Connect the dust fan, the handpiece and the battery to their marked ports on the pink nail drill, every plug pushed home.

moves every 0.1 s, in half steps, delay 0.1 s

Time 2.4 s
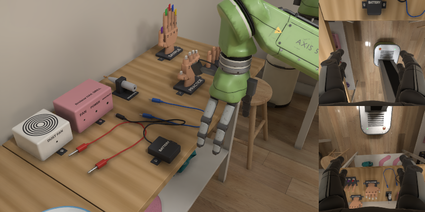C537 R599597439500600500442500418126t518426647i518574647m482574647r482426647e672558432 L539616379500600500558500581126t518574647i518426647m482426647r482574647e609572352

R502500500 L502500500
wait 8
Lt500499500i500501500m500501500r500499500
Lt500494500i500506500m500506500r500494500
Lt500488500i500512500m500512500r500488500
Lt500488500i500512500m500512500r500488500
Lt500491500i500511500m500511500r500489500
Lt500494500i500511500m500511500r500489500
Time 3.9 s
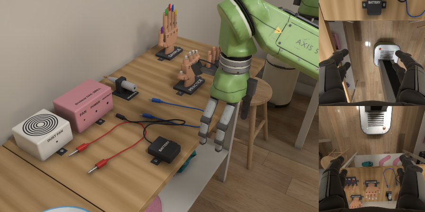C537 R599597439500600500442500418126t518426647i518574647m482574647r482426647e672558432 L539616379500600500558500581107t518562647i518438647m482438647r482562647e609572352

Lt500495500i500511500m500511500r500489500
Lt500495500i500511500m500511500r500489500
Lt500494500i500511498m500511498r500489498
L502500498t500493500i500511494m500511494r500489494
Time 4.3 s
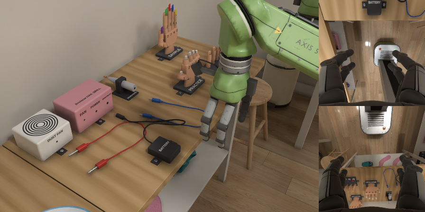C537 R599597439500600500442500418126t518426647i518574647m482574647r482426647e672558432 L539616379500600500558500581088t518555647i518451647m482451647r482549647e609572352

Lt500492500i500512489m500512489r500488489
Lt500491499i500513486m500513486r500487486
Lt500491495i500511489m500511489r500489489
Lt500491492i500510494m500510494r500490494
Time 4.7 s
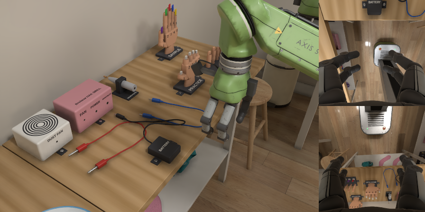C537 R599597439500600500442500418126t518426647i518574647m482574647r482426647e672558432 L539616379500600500558500581062t518545646i518467635m482467635r482533635e609572352

L502498500t500491488i500510498m500510498r500490498
Lt500488488
Lt500490492
Lt500492496i500505500m500505500r500495500
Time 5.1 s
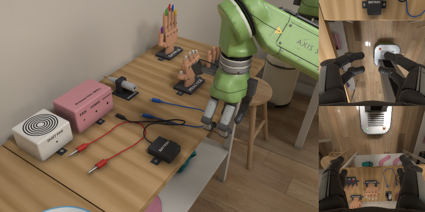C537 R599597439500600500442500418126t518426647i518574647m482574647r482426647e672558432 L539616379500600500558500581038t518531633i518477631m482477631r482523631e609572352

Lt500492499 B505505494
Lt500493499 B516513484
B528522472
R486502499 Lt500496500 B537530463
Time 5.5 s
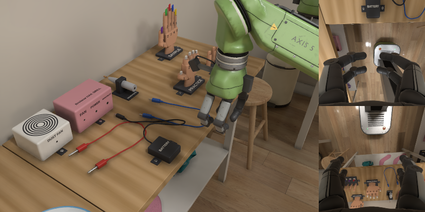C537 R598596440499600500440500420126t518426647i518574647m482574647r482426647e670558431 L536615382499600500560501580025t518522631i518481631m482481631r482519631e605572353

Lt500500499i500503499m500503499r500497499 B544535456
Lt500495497i500510495m500510495r500490495 B547537454
Lt500500499i500501500m500501500r500499500 B546536455
Lt500499501i500497501m500497501r500503501 B541532460
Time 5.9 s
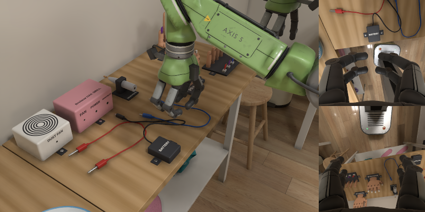C537 R579597446501600500430500429126t518426647i518574647m482574647r482426647e653558429 L510617397500600500570500571016t518519629i518486629m482486629r482514629e579572358

Lt500500502 B532525468
B521517478
B509507490
hold
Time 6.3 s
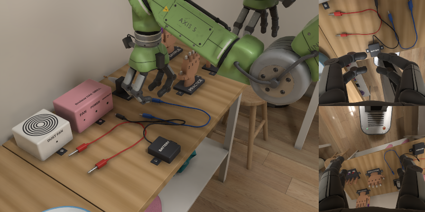C537 R569597452501600500424500435126t518426647i518574647m482574647r482426647e640558427 L496617409500600500576500565020t518518631i518482630m482482630r482518630e560572365

hold
hold
hold
hold
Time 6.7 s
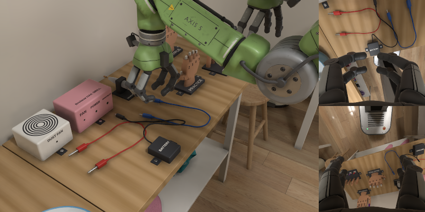C537 R572597451500600500424500435126t518426647i518574647m482574647r482426647e640558428 L499616408500600500576500565021t518518631i518481631m482481631r482519631e559572365

hold
hold
hold
hold
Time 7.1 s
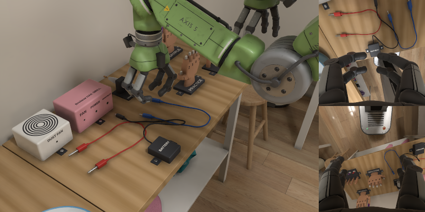C537 R570597452501600500424500435126t518426647i518574647m482574647r482426647e639558428 L497616409500600500576500565021t518518631i518481631m482481631r482519631e559572365

L502500502500510500500
L497506508500524500500
L491514513500542500500
L487520517500556500500
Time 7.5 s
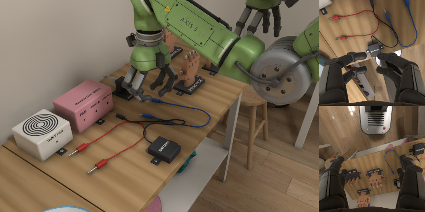C537 R571597452500600500424500435126t518426647i518574647m482574647r482426647e639558428 L497617410500600500583500555021t518518631i518481631m482481631r482519631e558573366

L486522521500564500500
L488522521500566500500
L488522521502568500500
L488522521502568500500
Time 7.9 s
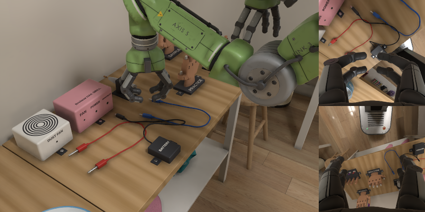C537 R570597452500600500424500435126t518426647i518574647m482574647r482426647e639558428 L494622414500600500599500512021t518518631i518481631m482481631r482519631e554576369

L489522519500568500500
L488522521500568500500
L486522521502568500500
L486522521502568502500
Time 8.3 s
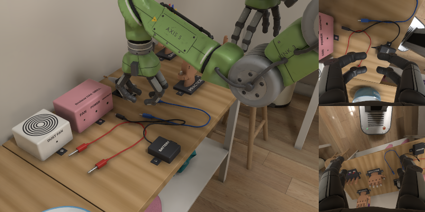C537 R570597452500600500424500435126t518426647i518574647m482574647r482426647e639558428 L491627419501600500593499462021t518518631i518481631m482481631r482519631e550579372

L486522521500568502500
L488522521500568500500
L488520521500568500500
L489522519502568500500
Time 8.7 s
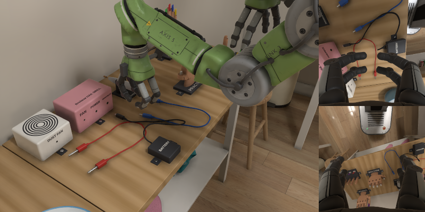C537 R570597452500600500424500435126t518426647i518574647m482574647r482426647e639558428 L488632424501600500563499422021t518518631i518481631m482481631r482519631e547581375

L489522519502568500500
L486522521500570500500
L486522523500568502500
L486522525502568500500
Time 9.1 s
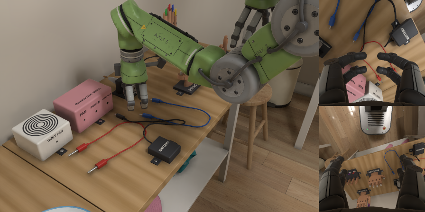C537 R570597452500600500424500435126t518426647i518574647m482574647r482426647e639558428 L485637429501600500517499401021t518518631i518481631m482481631r482519631e543582378

L484524527502568500500
L480524531500568500500
L479524535500564502500
L477522536502556502500
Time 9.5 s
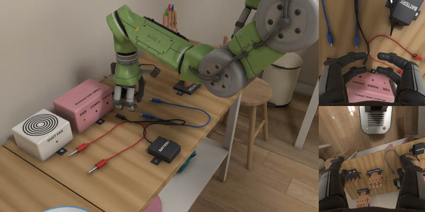C537 R570597452500600500424500435126t518426647i518574647m482574647r482426647e639558428 L481643435501600499468500405021t518518631i518481631m482481631r482519631e539582383

Re500498500 L482516529502538500500e478500523
L489508519500522500500
L497504510500510502500
L500500504502504502500
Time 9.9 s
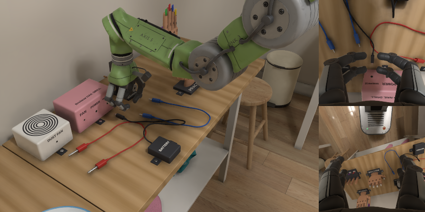C537 R570597452500600500424500435126t518426647i518574647m482574647r482426647e640558428 L477646441500600499445500416021t518518631i518481631m482481631r482519631e534581388

hold
hold
hold
L500506498498500498500
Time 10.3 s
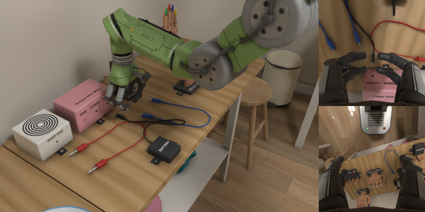C537 R570597452500600500424500435126t518426647i518574647m482574647r482426647e640558428 L477646441500600500445500417021t518518631i518481631m482481631r482519631e534581389

L500516498496500494500
L498532496493500489500
L498546496491500487500
L496550498493502487500
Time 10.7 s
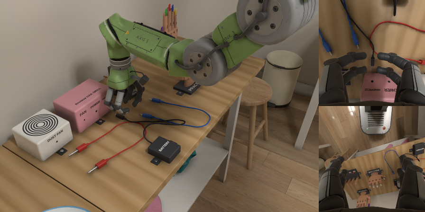C537 R570597452500600500424500435126t518426647i518574647m482574647r482426647e639558428 L477652441506600496445500417021t518518631i518481631m482481631r482519631e531580391

L498548498495502490500
L500536496496500496500
L502524496
L502514498
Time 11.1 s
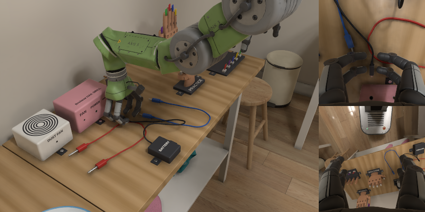C537 R570597452500600500424500435126t518426647i518574647m482574647r482426647e640558428 L476661440512599492444500417021t518518631i518481631m482481631r482519631e524576396

L502510500
L502504500
hold
hold
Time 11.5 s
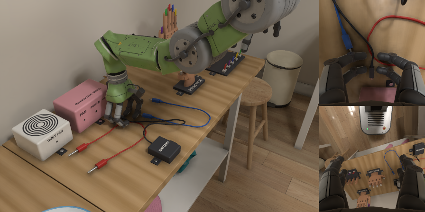C537 R570597452500600500424500435126t518426647i518574647m482574647r482426647e640558428 L476663440511599492444500417021t518518631i518481631m482482630r482518630e524576396

Lt500494500i500505500m500504500r500495500
hold
L502500498i500505500m500504501
Lt500497500i500505500m500504501r500496501
Lt500497500i500505500m500504501r500496501
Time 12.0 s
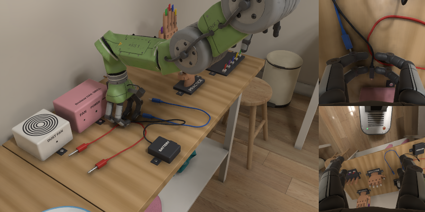C537 R570597452500600500424500435126t518426647i518574647m482574647r482426647e639558428 L476663440511599492444500417011t518513631i518486631m482485630r482514630e524576396

Li500505500m500505500r500496500
Lt500497500i500505500m500499500r500501500
Lt500496500i500505500m500499500r500501500
Lt500496500i500505500
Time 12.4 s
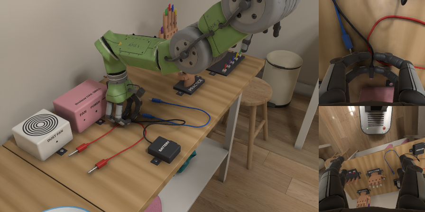C537 R570597452500600500424500435126t518426647i518574647m482574647r482426647e639558428 L476663440511599493444500417003t518510631i518491631m482487631r482512631e524576396

Lt500496500i500505500
Lt500496499i500506499
Lt500500499i500506499
Lt500490492i500516488m500515491r500485491
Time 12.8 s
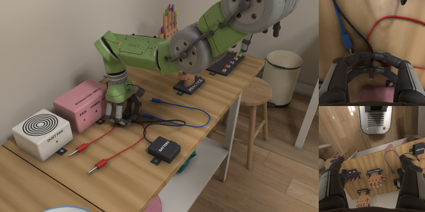C537 R570597452500600500424500435126t518426647i518574647m482574647r482426647e639558428 L476663440511599492444500417000t518507632i518494632m482487630r482513630e524576396

Lt500480483i500528474m500528479r500472479
L502500498t500473475i500535460m500535467r500465467
Li500535461m500533469r500467469
Lm500533470r500467470
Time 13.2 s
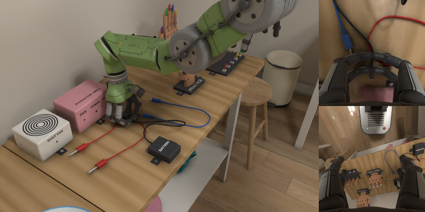C537 R570597452500600500424500435126t518426647i518574647m482574647r482426647e639558428 L476663440511599492444500417000t518507631i518494632m482489629r482510629e524576396

hold
L502496500m500534470r500467470
L502486500
L500472498500500500500i500536461
L497450492
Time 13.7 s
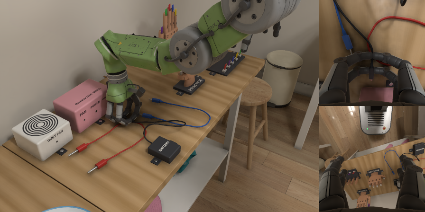C537 R570597452500600500424500435126t518426647i518574647m482574647r482426647e640558428 L476662440511599492444500417000t518507631i518494632m482489629r482510629e524576396

L491438479t500474475
L477460460i500536460
L464492445
L467512456r500466470
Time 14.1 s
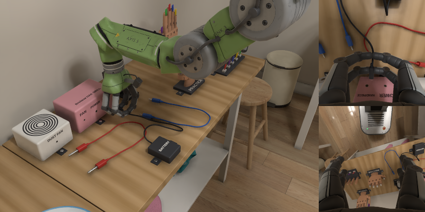C537 R570597452500600500424500435126t518426647i518574647m482574647r482426647e640558428 L474652436511599492444500417000t518507631i518494632m482489629r482510629e526577392

L478514476
L491510491
L498502498
L502500500
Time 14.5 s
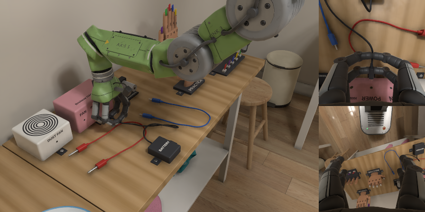C537 R570597452500600500424500435126t518426647i518574647m482574647r482426647e639558428 L468655430512599492444500417000t518507631i518494632m482489629r482510629e523577391

L502500500
hold
hold
hold
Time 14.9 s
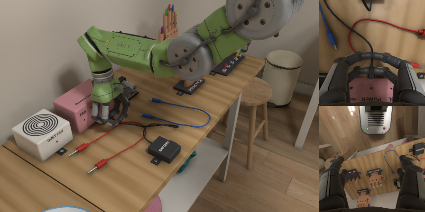C537 R570597452500600500424500435126t518426647i518574647m482574647r482426647e640558428 L468655430512599492444500417000t518507631i518494632m482489629r482510629e523577391

L494498506
L485498511
L479496515502500502500
L479498515
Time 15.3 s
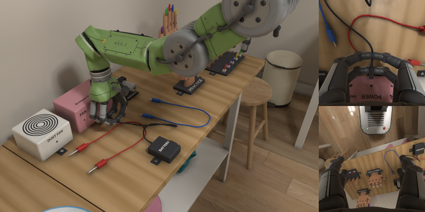C537 R570597452500600500424500435126t518426647i518574647m482574647r482426647e639558428 L466655431511599492444500417000t518507631i518494632m482489629r482510629e521575392

L483498511
L487498507
hold
L496496504
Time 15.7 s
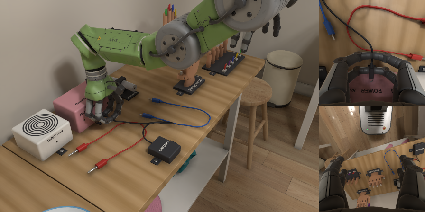C537 R570597452500600500424500435126t518426647i518574647m482574647r482426647e640558428 L463656433511599493444500417000t518507631i518494632m482489629r482510628e517572395

hold
hold
hold
hold
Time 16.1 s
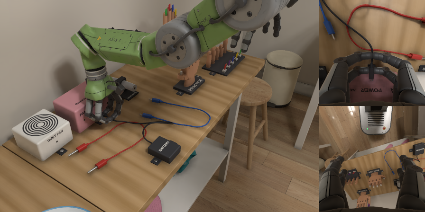C537 R570597452500600500424500435126t518426647i518574647m482574647r482426647e639558428 L463656433511599493444500417000t518507631i518494632m482489629r482510628e516572395

hold
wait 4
L491496507
L485498513
L479496517
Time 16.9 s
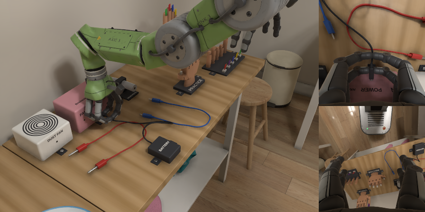C537 R570597452500600500424500435126t518426647i518574647m482574647r482426647e639558428 L462656434511599493444500417000t518507631i518494632m482489629r482510628e516572396

L475494518t500474475
L475490518
hold
L483490513
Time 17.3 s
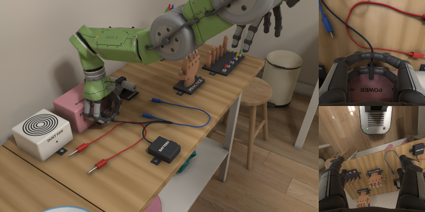C537 R571597451500600500424500435126t518426647i518574647m482574647r482426647e639558428 L462656434511599492444500417000t518507632i518494632m482489629r482510628e513569398

L489490509
L494490506
L498490504
L498492504
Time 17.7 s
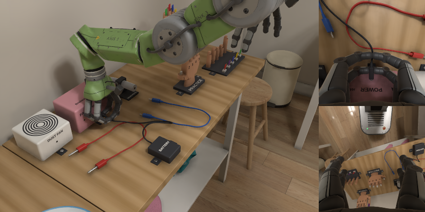C537 R571597451500600500424500435126t518426647i518574647m482574647r482426647e639558428 L462656434511599493444500417000t518507632i518494632m482489629r482510628e515571396

hold
Lm500534470
hold
hold
L487494509
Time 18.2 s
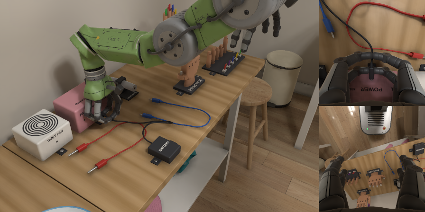C537 R570597452500600500424500435126t518426647i518574647m482574647r482426647e639558428 L462656434511599493444500417000t518507632i518494632m482489629r482510628e515571396

L481494515
L473492520
L466490524i500537459
L466490524
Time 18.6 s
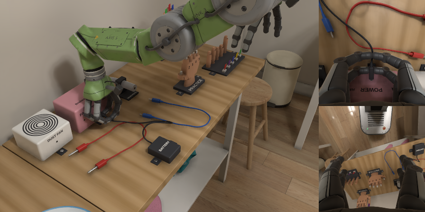C537 R571597451500600500424500435126t518426647i518574647m482574647r482426647e639558428 L461656434512599492444500417000t518507632i518494632m482489628r482510628e513569398

L470488522
L479488517t500473474
L487488511
L491488507
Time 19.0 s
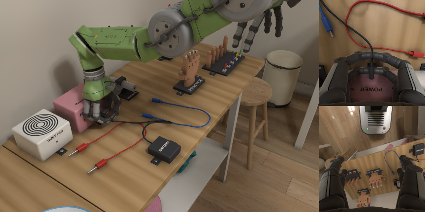C537 R571597451500600500424500435126t518426647i518574647m482574647r482426647e639558428 L461657434511599492444500417000t518507632i518494632m482489629r482509628e512568398

L496490504
L498490504
hold
hold
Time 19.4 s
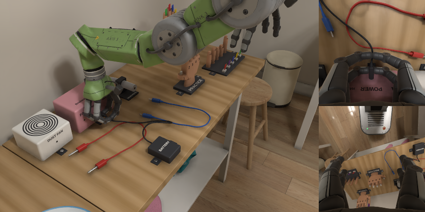C537 R570597452500600500424500435126t518426647i518574647m482574647r482426647e639558428 L461656434511599493444500417000t518506632i518494633m482489629r482510628e515571396

L491488507
L487484511
L481480515
L477478518
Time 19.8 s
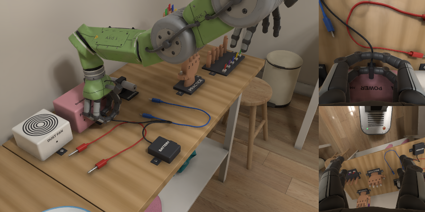C537 R570597452500600500424500435126t518426647i518574647m482574647r482426647e639558428 L461656434512599492444500417000t518506632i518494633m482489629r482510628e514570397

L474478520m500535469r500466469
L470476522
L470476522t500473473i500537458
L472476522m500535468
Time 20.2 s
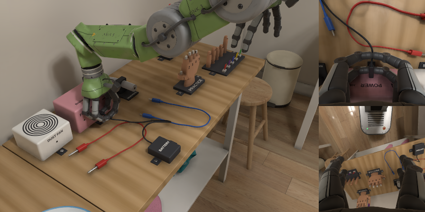C537 R571597451500600500424500435126t518426647i518574647m482574647r482426647e639558428 L460655435513599491444500417000t518507632i518494633m482489629r482509629e511567399

L479482517m500536467r500466468
L487488511
L493494508
L500498504
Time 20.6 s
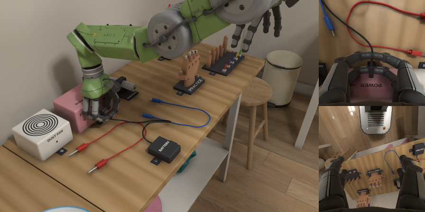C537 R571597451500600500424500435126t518426647i518574647m482574647r482426647e639558428 L460655435512599492444500417000t518506632i518494633m482489630r482509629e512568398

L500498502
hold
Lm500535468
hold
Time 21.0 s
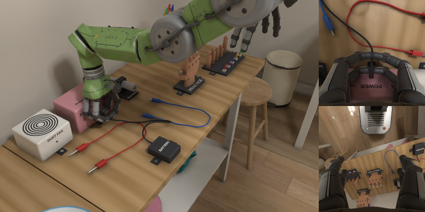C537 R570597452500600500424500435126t518426647i518574647m482574647r482426647e639558428 L461655435511599493444500417000t518506632i518494633m482489629r482510629e514570397

Lr500466469
L500498500t500481481i500529471m500527479r500474479
L502498498t500498493i500507490m500509494r500492495
L504498498t500511498i500489497m500493501r500508501
Lt500513499i500485498m500491501r500510501
L504496498t500514501i500482501m500490502r500511502
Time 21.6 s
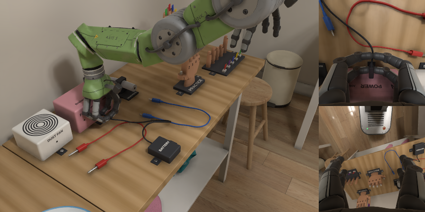C537 R570597452500600500424500435126t518426647i518574647m482574647r482426647e639558428 L461655435511599493444500417000t518509629i518494629m482488629r482511629e515571396

L504492496t500506501i500491501m500494501r500507501
L504480496t500501500m500498500r500502500
L510468495502500502500i500501500m500501500
L529456482507502511500
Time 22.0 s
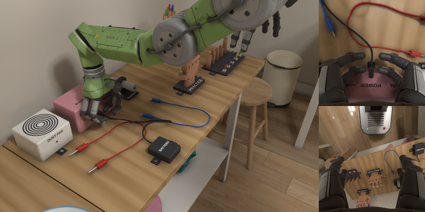C537 R570597452500600500424500435126t518426647i518574647m482574647r482426647e640558428 L461654434511599493444500417025t518521631i518479630m482479631r482521631e516571396

L543444465511506517500m500501500r500499500
L522430449509510515500
L486426443505512508500
L449452434502512502500
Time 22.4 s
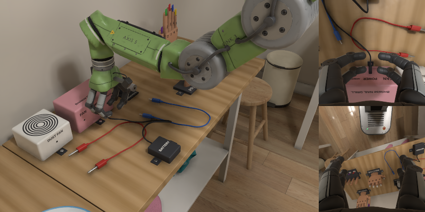C537 R570597452500600500424500435126t518426647i518574647m482574647r482426647e640558428 L466642428501600499441500419024t518520630i518480630m482480631r482520630e529579385

L425484426500512500500
L421506428500512498500
L432516439500510500500
L461520459498508502500
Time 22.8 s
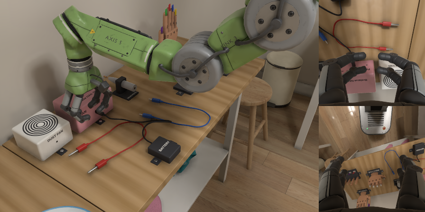C537 R570597452500600500424500435126t518426647i518574647m482574647r482426647e639558428 L452637414500600501434501425024t518520630i518480630m482480631r482520630e522577382

L487520479
L500514494
L502504500
L502502500500500500500
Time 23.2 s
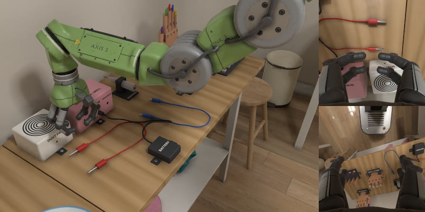C537 R570597451500600500424500435126t518426647i518574647m482574647r482426647e640558428 L447641408500600500431500427024t518520630i518480630m482480631r482520630e519576381

hold
hold
hold
hold
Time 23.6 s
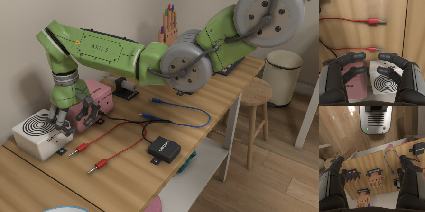C537 R570597452500600500424500435126t518426647i518574647m482574647r482426647e639558428 L446642408500600500431500427024t518520630i518480630m482480631r482520630e518576381

hold
hold
L502510500
L502528498
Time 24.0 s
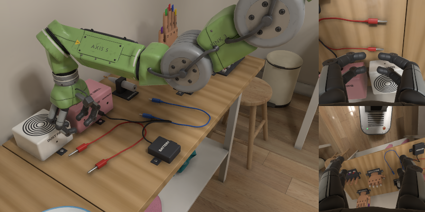C537 R570597452500600500424500435126t518426647i518574647m482574647r482426647e639558428 L447642408500600500431500427024t518520630i518480630m482480631r482520630e519576381

L504548496
L504562496
L504566496
L504560496
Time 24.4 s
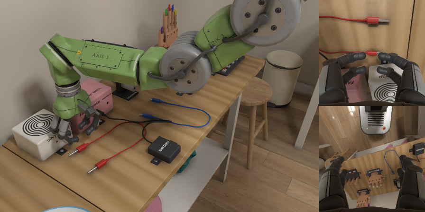C537 R570597452500600500424500435126t518426647i518574647m482574647r482426647e639558428 L447651408501600500431500427024t518520630i518480630m482480631r482520630e518577381

L510548495
L517534491
L527516484
L531498480
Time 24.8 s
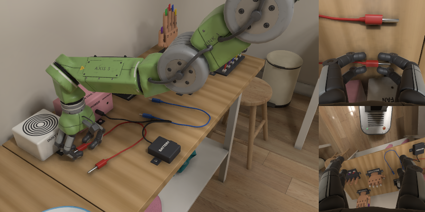C537 R570597452500600500424500435126t518426647i518574647m482574647r482426647e639558428 L448663406501600500431500427024t518520630i518480630m482480631r482520630e518578381

L525476486500490502500
L510458497500476500500
L504462506500454500500
L505478508500436500500
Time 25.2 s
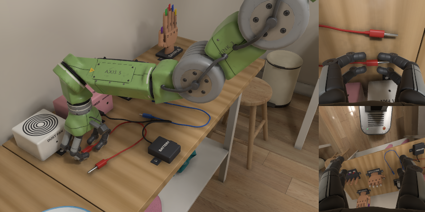C537 R570597451500600500424500435126t518426647i518574647m482574647r482426647e639558428 L453659404500600500437500422024t518520630i518480630m482480631r482520630e524581378

L507488509500428500500
L508490507500426500500
L508490505500426500500
L510490505500426500500
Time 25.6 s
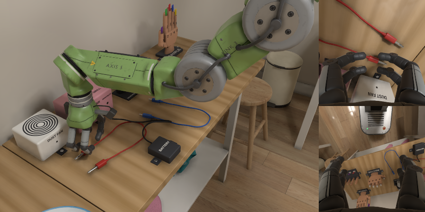C537 R570597452500600500424500435126t518426647i518574647m482574647r482426647e639558428 L454655406500600500483500402024t518520630i518480630m482480631r482520630e525580378

L510490505500428500500
L508490507500428500500
L508492507500428500500
L508492507500430500500
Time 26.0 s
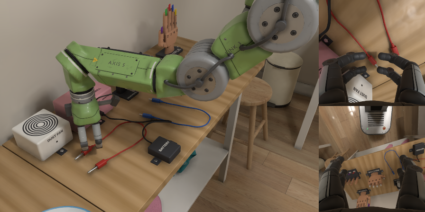C537 R570597452500600500424500435126t518426647i518574647m482574647r482426647e639558428 L455653407500600500535500407024t518520630i518480630m482480631r482520630e526580378

L508494505502444500500
L506494504502460500500
L504496500500480500500
hold
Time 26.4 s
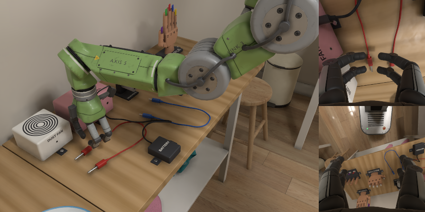C537 R570597452500600500424500435126t518426647i518574647m482574647r482426647e639558428 L456652408500600500570500429024t518520630i518480630m482480631r482520630e527579379

L502498500500500500500
hold
L502500500
L498506500500496500500
L496516502500490500500
L496532506500484500500
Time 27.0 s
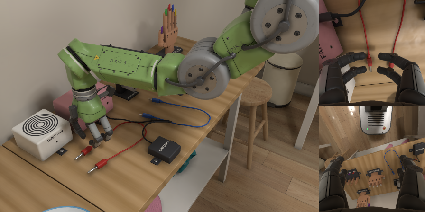C537 R570597452500600500424500435126t518426647i518574647m482574647r482426647e639558428 L456653408500600500573500432024t518520630i518480630m482480631r482520630e526579379

L493544508500480502500
L496540506500486502500
L500528502
L502516500
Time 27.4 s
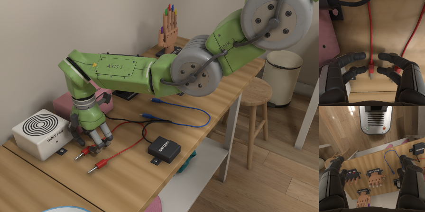C537 R570597452500600500424500435126t518426647i518574647m482574647r482426647e639558428 L454661409500600500580499441024t518520630i518480630m482480631r482520630e523579381

L502510498
hold
hold
hold
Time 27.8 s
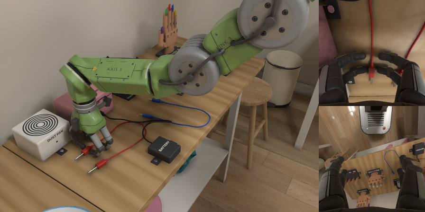C537 R570597452500600500424500435126t518426647i518574647m482574647r482426647e640558428 L454664409500600500581500441023t518520630i518480630m482481630r482520630e522579381

Lt500498500i500502500m500502500r500498500
L502498500t500496500i500504500m500505500r500495500
hold
Lt500496500i500504500m500505500r500495500
Lt500497500i500504500m500505500r500495500
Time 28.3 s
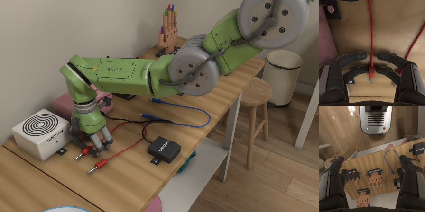C537 R570597452500600500424500435126t518426647i518574647m482574647r482426647e639558428 L454664410500600500581500441017t518517630i518483630m482484630r482516630e522579381

Lt500497500i500504500m500505500r500495500
Lt500497500i500504500m500499500r500501500
Lt500497501i500504501m500499500r500501500
Lt500496500i500504500
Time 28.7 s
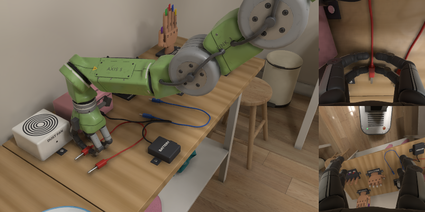C537 R570597452500600500424500435126t518426647i518574647m482574647r482426647e639558428 L454663410500600500581500441010t518513630i518487630m482487631r482514631e522579381

Lt500496500i500505500
Lt500496500i500505500
Lt500496500i500505500
Lt500496500i500505500
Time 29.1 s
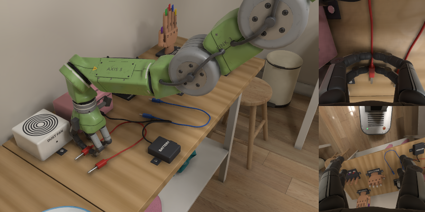C537 R570597452500600500424500435126t518426647i518574647m482574647r482426647e639558428 L454663410500600500581500441001t518509631i518492631m482486631r482515631e522579381

L502500498t500496500i500505500
Lt500500499i500502499m500501500r500499500
Lt500490492i500517488m500517490r500483490
Lt500481483i500529474m500529478r500471478
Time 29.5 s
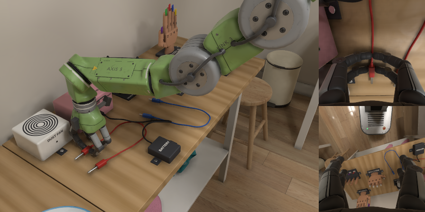C537 R570597452500600500424500435126t518426647i518574647m482574647r482426647e639558428 L454663410500600500581500441000t518508632i518493632m482486631r482515631e522579381

Lt500475476i500535462m500535467r500465467
Lt500475477i500534464r500466469
Lt501476478i500534465m500534470r500467470
Lt501476479m500533471r500467471
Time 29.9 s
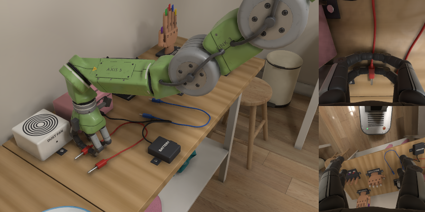C537 R570597452500600500424500435126t518426647i518574647m482574647r482426647e639558428 L454664409500600500581500441000t518507629i518495629m482489628r482511628e522579381

L502496500
L502488500
L502474500
L502452500500506500500
L504432498500514500500
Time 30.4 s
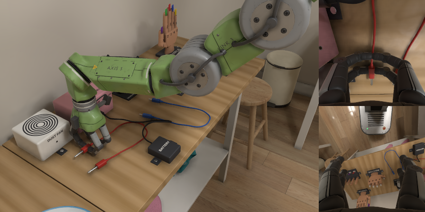C537 R570597452500600500424500435126t518426647i518574647m482574647r482426647e639558428 L454661410500600500581500441000t518506630i518495630m482489628r482511628e523579380

L512426507500528500500e516502497
L523432518500544500500e516504501
L532454528500556498500e518504505
L537476537500564498500e518504507
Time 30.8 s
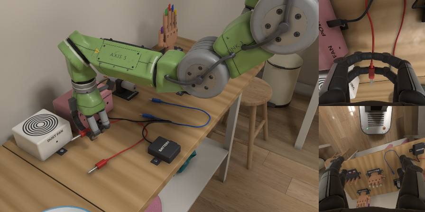C537 R570597451500600500424500435126t518426647i518574647m482574647r482426647e639558428 L456647411499600500567501426000t518506630i518495630m482489628r482511628e527579379

L543494539500566498500
L541496539500564500500
L543500537500564500500
L543498537500564500500
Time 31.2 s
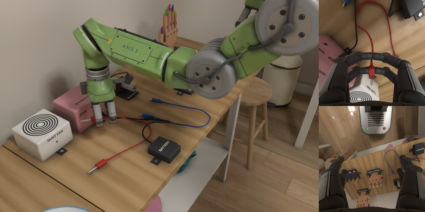C537 R570597452500600500424500435126t518426647i518574647m482574647r482426647e639558428 L465644419500600500526500403000t518506630i518494630m482489628r482511628e532581381

L545500539500566498500
L543502539500564498500
L539512543500562500500
L533524546500560500500
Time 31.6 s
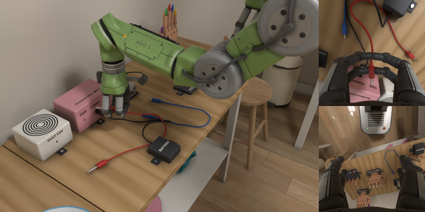C537 R570597452500600500424500435126t518426647i518574647m482574647r482426647e639558428 L474644427500600500479500402000t518506630i518494630m482489628r482511628e536582382

L521538544500546500500
L509548537502528500500
L504540526502514500500
L503526514502508500500
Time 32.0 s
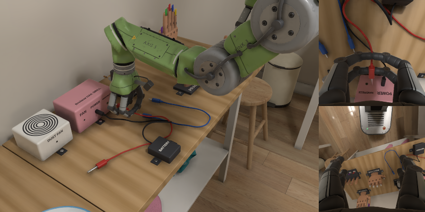C537 R570597452500600500424500435126t518426647i518574647m482574647r482426647e639558428 L478652437500600500447500415000t519505629i518495630m482489628r482511628e536582386

L502512506
L500506500t500477479
L500500500
hold
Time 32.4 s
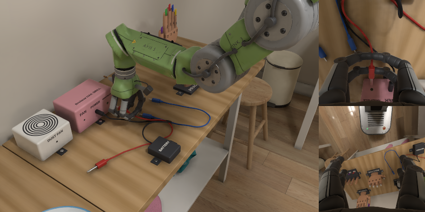C537 R570597452500600500424500435126t518426647i518574647m482574647r482426647e639558428 L478656439500600500444500417000t519505629i518495630m482489628r482511628e535582387

hold
L500500500
hold
hold
L502498498
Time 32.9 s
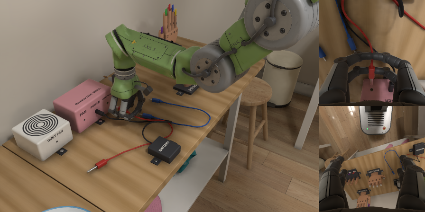C537 R570597452500600500424500435126t518426647i518574647m482574647r482426647e639558428 L478657439500600500444500417000t519505629i518495630m482489628r482511628e534582387

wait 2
L492498505498500500500
L481496511498502498500
L477496514
L479498513
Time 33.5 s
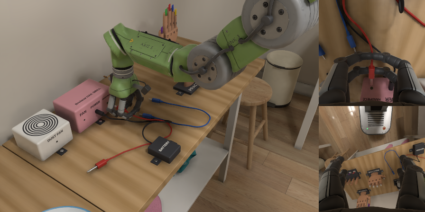C537 R570597452500600500424500435126t518426647i518574647m482574647r482426647e639558428 L476656440501600500444500417000t519505629i518495630m482489628r482511628e532581390

L481498513
L481496513
L481498513
L477496516
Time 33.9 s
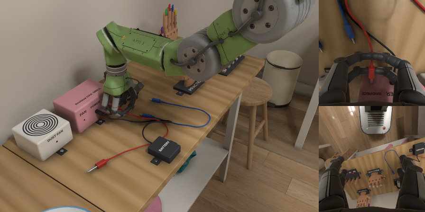C537 R570597452500600500424500435126t518426647i518574647m482574647r482426647e639558428 L472656443501600499443500418000t519505629i518495630m482489628r482511628e527578393

L475492518
L470486522
L468484524
L470480524
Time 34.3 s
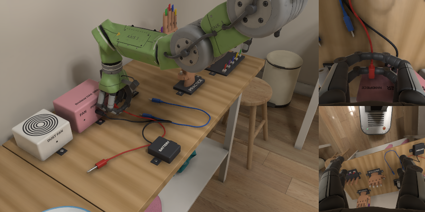C537 R571597451500600500424500435126t518426647i518574647m482574647r482426647e639558428 L468656445502600499443500418000t519505629i518495630m482489628r482511628e523575397

L474478522
L476480520
L481484517
L487490511m500534470
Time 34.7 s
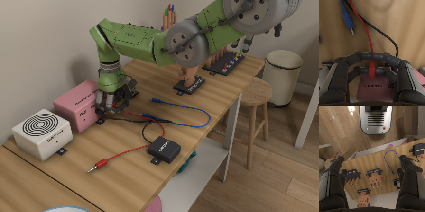C537 R571597451500600500424500435126t518426647i518574647m482574647r482426647e639558428 L468656446502600498443500418000t519505629i518495630m482489629r482511629e521573398

L494494506502500502500
L500500502
L500500502
Lm500533471
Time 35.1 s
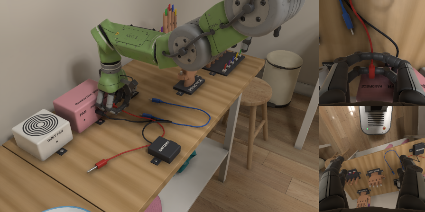C537 R570597452500600500424500435126t518426647i518574647m482574647r482426647e639558428 L468656446501600499443500418000t519505629i518495630m482489628r482512628e523575397

hold
hold
L500498500t500480482i500531470m500531475r500469475
L502498498t500491491i500517485m500519488r500481488
L504498498t500506499i500497497m500501499r500498499
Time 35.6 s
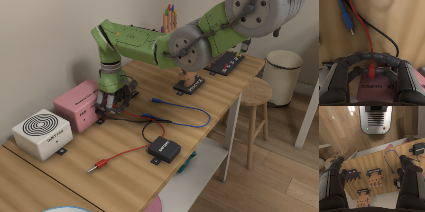C537 R570597452500600500424500435126t518426647i518574647m482574647r482426647e639558428 L468656446501600499443500418000t519505630i518495630m482489629r482512628e523575397

Lt500511501i500488500m500494502r500505502
L504498498t500510501i500486501m500493502r500506502
L504494496t500508502i500488502m500494502r500505502
L504482496t500503501i500495501m500497501
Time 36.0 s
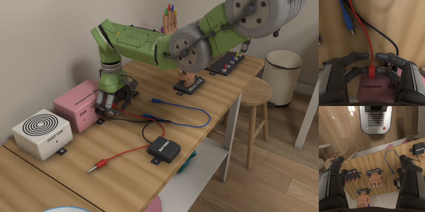C537 R570597452500600500424500435126t518426647i518574647m482574647r482426647e639558428 L468656445501600499443500418015t519516630i518485630m482484630r482516630e524575396

L508472495500502500500t500500501i500500501m500499500r500501500
L525460486500510500500t500499500m500501500
L540454475502520502500i500501500r500499500
L550464473502528502500r500499500
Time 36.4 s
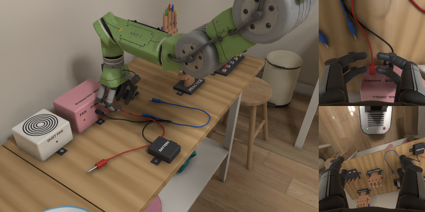C537 R570597452500600500424500435126t518426647i518574647m482574647r482426647e640558428 L471649443501600500439500421019t519517631i518482631m482482631r482518631e527577394

L552478480500534500500
L545490489500536498500
L541498493500536498500
L540504495498536500500
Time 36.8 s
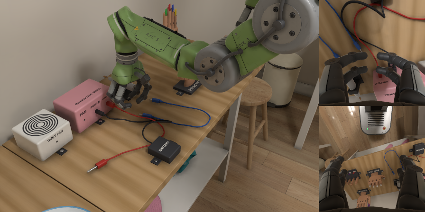C537 R571597451500600500424500435126t518426647i518574647m482574647r482426647e639558428 L481645440500600501422500438018t519517631i518483631m482483631r482517631e536581387

L542508497498536500500
L548520495500534500500
L552530496500528500500
L540528495500518500500
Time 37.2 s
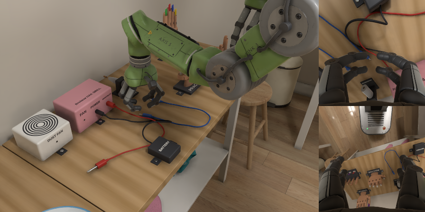C537 R570597452500600500424500435126t518426647i518574647m482574647r482426647e639558428 L491648439500600500408500460018t519517631i518483631m482483631r482517631e542583383

L524520498
L512512499500502498500
L506506500
hold
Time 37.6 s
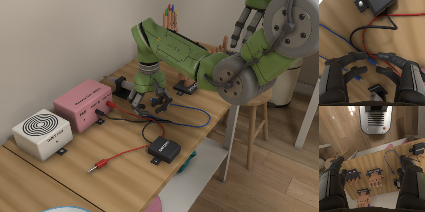C537 R570597452500600500424500435126t518426647i518574647m482574647r482426647e639558428 L495652439500600500406500465018t519517631i518483631m482483631r482517631e545585381

hold
hold
L498504500492502497500t500503500i500497500m500497500r500503500
L496512506482504493500t500506500i500494500m500494500r500506500
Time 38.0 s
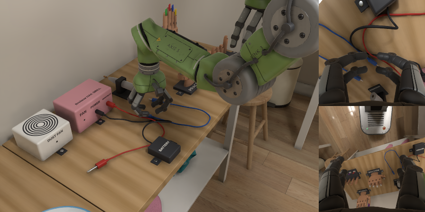C537 R570597452500600500424500435126t518426647i518574647m482574647r482426647e639558428 L495653439501600499406500465018t519517631i518483631m482483631r482517631e545585381

L491518511473504490500
L489522511469504490500
L491526509472502492500
L498528504478502492500
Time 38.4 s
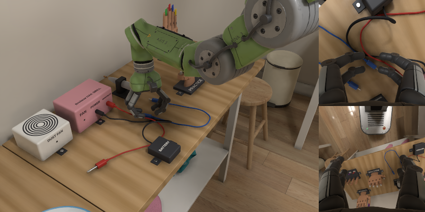C537 R570597452500600500424500435126t518426647i518574647m482574647r482426647e639558428 L493657440507598479405500468029t519523631i518477631m482477631r482523631e537581392

L502522500488500497500
L504512502
L509506509
L513500519
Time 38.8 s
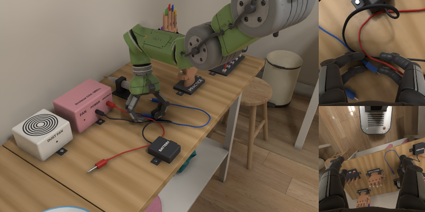C537 R570597452500600500424500435126t518426647i518574647m482574647r482426647e640558428 L494662441509595472405500468030t519523631i518477631m482477631r482523631e532577400

L516500527
L518500531
L520498531500498500500
L518498523500496500500
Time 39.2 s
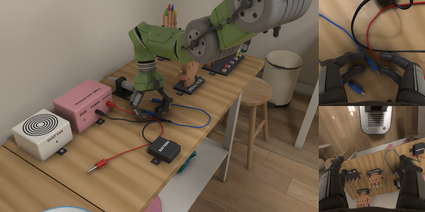C537 R570597452500600500424500435126t518426647i518574647m482574647r482426647e639558428 L497662447509595472405499468030t519523631i518477631m482477631r482523631e532575404

L511498511504486500500
L504500496506478500500
L505500488508470503500
L511500487510464505500
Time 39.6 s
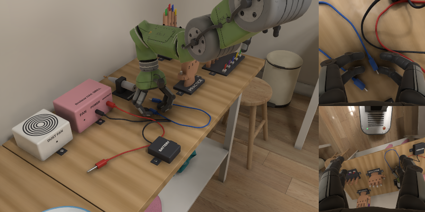C537 R570597452500600500424500435126t518426647i518574647m482574647r482426647e640558428 L499662449512596475410500457030t519523631i518477631m482477631r482523631e532575405

L515502489510462507500
L515500493510464507500
L514500497510466507500
L512502499508468507500
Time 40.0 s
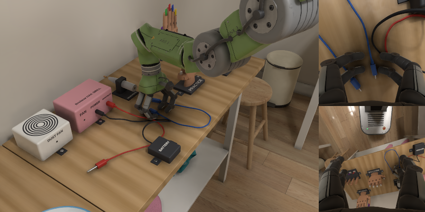C537 R570597452500600500424500435126t518426647i518574647m482574647r482426647e639558428 L502662448513598486425500434030t519523631i518477631m482477631r482523631e536579397

L506504500504478504500
L502504500502492502500
hold
L502502498500500500500
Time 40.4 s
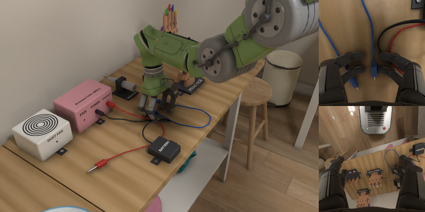C537 R570597452500600500424500435126t518426647i518574647m482574647r482426647e639558428 L503663448511599490434500425030t519523631i518477631m482477630r482523630e539581394

hold
hold
L502500496500496500500t500494500i500505500m500505500r500495500
L502500494500492500500
L503500492500492500500i500505500
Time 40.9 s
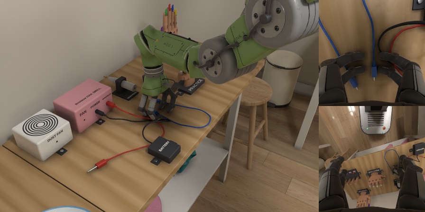C537 R570597452500600500424500435126t518426647i518574647m482574647r482426647e639558428 L503663448511599491436500423026t519521631i518479631m482479630r482521630e539581393

L502498494500492500500t500497500i500505500m500505500r500495500
L502498496i500505500m500504501r500496501
L500498498500498500500t500498500i500505500m500505500r500495500
L500500498t500497500i500505500m500505500r500495500
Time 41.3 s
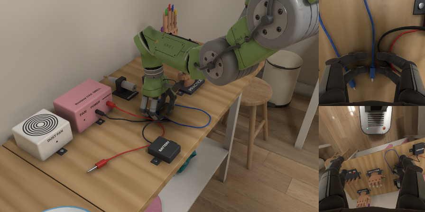C537 R570597452500600500424500435126t518426647i518574647m482574647r482426647e639558428 L503663447512599491439500421016t519516631i518485631m482485631r482515631e539581392

Lt500496500i500505500m500505500r500495500e498510502
Lt500496500i500505500m500505500r500495500
Lt500496500i500505500m500499500r500501500
L502500498t500496500i500505500
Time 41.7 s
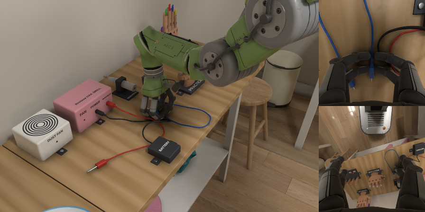C537 R570597452500600500424500435126t518426647i518574647m482574647r482426647e639558428 L503663447512599491440500420006t519512631i518490631m482488631r482512631e539582392

Lt500496500i500505500
Lt500496500
Lt500496500
Lt500500499i500501499m500501500r500499500
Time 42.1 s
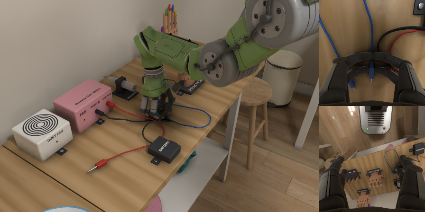C537 R570597452500600500424500435126t518426647i518574647m482574647r482426647e639558428 L503663447512599491439500420000t519508631i518494631m482487630r482513630e540582392

Lt500498498i500505498m500504499r500496499
Lt500490492i500517488m500517490r500483490
Lt500481484i500528475m500529478r500471478
Lt500476477i500533463m500534467r500466467
Lt500476479i500533465m500534468r500466468
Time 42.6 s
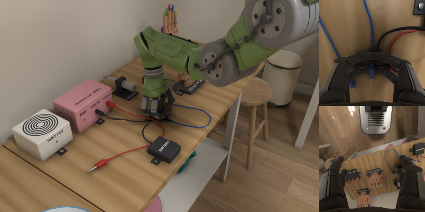C537 R570597452500600500424500435126t518426647i518574647m482574647r482426647e639558428 L503663447512599491439500420000t519506629i518497629m482489629r482511629e540582392

Li500533466m500534469r500466469
hold
Lm500533470r500467470
L502496498t499477479
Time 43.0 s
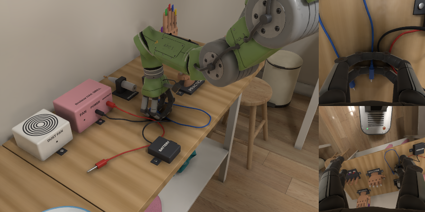C537 R570597452500600500424500435126t518426647i518574647m482574647r482426647e639558428 L503663447512599491439500420000t520506630i518496630m482490629r482510629e540582392

L500486498i500533465
L498470498
L489448489t499477479i500534465
L476430476m500534469r500466469
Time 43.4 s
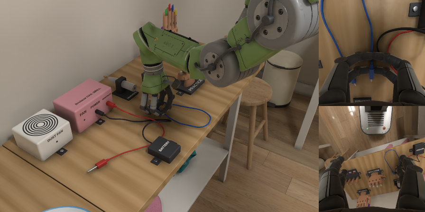C537 R570597452500600500424500435126t518426647i518574647m482574647r482426647e639558428 L502659447512599491439500420000t519505630i518496630m482490629r482510629e540582391

L459424463500498500500
L447434452i500534464e483494487
L432456441498496498500e475496488
Re498498500 L421480432498496500500e469498490
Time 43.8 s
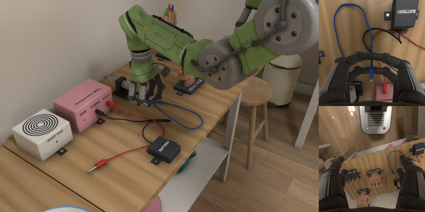C537 R570597452500600500424500435126t518426647i518574647m482574647r482426647e639558428 L493644438512599492440501420000t518505630i518496630m482490629r482510629e539580388

L415494428498496500500
L417502428498496500500
L422512440500496500500
L431526453500496502500
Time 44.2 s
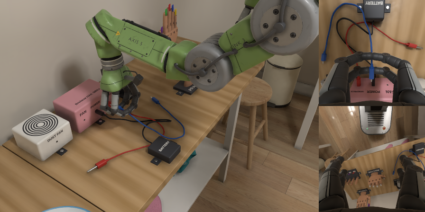C537 R570597452500600500424500435126t518426647i518574647m482574647r482426647e639558428 L475644424513599492443501418000t518505630i518496630m482490629r482510629e531580385

L442540472
L453548487
L468538496
L482524497
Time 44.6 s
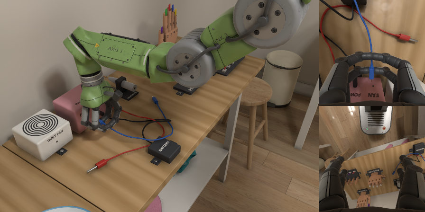C537 R570597452500600500424500435126t518426647i518574647m482574647r482426647e640558428 L463652419513599492444501417000t518505630i518496630m482490629r482510629e522577386

L494512500
L500506502
L500502502
hold
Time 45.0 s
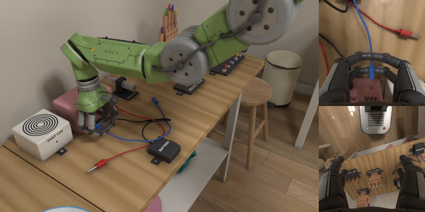C537 R570597452500600500424500435126t518426647i518574647m482574647r482426647e640558428 L461655419512599492444500417000t518505630i518496630m482490629r482510629e519577387

hold
hold
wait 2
L495496508
L487494513500498500500
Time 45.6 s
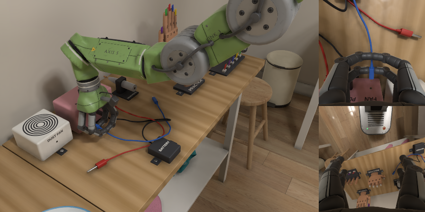C537 R570597452500600500424500435126t518426647i518574647m482574647r482426647e639558428 L461655419512599492444500417000t518505630i518496630m482490629r482510629e519577387

L485494515
L485496513
L487498509
L489496507
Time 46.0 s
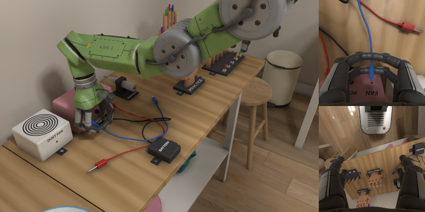C537 R570597452500600500424500435126t518426647i518574647m482574647r482426647e639558428 L458655422513599492445500417000t518505630i518496630m482490629r482510629e515573390

L494496506502500502500
hold
hold
hold
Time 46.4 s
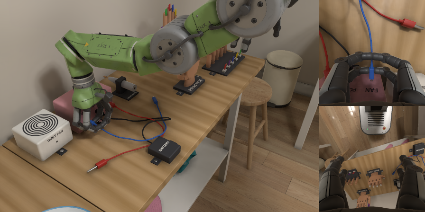C537 R570597451500600500424500435126t518426647i518574647m482574647r482426647e639558428 L456655422512599492445500416000t518505630i518496630m482490629r482510629e514573391

L492496505
L485492509
L481488513
L477484516
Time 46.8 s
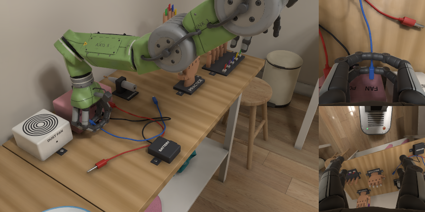C537 R570597452500600500424500435126t518426647i518574647m482574647r482426647e639558428 L455655423512599492445500417000t518505630i518496630m482490629r482510629e512571391

L474482520
L470480522
L468480522
L473482520m500534468
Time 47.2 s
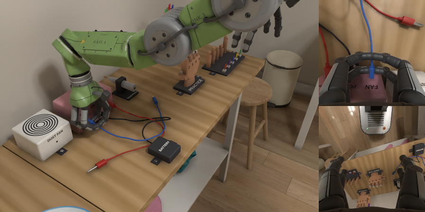C537 R571597451500600500424500435126t518426647i518574647m482574647r482426647e639558428 L455654423513599491445500417000t518505630i518496630m482490629r482511629e510569393

L481486515
L489490509t501477478
L496496504
L500500502
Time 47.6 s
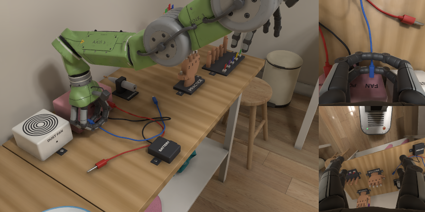C537 R571597451500600500424500435126t518426647i518574647m482574647r482426647e639558428 L454654423513599492445500417000t518505630i518496630m482490630r482511630e510570393

L500500502t499476479
hold
hold
Lt499476478
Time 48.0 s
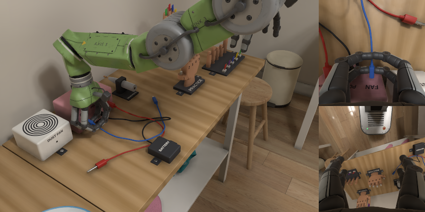C537 R570597452500600500424500435126t518426647i518574647m482574647r482426647e639558428 L455655423512599492445500417000t519505630i518496630m482490629r482511629e512571392

hold
L494494506
L487490509
L479484515
L473480518
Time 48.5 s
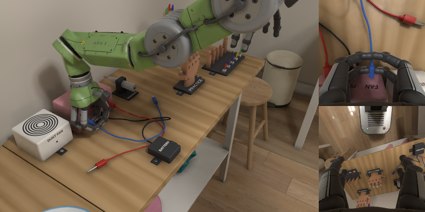C537 R571597451500600500424500435126t518426647i518574647m482574647r482426647e639558428 L454655424513599492445500417000t519505630i518496630m482490630r482511629e511570392

L468478522
L466476524m500534467r500465467
hold
L473476520i500535463
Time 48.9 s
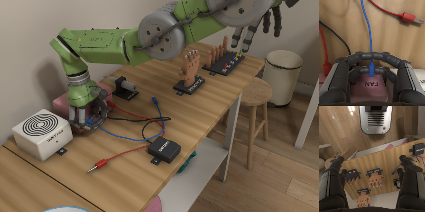C537 R571597451500600500424500435126t518426647i518574647m482574647r482426647e639558428 L453654424514599491445500417000t520505630i518496630m482490630r482510630e507567394

L481482515m500535466r500465466
L491488507
L498494504
L504500500
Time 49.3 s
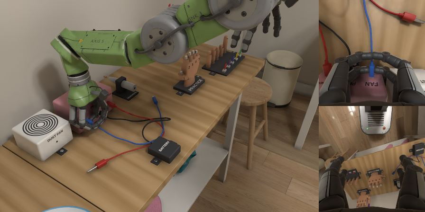C537 R570597451500600500424500435126t518426647i518574647m482574647r482426647e639558428 L453654424513599492445500417000t520505630i518496630m482490630r482511630e509568394

hold
L502498500
Lm500534467r500465467
hold
Li500534464
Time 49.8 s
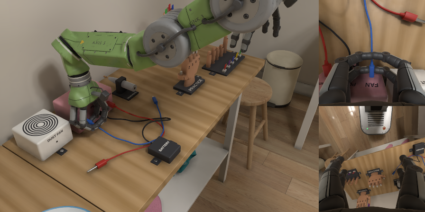C537 R570597452500600500424500435126t518426647i518574647m482574647r482426647e639558428 L454655424512599493445500417000t520505630i518496630m482490630r482511630e510570393

Lt499483484i500527475m500527477r500472477
L504498498t499497495i500507493m500510493r500489493
Lt499509500i500490500m500496500r500504500
Lt500510501i500486501m500494501r500506501
L504496498t500508502i500488502m500494501
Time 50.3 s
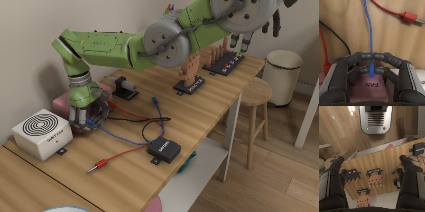C537 R570597452500600500424500435126t518426647i518574647m482574647r482426647e640558428 L454655424512599493445500417000t519509629i518494629m482488630r482513630e511570392

L504492498m500495500r500505500
L504482498i500498500m500498500r500501500
L508472495500502502500t500501500m500501500
L521464487504508506500m500501500
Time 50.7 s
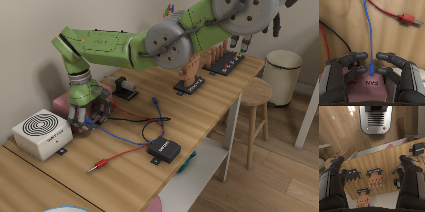C537 R570597452500600500424500435126t518426647i518574647m482574647r482426647e640558428 L454653424512599492445500417015t519516631i518484631m482483631r482517631e512571392

L535460480509516513500
L551462486511524515500
L562470502511528513500
L568482533508530507500
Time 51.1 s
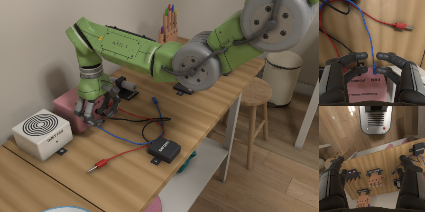C537 R570597451500600500424500435126t518426647i518574647m482574647r482426647e640558428 L462645421502600498434500425016t519516631i518484631m482484631r482516631e525578385

L570492563504532502500
L571498577500534500500
L573500579500534498500
L573498577500532498500
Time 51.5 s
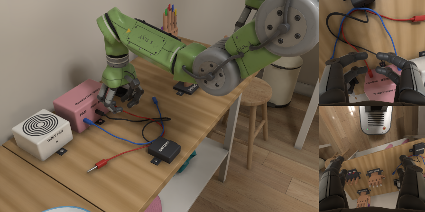C537 R570597452500600500424500435126t518426647i518574647m482574647r482426647e639558428 L476643434499600500418499442016t519516631i518484631m482484631r482516631e535581384

L573498575500532500500
L571506573500530500500
L567516569502526498500
L556528560502520498500
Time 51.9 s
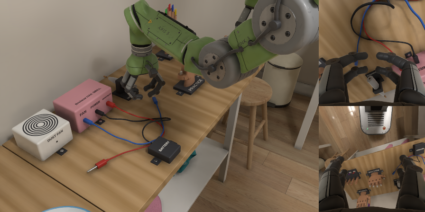C537 R570597452500600500424500435126t518426647i518574647m482574647r482426647e639558428 L491644451499600499407499462016t519516631i518484631m482484631r482516631e539581389

L545538547502514498500
L528534530502508500500
L517522515
L510510507502502500500
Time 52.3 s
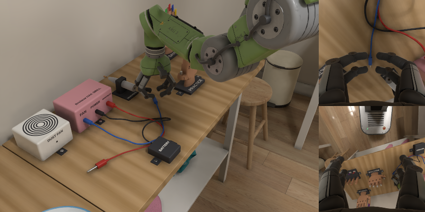C537 R570597452500600500424500435126t518426647i518574647m482574647r482426647e639558428 L500651460500600500404500471016t519516631i518484631m482484631r482516631e540581394

hold
L502500500500500500500
hold
hold
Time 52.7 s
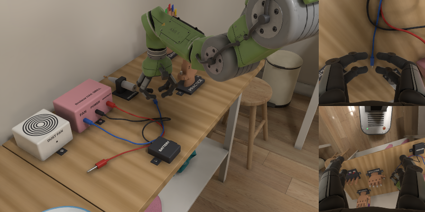C537 R570597452500600500424500435126t518426647i518574647m482574647r482426647e640558428 L501652461500600500404500472016t519516631i518484631m482484631r482516631e541581395

hold
hold
hold
L500498496
hold
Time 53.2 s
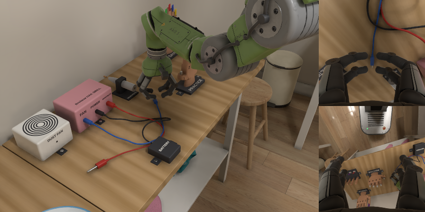C537 R570597452500600500424500435126t518426647i518574647m482574647r482426647e639558428 L500652461500600500404500472016t519516631i518484631m482484631r482516631e541581395

hold
hold
L500508498t500502500i500498500m500498500r500502500
L500520498
L500534498i500498500m500498500
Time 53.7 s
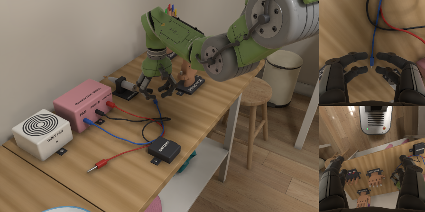C537 R570597452500600500424500435126t518426647i518574647m482574647r482426647e639558428 L500653460500600500404500471017t519516631i518484631m482484631r482517631e541581395

L500542498
L500540498
L500528498
L500516498
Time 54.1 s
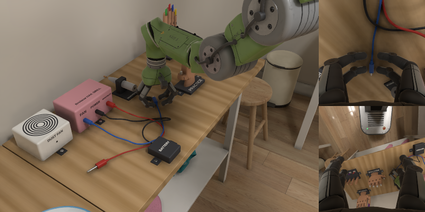C537 R570597452500600500424500435126t518426647i518574647m482574647r482426647e639558428 L500661460500600500404500471020t519518631i518482631m482482631r482518631e540581396

L502510498
hold
hold
Lt500501500
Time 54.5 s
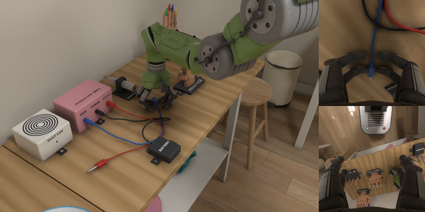C537 R570597452500600500424500435126t518426647i518574647m482574647r482426647e640558428 L500664460500600500404500471020t519518631i518482630m482482630r482518630e539581397

hold
Lt500497500i500502500m500502500r500497500
L502500498t500495500i500505500m500505500r500495500
hold
Lt500496500i500505500m500505500r500495500
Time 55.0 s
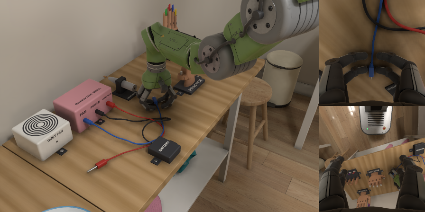C537 R570597452500600500424500435126t518426647i518574647m482574647r482426647e639558428 L500664460500600500404500471014t519515630i518484630m482484630r482515630e539581397

Li500505500m500505500r500495500
Lt500497500
Lt500497500i500505500m500499500r500501500
Lt500496500i500505500m500499500r500501500
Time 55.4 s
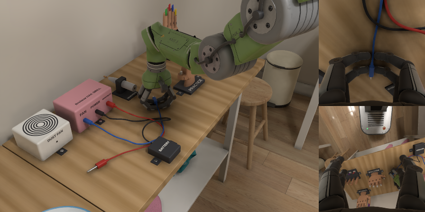C537 R570597452500600500424500435126t518426647i518574647m482574647r482426647e639558428 L500663460500600500404500471005t519511630i518490630m482488631r482512631e539581397

Lt500496500i500505500
Lt500496500i500505500
Lt500496500i500505500
Lt500496500i500505500
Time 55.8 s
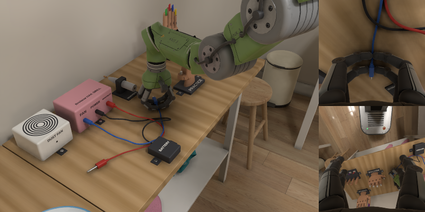C537 R570597452500600500424500435126t518426647i518574647m482574647r482426647e639558428 L500663460500600500404500471000t519508631i518493631m482486631r482513631e539581397

L500500498t500496497i500508495m500508496r500492496
Lt500485488i500523482m500523485r500477485
Lt500477479i500533467m500533472r500467472
Lt500475476i500535462m500534468r500466468
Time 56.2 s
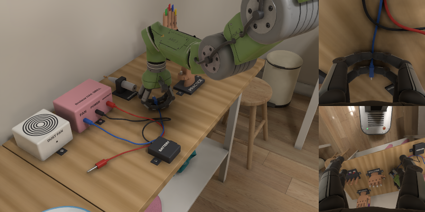C537 R570597452500600500424500435126t518426647i518574647m482574647r482426647e639558428 L500663460500600500404500471000t519507631i518494631m482489629r482511629e539581397

hold
Lt499476478i500535464m500533470r500467470
hold
L502496498t499475479
L502486498
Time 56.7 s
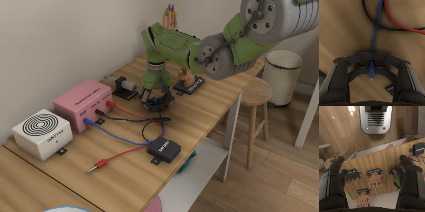C537 R570597452500600500424500435126t518426647i518574647m482574647r482426647e639558428 L500664460500600500404500471000t518507630i518494630m482489629r482510629e539581397

L500472498
L493452489500498500500
L485434479500496500500
L476424466500492500500
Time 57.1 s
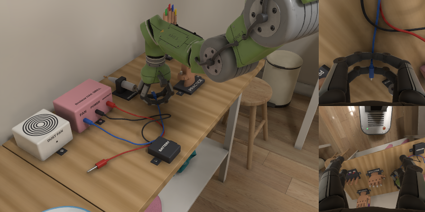C537 R570597452500600500424500435126t518426647i518574647m482574647r482426647e639558428 L499656459500600500404500471000t518506630i518494630m482489629r482510629e540581395

L469424456500490500500
L458442441500484498500
L447466426498478498500
L440486418498476500500
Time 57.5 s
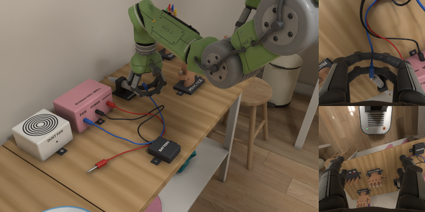C537 R570597452500600500424500435126t518426647i518574647m482574647r482426647e639558428 L491643449500600501408500462000t518506630i518494630m482489629r482510629e540581389

L438494415500474500500
L438498415498474500500
L438500415498474500500
L440500416500474502500
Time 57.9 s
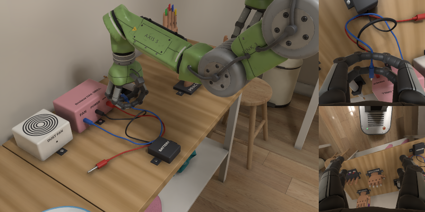C537 R570597452500600500424500435126t518426647i518574647m482574647r482426647e639558428 L478641431501600500416501445000t518506630i518494630m482489629r482510629e538581383

L440500416500474502500
L440498416498474502500
L438498415498474500500
L440504419498474500500
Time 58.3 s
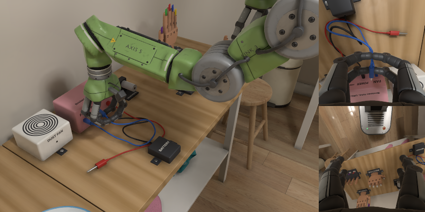C537 R570597452500600500424500435126t518426647i518574647m482574647r482426647e639558428 L464642413500600501429501430000t518506630i518494631m482489629r482510629e534581379

L441508426498476502500
L448524442500480502500
L455542463500486502500
L463552481500492502500
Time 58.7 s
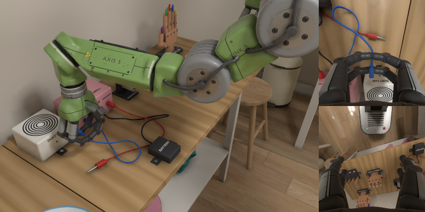C537 R570597452500600500424500435126t518426647i518574647m482574647r482426647e639558428 L452646399501600501441501419000t518506630i518494631m482489629r482510629e526579376

L472552492498496502500
L482540499
L490524501500498502500
L496510500
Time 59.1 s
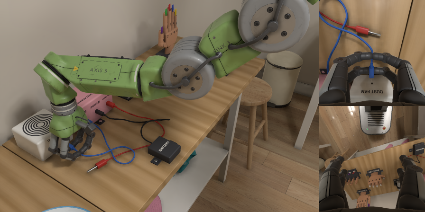C537 R570597452500600500424500435126t518426647i518574647m482574647r482426647e639558428 L446656397501600500444500417000t518506630i518494631m482489629r482510629e519578377

L500504500
hold
hold
hold
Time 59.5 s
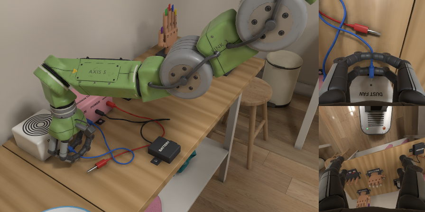C537 R570597451500600500424500435126t518426647i518574647m482574647r482426647e640558428 L445657397500600500444500417000t518506630i518494631m482489629r482510629e518577377

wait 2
L502498500
L500498500
L492498505
L483498513
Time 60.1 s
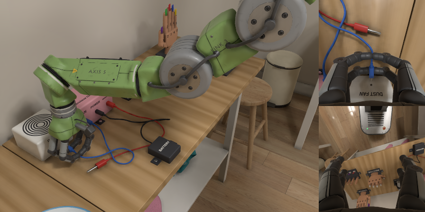C537 R570597452500600500424500435126t518426647i518574647m482574647r482426647e639558428 L445657397500600500444500417000t518506630i518494631m482489629r482510629e517577377

L479498517500502500500
L483498513
L483496513
L479494515
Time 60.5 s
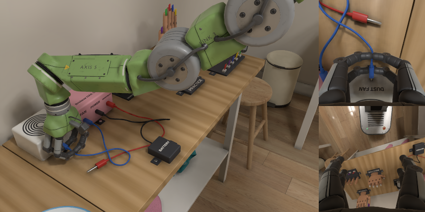C537 R570597452500600500424500435126t518426647i518574647m482574647r482426647e639558428 L441657400501600500444500417000t518506630i518494631m482489629r482510629e512574379

L475488516
L471484518
L464480522
L464478522
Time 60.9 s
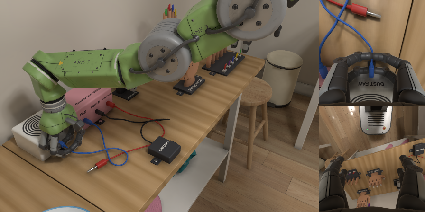C537 R571597451500600500424500435126t518426647i518574647m482574647r482426647e639558428 L438657401502600499443500418000t518506630i518494631m482489629r482510629e507571381

L464476522m500534470
hold
L473482514
L483488509
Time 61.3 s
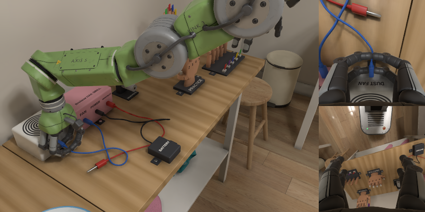C537 R571597451500600500424500435126t518426647i518574647m482574647r482426647e639558428 L438657402503600499443501418000t518506630i518494631m482489629r482510629e505569382

L492494505
L498500504
L498500504r500467470
L498500506
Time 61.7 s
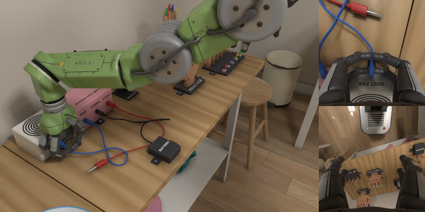C537 R570597452500600500424500435126t518426647i518574647m482574647r482426647e639558428 L438657402500600500443500418000t518506630i518494631m482489628r482510628e508571381

hold
hold
L500498502t500479480i500532468m500531474r500469474
L502498498t500491491i500517485m500518489r500483489
Lt500507498i500495497m500499499r500502499
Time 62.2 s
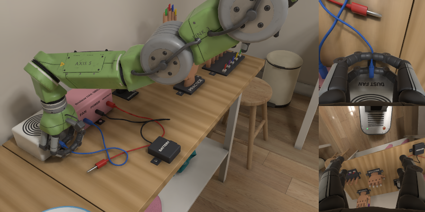C537 R570597451500600500424500435126t518426647i518574647m482574647r482426647e639558428 L438657401500600500444500417000t518506630i518494630m482489629r482510629e508572380

Lt501513501i500486500m500491502r500510502
L504496498t501513501i500484501m500490502r500511502
L504492498i500485502m500490502r500510502
L504484498t500503501i500495501m500496501r500504501
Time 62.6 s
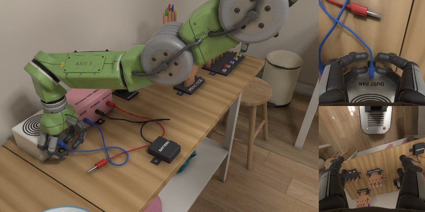C537 R570597452500600500424500435126t518426647i518574647m482574647r482426647e639558428 L438657401500600500444500417021t519519630i518482630m482482630r482518630e509572380

L508474497500496500500t500499500m500500501r500500501
L523462486500486500500i500502500m500502500r500498500
L538454477500472500500t500499500e547526481
L540462471500454500500e547528481
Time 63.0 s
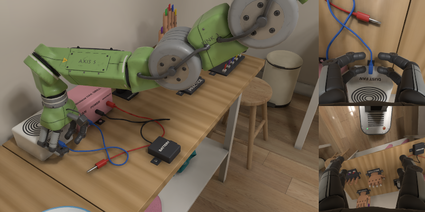C537 R570597452500600500424500435126t518426647i518574647m482574647r482426647e640558428 L441651399500600500450500414024t519519630i518480630m482480631r482520631e513574379

L534474470500440500500
L526486472500434500500
L520492475500434500500
L516496479500434500500
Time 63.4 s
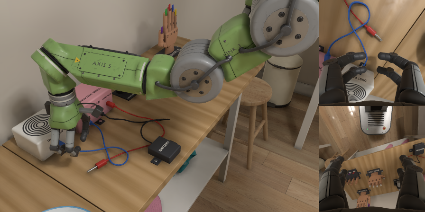C537 R570597451500600500424500435126t518426647i518574647m482574647r482426647e639558428 L448646393500600500490500400023t519520631i518480630m482480631r482519631e522578375

L514500479500434498500
L514502477500434498500
L516508475500434500500
L516516473500438500500
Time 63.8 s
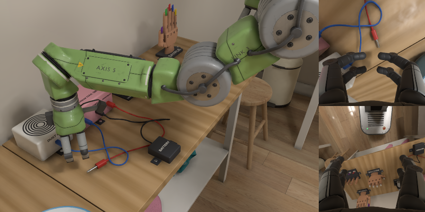C537 R570597452500600500424500435126t518426647i518574647m482574647r482426647e639558428 L450646389500600500538500408023t519520631i518480630m482480631r482519631e525579373

L518526471500446500500
L514524477500464500500
L509520485498482500500
L504510494
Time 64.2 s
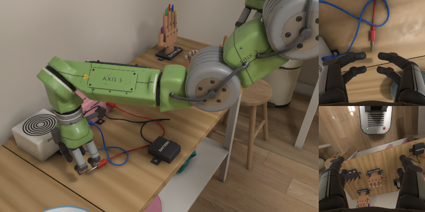C537 R570597452500600500424500435126t518426647i518574647m482574647r482426647e639558428 L453651383500600501567500426023t519520631i518480630m482480631r482519631e528580371

L504504498
hold
L502498498
hold
hold
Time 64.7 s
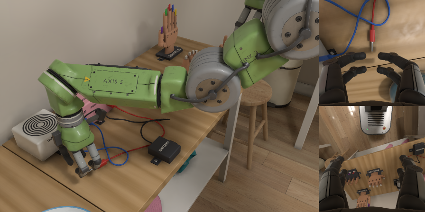C537 R570597452500600500424500435126t518426647i518574647m482574647r482426647e639558428 L453653383500600500568500426023t519520631i518480630m482480631r482519631e528580370

hold
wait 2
L504498502
hold
hold
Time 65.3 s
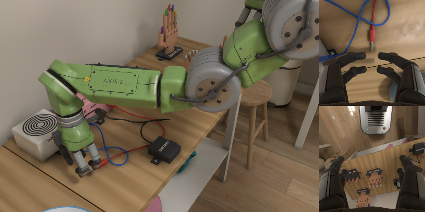C537 R570597452500600500424500435126t518426647i518574647m482574647r482426647e639558428 L453653383500600500567500426023t519520631i518480630m482480631r482519631e528580371

hold
L502510500t500501500i500499500m500499500r500501500
L504526500
L506544500
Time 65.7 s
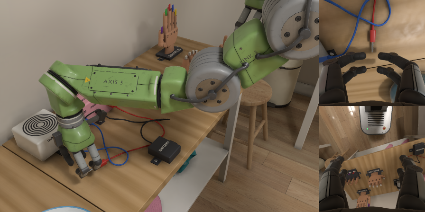C537 R570597452500600500424500435126t518426647i518574647m482574647r482426647e639558428 L453654383500600500568500426024t519520631i518480630m482480631r482520631e528581371

L508552505
L519536515
L532516526
L540504531
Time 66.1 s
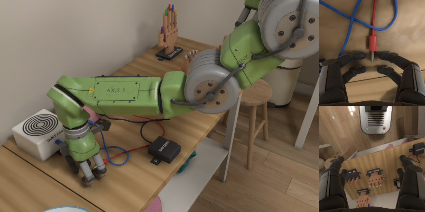C537 R570597452500600500424500435126t518426647i518574647m482574647r482426647e639558428 L456663386501600500568499426025t519520631i518479630m482479631r482520631e528582371

L540498533
L540498535
L538500533
L532500528
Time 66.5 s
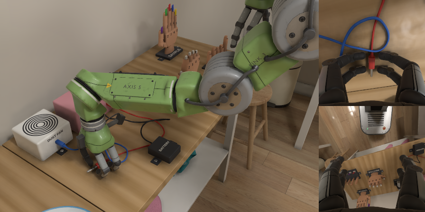C537 R570597452500600500424500435126t518426647i518574647m482574647r482426647e639558428 L464663393500600500568500426025t519520631i518479630m482480631r482520631e535584372

L525498522
L515500511i500500501
L508504503
Li500501501
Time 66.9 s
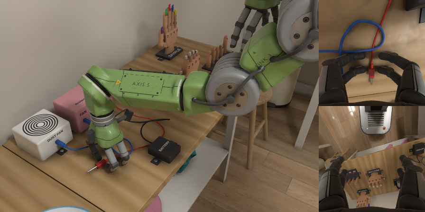C537 R570597452500600500424500435126t518426647i518574647m482574647r482426647e639558428 L468663397500600500568500426025t519520631i518479630m482480631r482520631e539584372

hold
hold
L502500496t500497500i500503500m500503500r500497500
L500500496t500495500i500505500m500505500r500495500
L500500496i500505500r500495500
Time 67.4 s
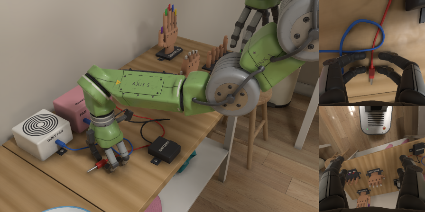C537 R570597452500600500424500435126t518426647i518574647m482574647r482426647e639558428 L468663397500600500568500426022t519519631i518481631m482481631r482519631e539584372

L500500496t500496500i500505500m500505500r500495500
L500498496i500505500m500505500r500495500
Lt500497500i500505500m500505500r500495500
Lt500497500i500505500m500500501r500498500
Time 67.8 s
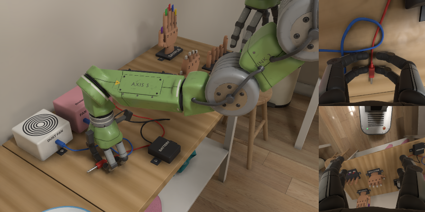C537 R570597452500600500424500435126t518426647i518574647m482574647r482426647e639558428 L467663396500600500568500426011t519514631i518487631m482486631r482514631e539584372

Lt500496500i500505500m500499500r500500499
Lt500496500i500505500r500500499
Lt500496500i500505500
Lt500496500i500505500
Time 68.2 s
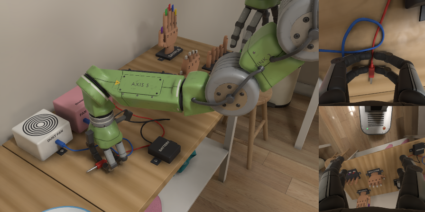C537 R570597452500600500424500435126t518426647i518574647m482574647r482426647e639558428 L467663396500600500568500426002t519510631i518492631m482486631r482514631e539584372

Lt500496500i500505500
Lt500496500i500506500
Lt500498499i500501499
Lt500490492i500516488m500516491r500484491
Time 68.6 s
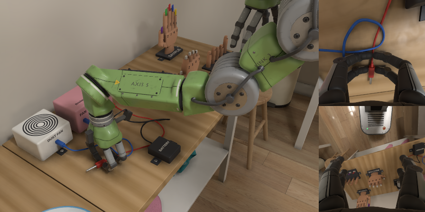C537 R570597452500600500424500435126t518426647i518574647m482574647r482426647e639558428 L467663396500600500568500426000t519508632i518494632m482485631r482514631e539584372

Lt500480483i500529473m500529478r500471478
Lt500475476i500536461m500536467r500465468
Lm500534469
Li500536462r500467470
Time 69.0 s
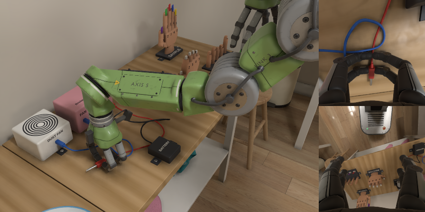C537 R570597452500600500424500435126t518426647i518574647m482574647r482426647e639558428 L467663396500600500568500426000t519507630i518494631m482489628r482511629e539584372

Lt499475479i500535464m500533471
hold
hold
Lt499475478i500535463
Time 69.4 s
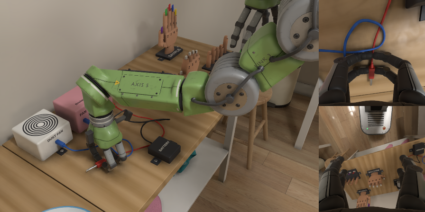C537 R570597452500600500424500435126t518426647i518574647m482574647r482426647e639558428 L467663396500600500568500426000t519507631i518494631m482489628r482511629e539584372

L502498500t499475477i500535462
L502488500i500536461r500466470
L504472498500502500500
L508448499500506500500i500535462
L518428497500510500500
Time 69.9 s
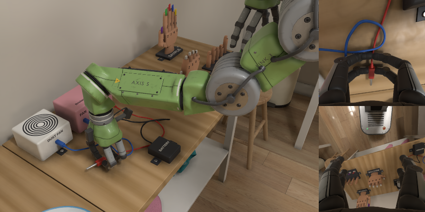C537 R570597452500600500424500435126t518426647i518574647m482574647r482426647e639558428 L468661396500600500567500426000t518507630i518495631m482488628r482511629e539584372

L532416496500516500500
L546420495500524500500
L566444507500536500500e553500484
L581474524500546498500e559506482
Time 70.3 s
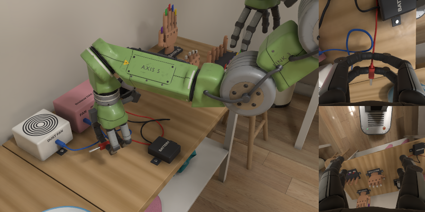C537 R570597452500600500424500435126t518426647i518574647m482574647r482426647e639558428 L474645395499600500558500418000t518507630i518495631m482488628r482511629e547582370

L572492555500550498500e537504491
L550498584500548498500e506500504
L537502599500546498500e485500517
Re500498500 L531502602500546498500e478502525
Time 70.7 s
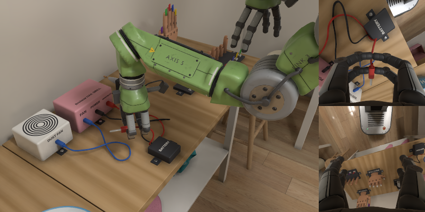C537 R571597451500600500424500435126t518426647i518574647m482574647r482426647e639558428 L487641406499600500527500404000t518507630i518495631m482488628r482511629e554583368

L531500602502546498500
L533500603502546498500
L533498603502544500500
L533496603502544500500
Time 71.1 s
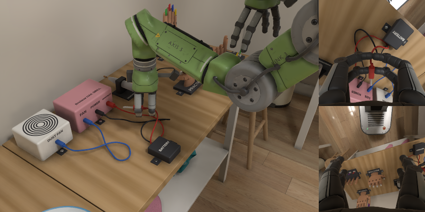C537 R570597452500600500424500435126t518426647i518574647m482574647r482426647e639558428 L494642428500600499494499400000t518507630i518495631m482488628r482511629e549583374

L533496601502544500500
L529502598502544498500
L520518586502540498500
L507536569502532500500
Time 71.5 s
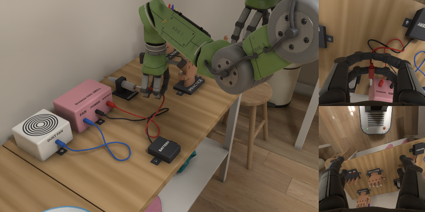C537 R570597452500600500424500435126t518426647i518574647m482574647r482426647e639558428 L501642449500600500462500408000t518507630i518495631m482488628r482511629e544581386

L495552542502522500500
L486556521502512500500
L485544507502506500500
L490528501
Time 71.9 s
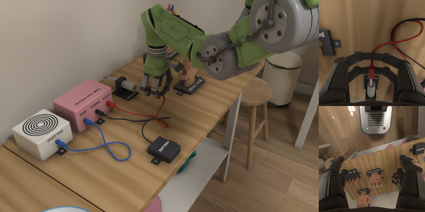C537 R570597452500600500424500435126t518426647i518574647m482574647r482426647e640558428 L500652460500600500446500416000t518507630i518495631m482488628r482511629e540580395

L496516498
L498506498500500502500
hold
hold
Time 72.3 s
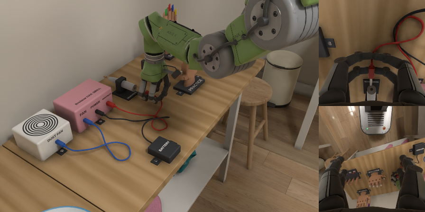C537 R570597452500600500424500435126t518426647i518574647m482574647r482426647e640558428 L499656461500600500445500417000t518507630i518495631m482488628r482511629e539580397

L502500498502500500500
hold
hold
L500498500500500500500
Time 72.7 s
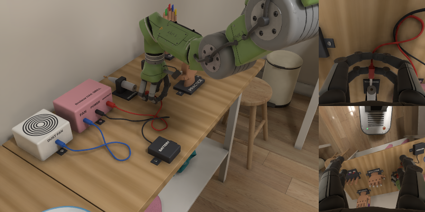C537 R570597452500600500424500435126t518426647i518574647m482574647r482426647e640558428 L499656461500600500444500417000t518507630i518495631m482488628r482511629e539580396

hold
hold
hold
L502498498
L498498502
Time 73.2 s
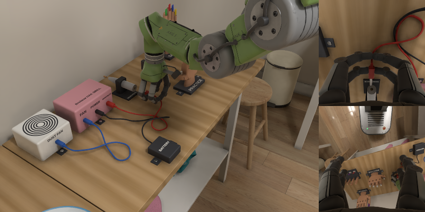C537 R570597452500600500424500435126t518426647i518574647m482574647r482426647e640558428 L499656461500600500444500417000t518507630i518495631m482488628r482511629e539580397

L489496507498498498500
L483496511496496496500
L481496511
L481498511
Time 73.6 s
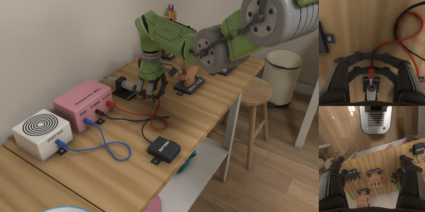C537 R570597452500600500424500435126t518426647i518574647m482574647r482426647e640558428 L496656463502600499446500416000t518507630i518495631m482488628r482511629e537578400

L483496511
L483498511m500534471
L483498511
L481496515500500500500
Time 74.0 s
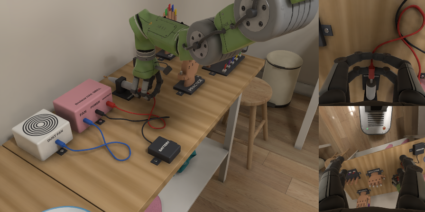C537 R570597452500600500424500435126t518426647i518574647m482574647r482426647e640558428 L492656465502600498446500416000t518507630i518495631m482489628r482511629e533576403

L477494518
L475492518
L470484526
L466480532
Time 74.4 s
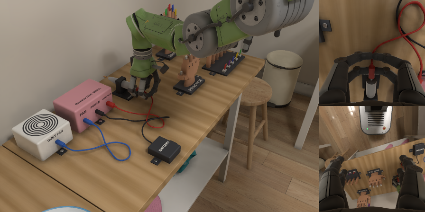C537 R571597451500600500424500435126t518426647i518574647m482574647r482426647e639558428 L490656467502600498446499416000t518507630i518495631m482489629r482511629e530573407

L470478530
L474476528m500533470
hold
L476480524
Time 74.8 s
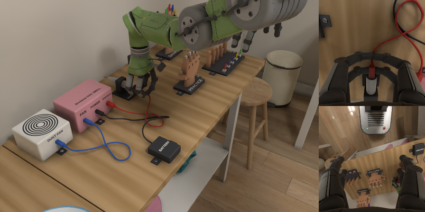C537 R571597451500600500424500435126t518426647i518574647m482574647r482426647e639558428 L488655468503600496446499416000t518507630i518495631m482489629r482512629e528570410

L485486517
L491492511
L496498506
L498500504
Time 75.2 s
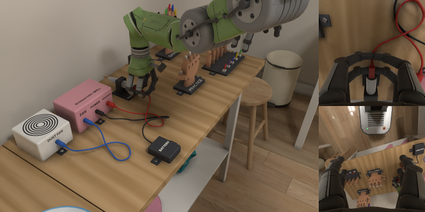C537 R571597451500600500424500435126t518426647i518574647m482574647r482426647e639558428 L489656468502600498446499416000t518507630i518495631m482489629r482512629e529572409

hold
L496498504
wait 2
L500498502t501478481i500532468m500530475r500469474
L504498498t501492491i500516485m500516489r500483488
Lt501509499i500492498m500496500r500503500
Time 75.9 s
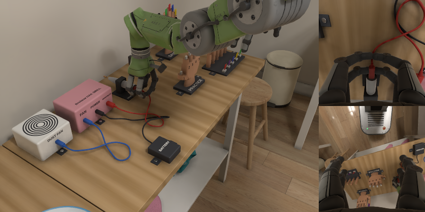C537 R570597452500600500424500435126t518426647i518574647m482574647r482426647e639558428 L489656468502600498446500416000t518507630i518495631m482489629r482512629e529572408

L504498498t501516500i500482500m500488502r500511502
L504496498t500517501i500479501m500486502r500513502
L504492496t500511502i500485502m500488502r500512502
L504484496t500503500i500494500m500496500r500505500
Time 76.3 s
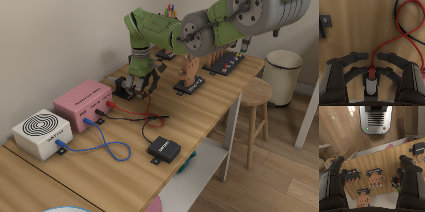C537 R570597452500600500424500435126t518426647i518574647m482574647r482426647e640558428 L489656468502600498446500416022t519520630i518482630m482481630r482519630e530573407

L504478494t500499500r500500499
L517466487502500500500i500501500r500498500
L532454478502500502500m500501500
L546444469502500504500
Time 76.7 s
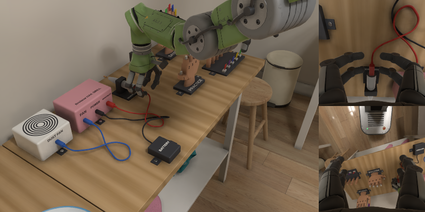C537 R570597452500600500424500435126t518426647i518574647m482574647r482426647e640558428 L491651466502600499446500416031t519523630i518476630m482476630r482524630e532574404

L553436466
L546436469
L536442476500500500500
L523458486
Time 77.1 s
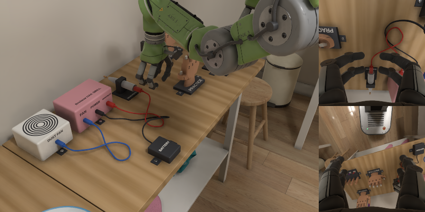C537 R571597452500600500424500435126t518426647i518574647m482574647r482426647e640558428 L500638460500600500446500416030t518523630i518477631m482477630r482523631e541577394

Re500498500 L513474491e504502494
L506486496
hold
hold
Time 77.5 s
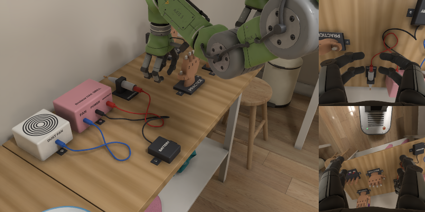C537 R570597452500600500424500435126t518426647i518574647m482574647r482426647e639557428 L503632458500600501446500416030t518523630i518477631m482477630r482523631e543577392

hold
hold
hold
L500500496
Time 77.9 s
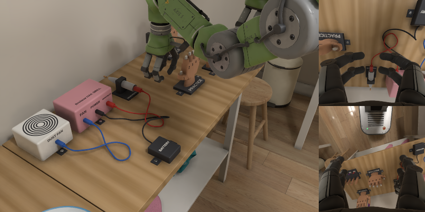C537 R570597452500600500424500435126t518426647i518574647m482574647r482426647e640557428 L503632458500600500446500416030t518523630i518477631m482477630r482523631e543577392

hold
hold
hold
hold
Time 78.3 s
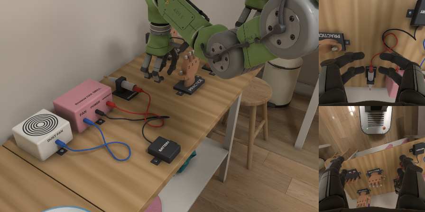C537 R570597452500600500424500435126t518426647i518574647m482574647r482426647e640557428 L503632458500600500446500416030t518523630i518477631m482477630r482523631e543577392

hold
hold
hold
hold
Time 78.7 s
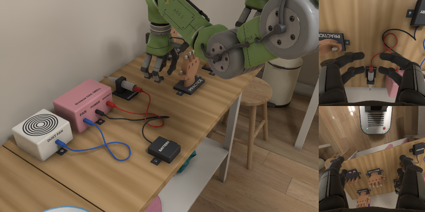C537 R570597452500600500424500435126t518426647i518574647m482574647r482426647e640557428 L503632458500600500446500416030t518523630i518477631m482477630r482523631e543577392

hold
hold
hold
hold
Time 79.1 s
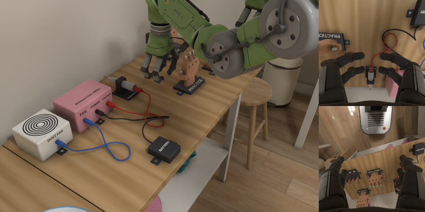C537 R570597452500600500424500435126t518426647i518574647m482574647r482426647e640557428 L503632458500600500446500416030t518523630i518477631m482477630r482523631e543577392

done
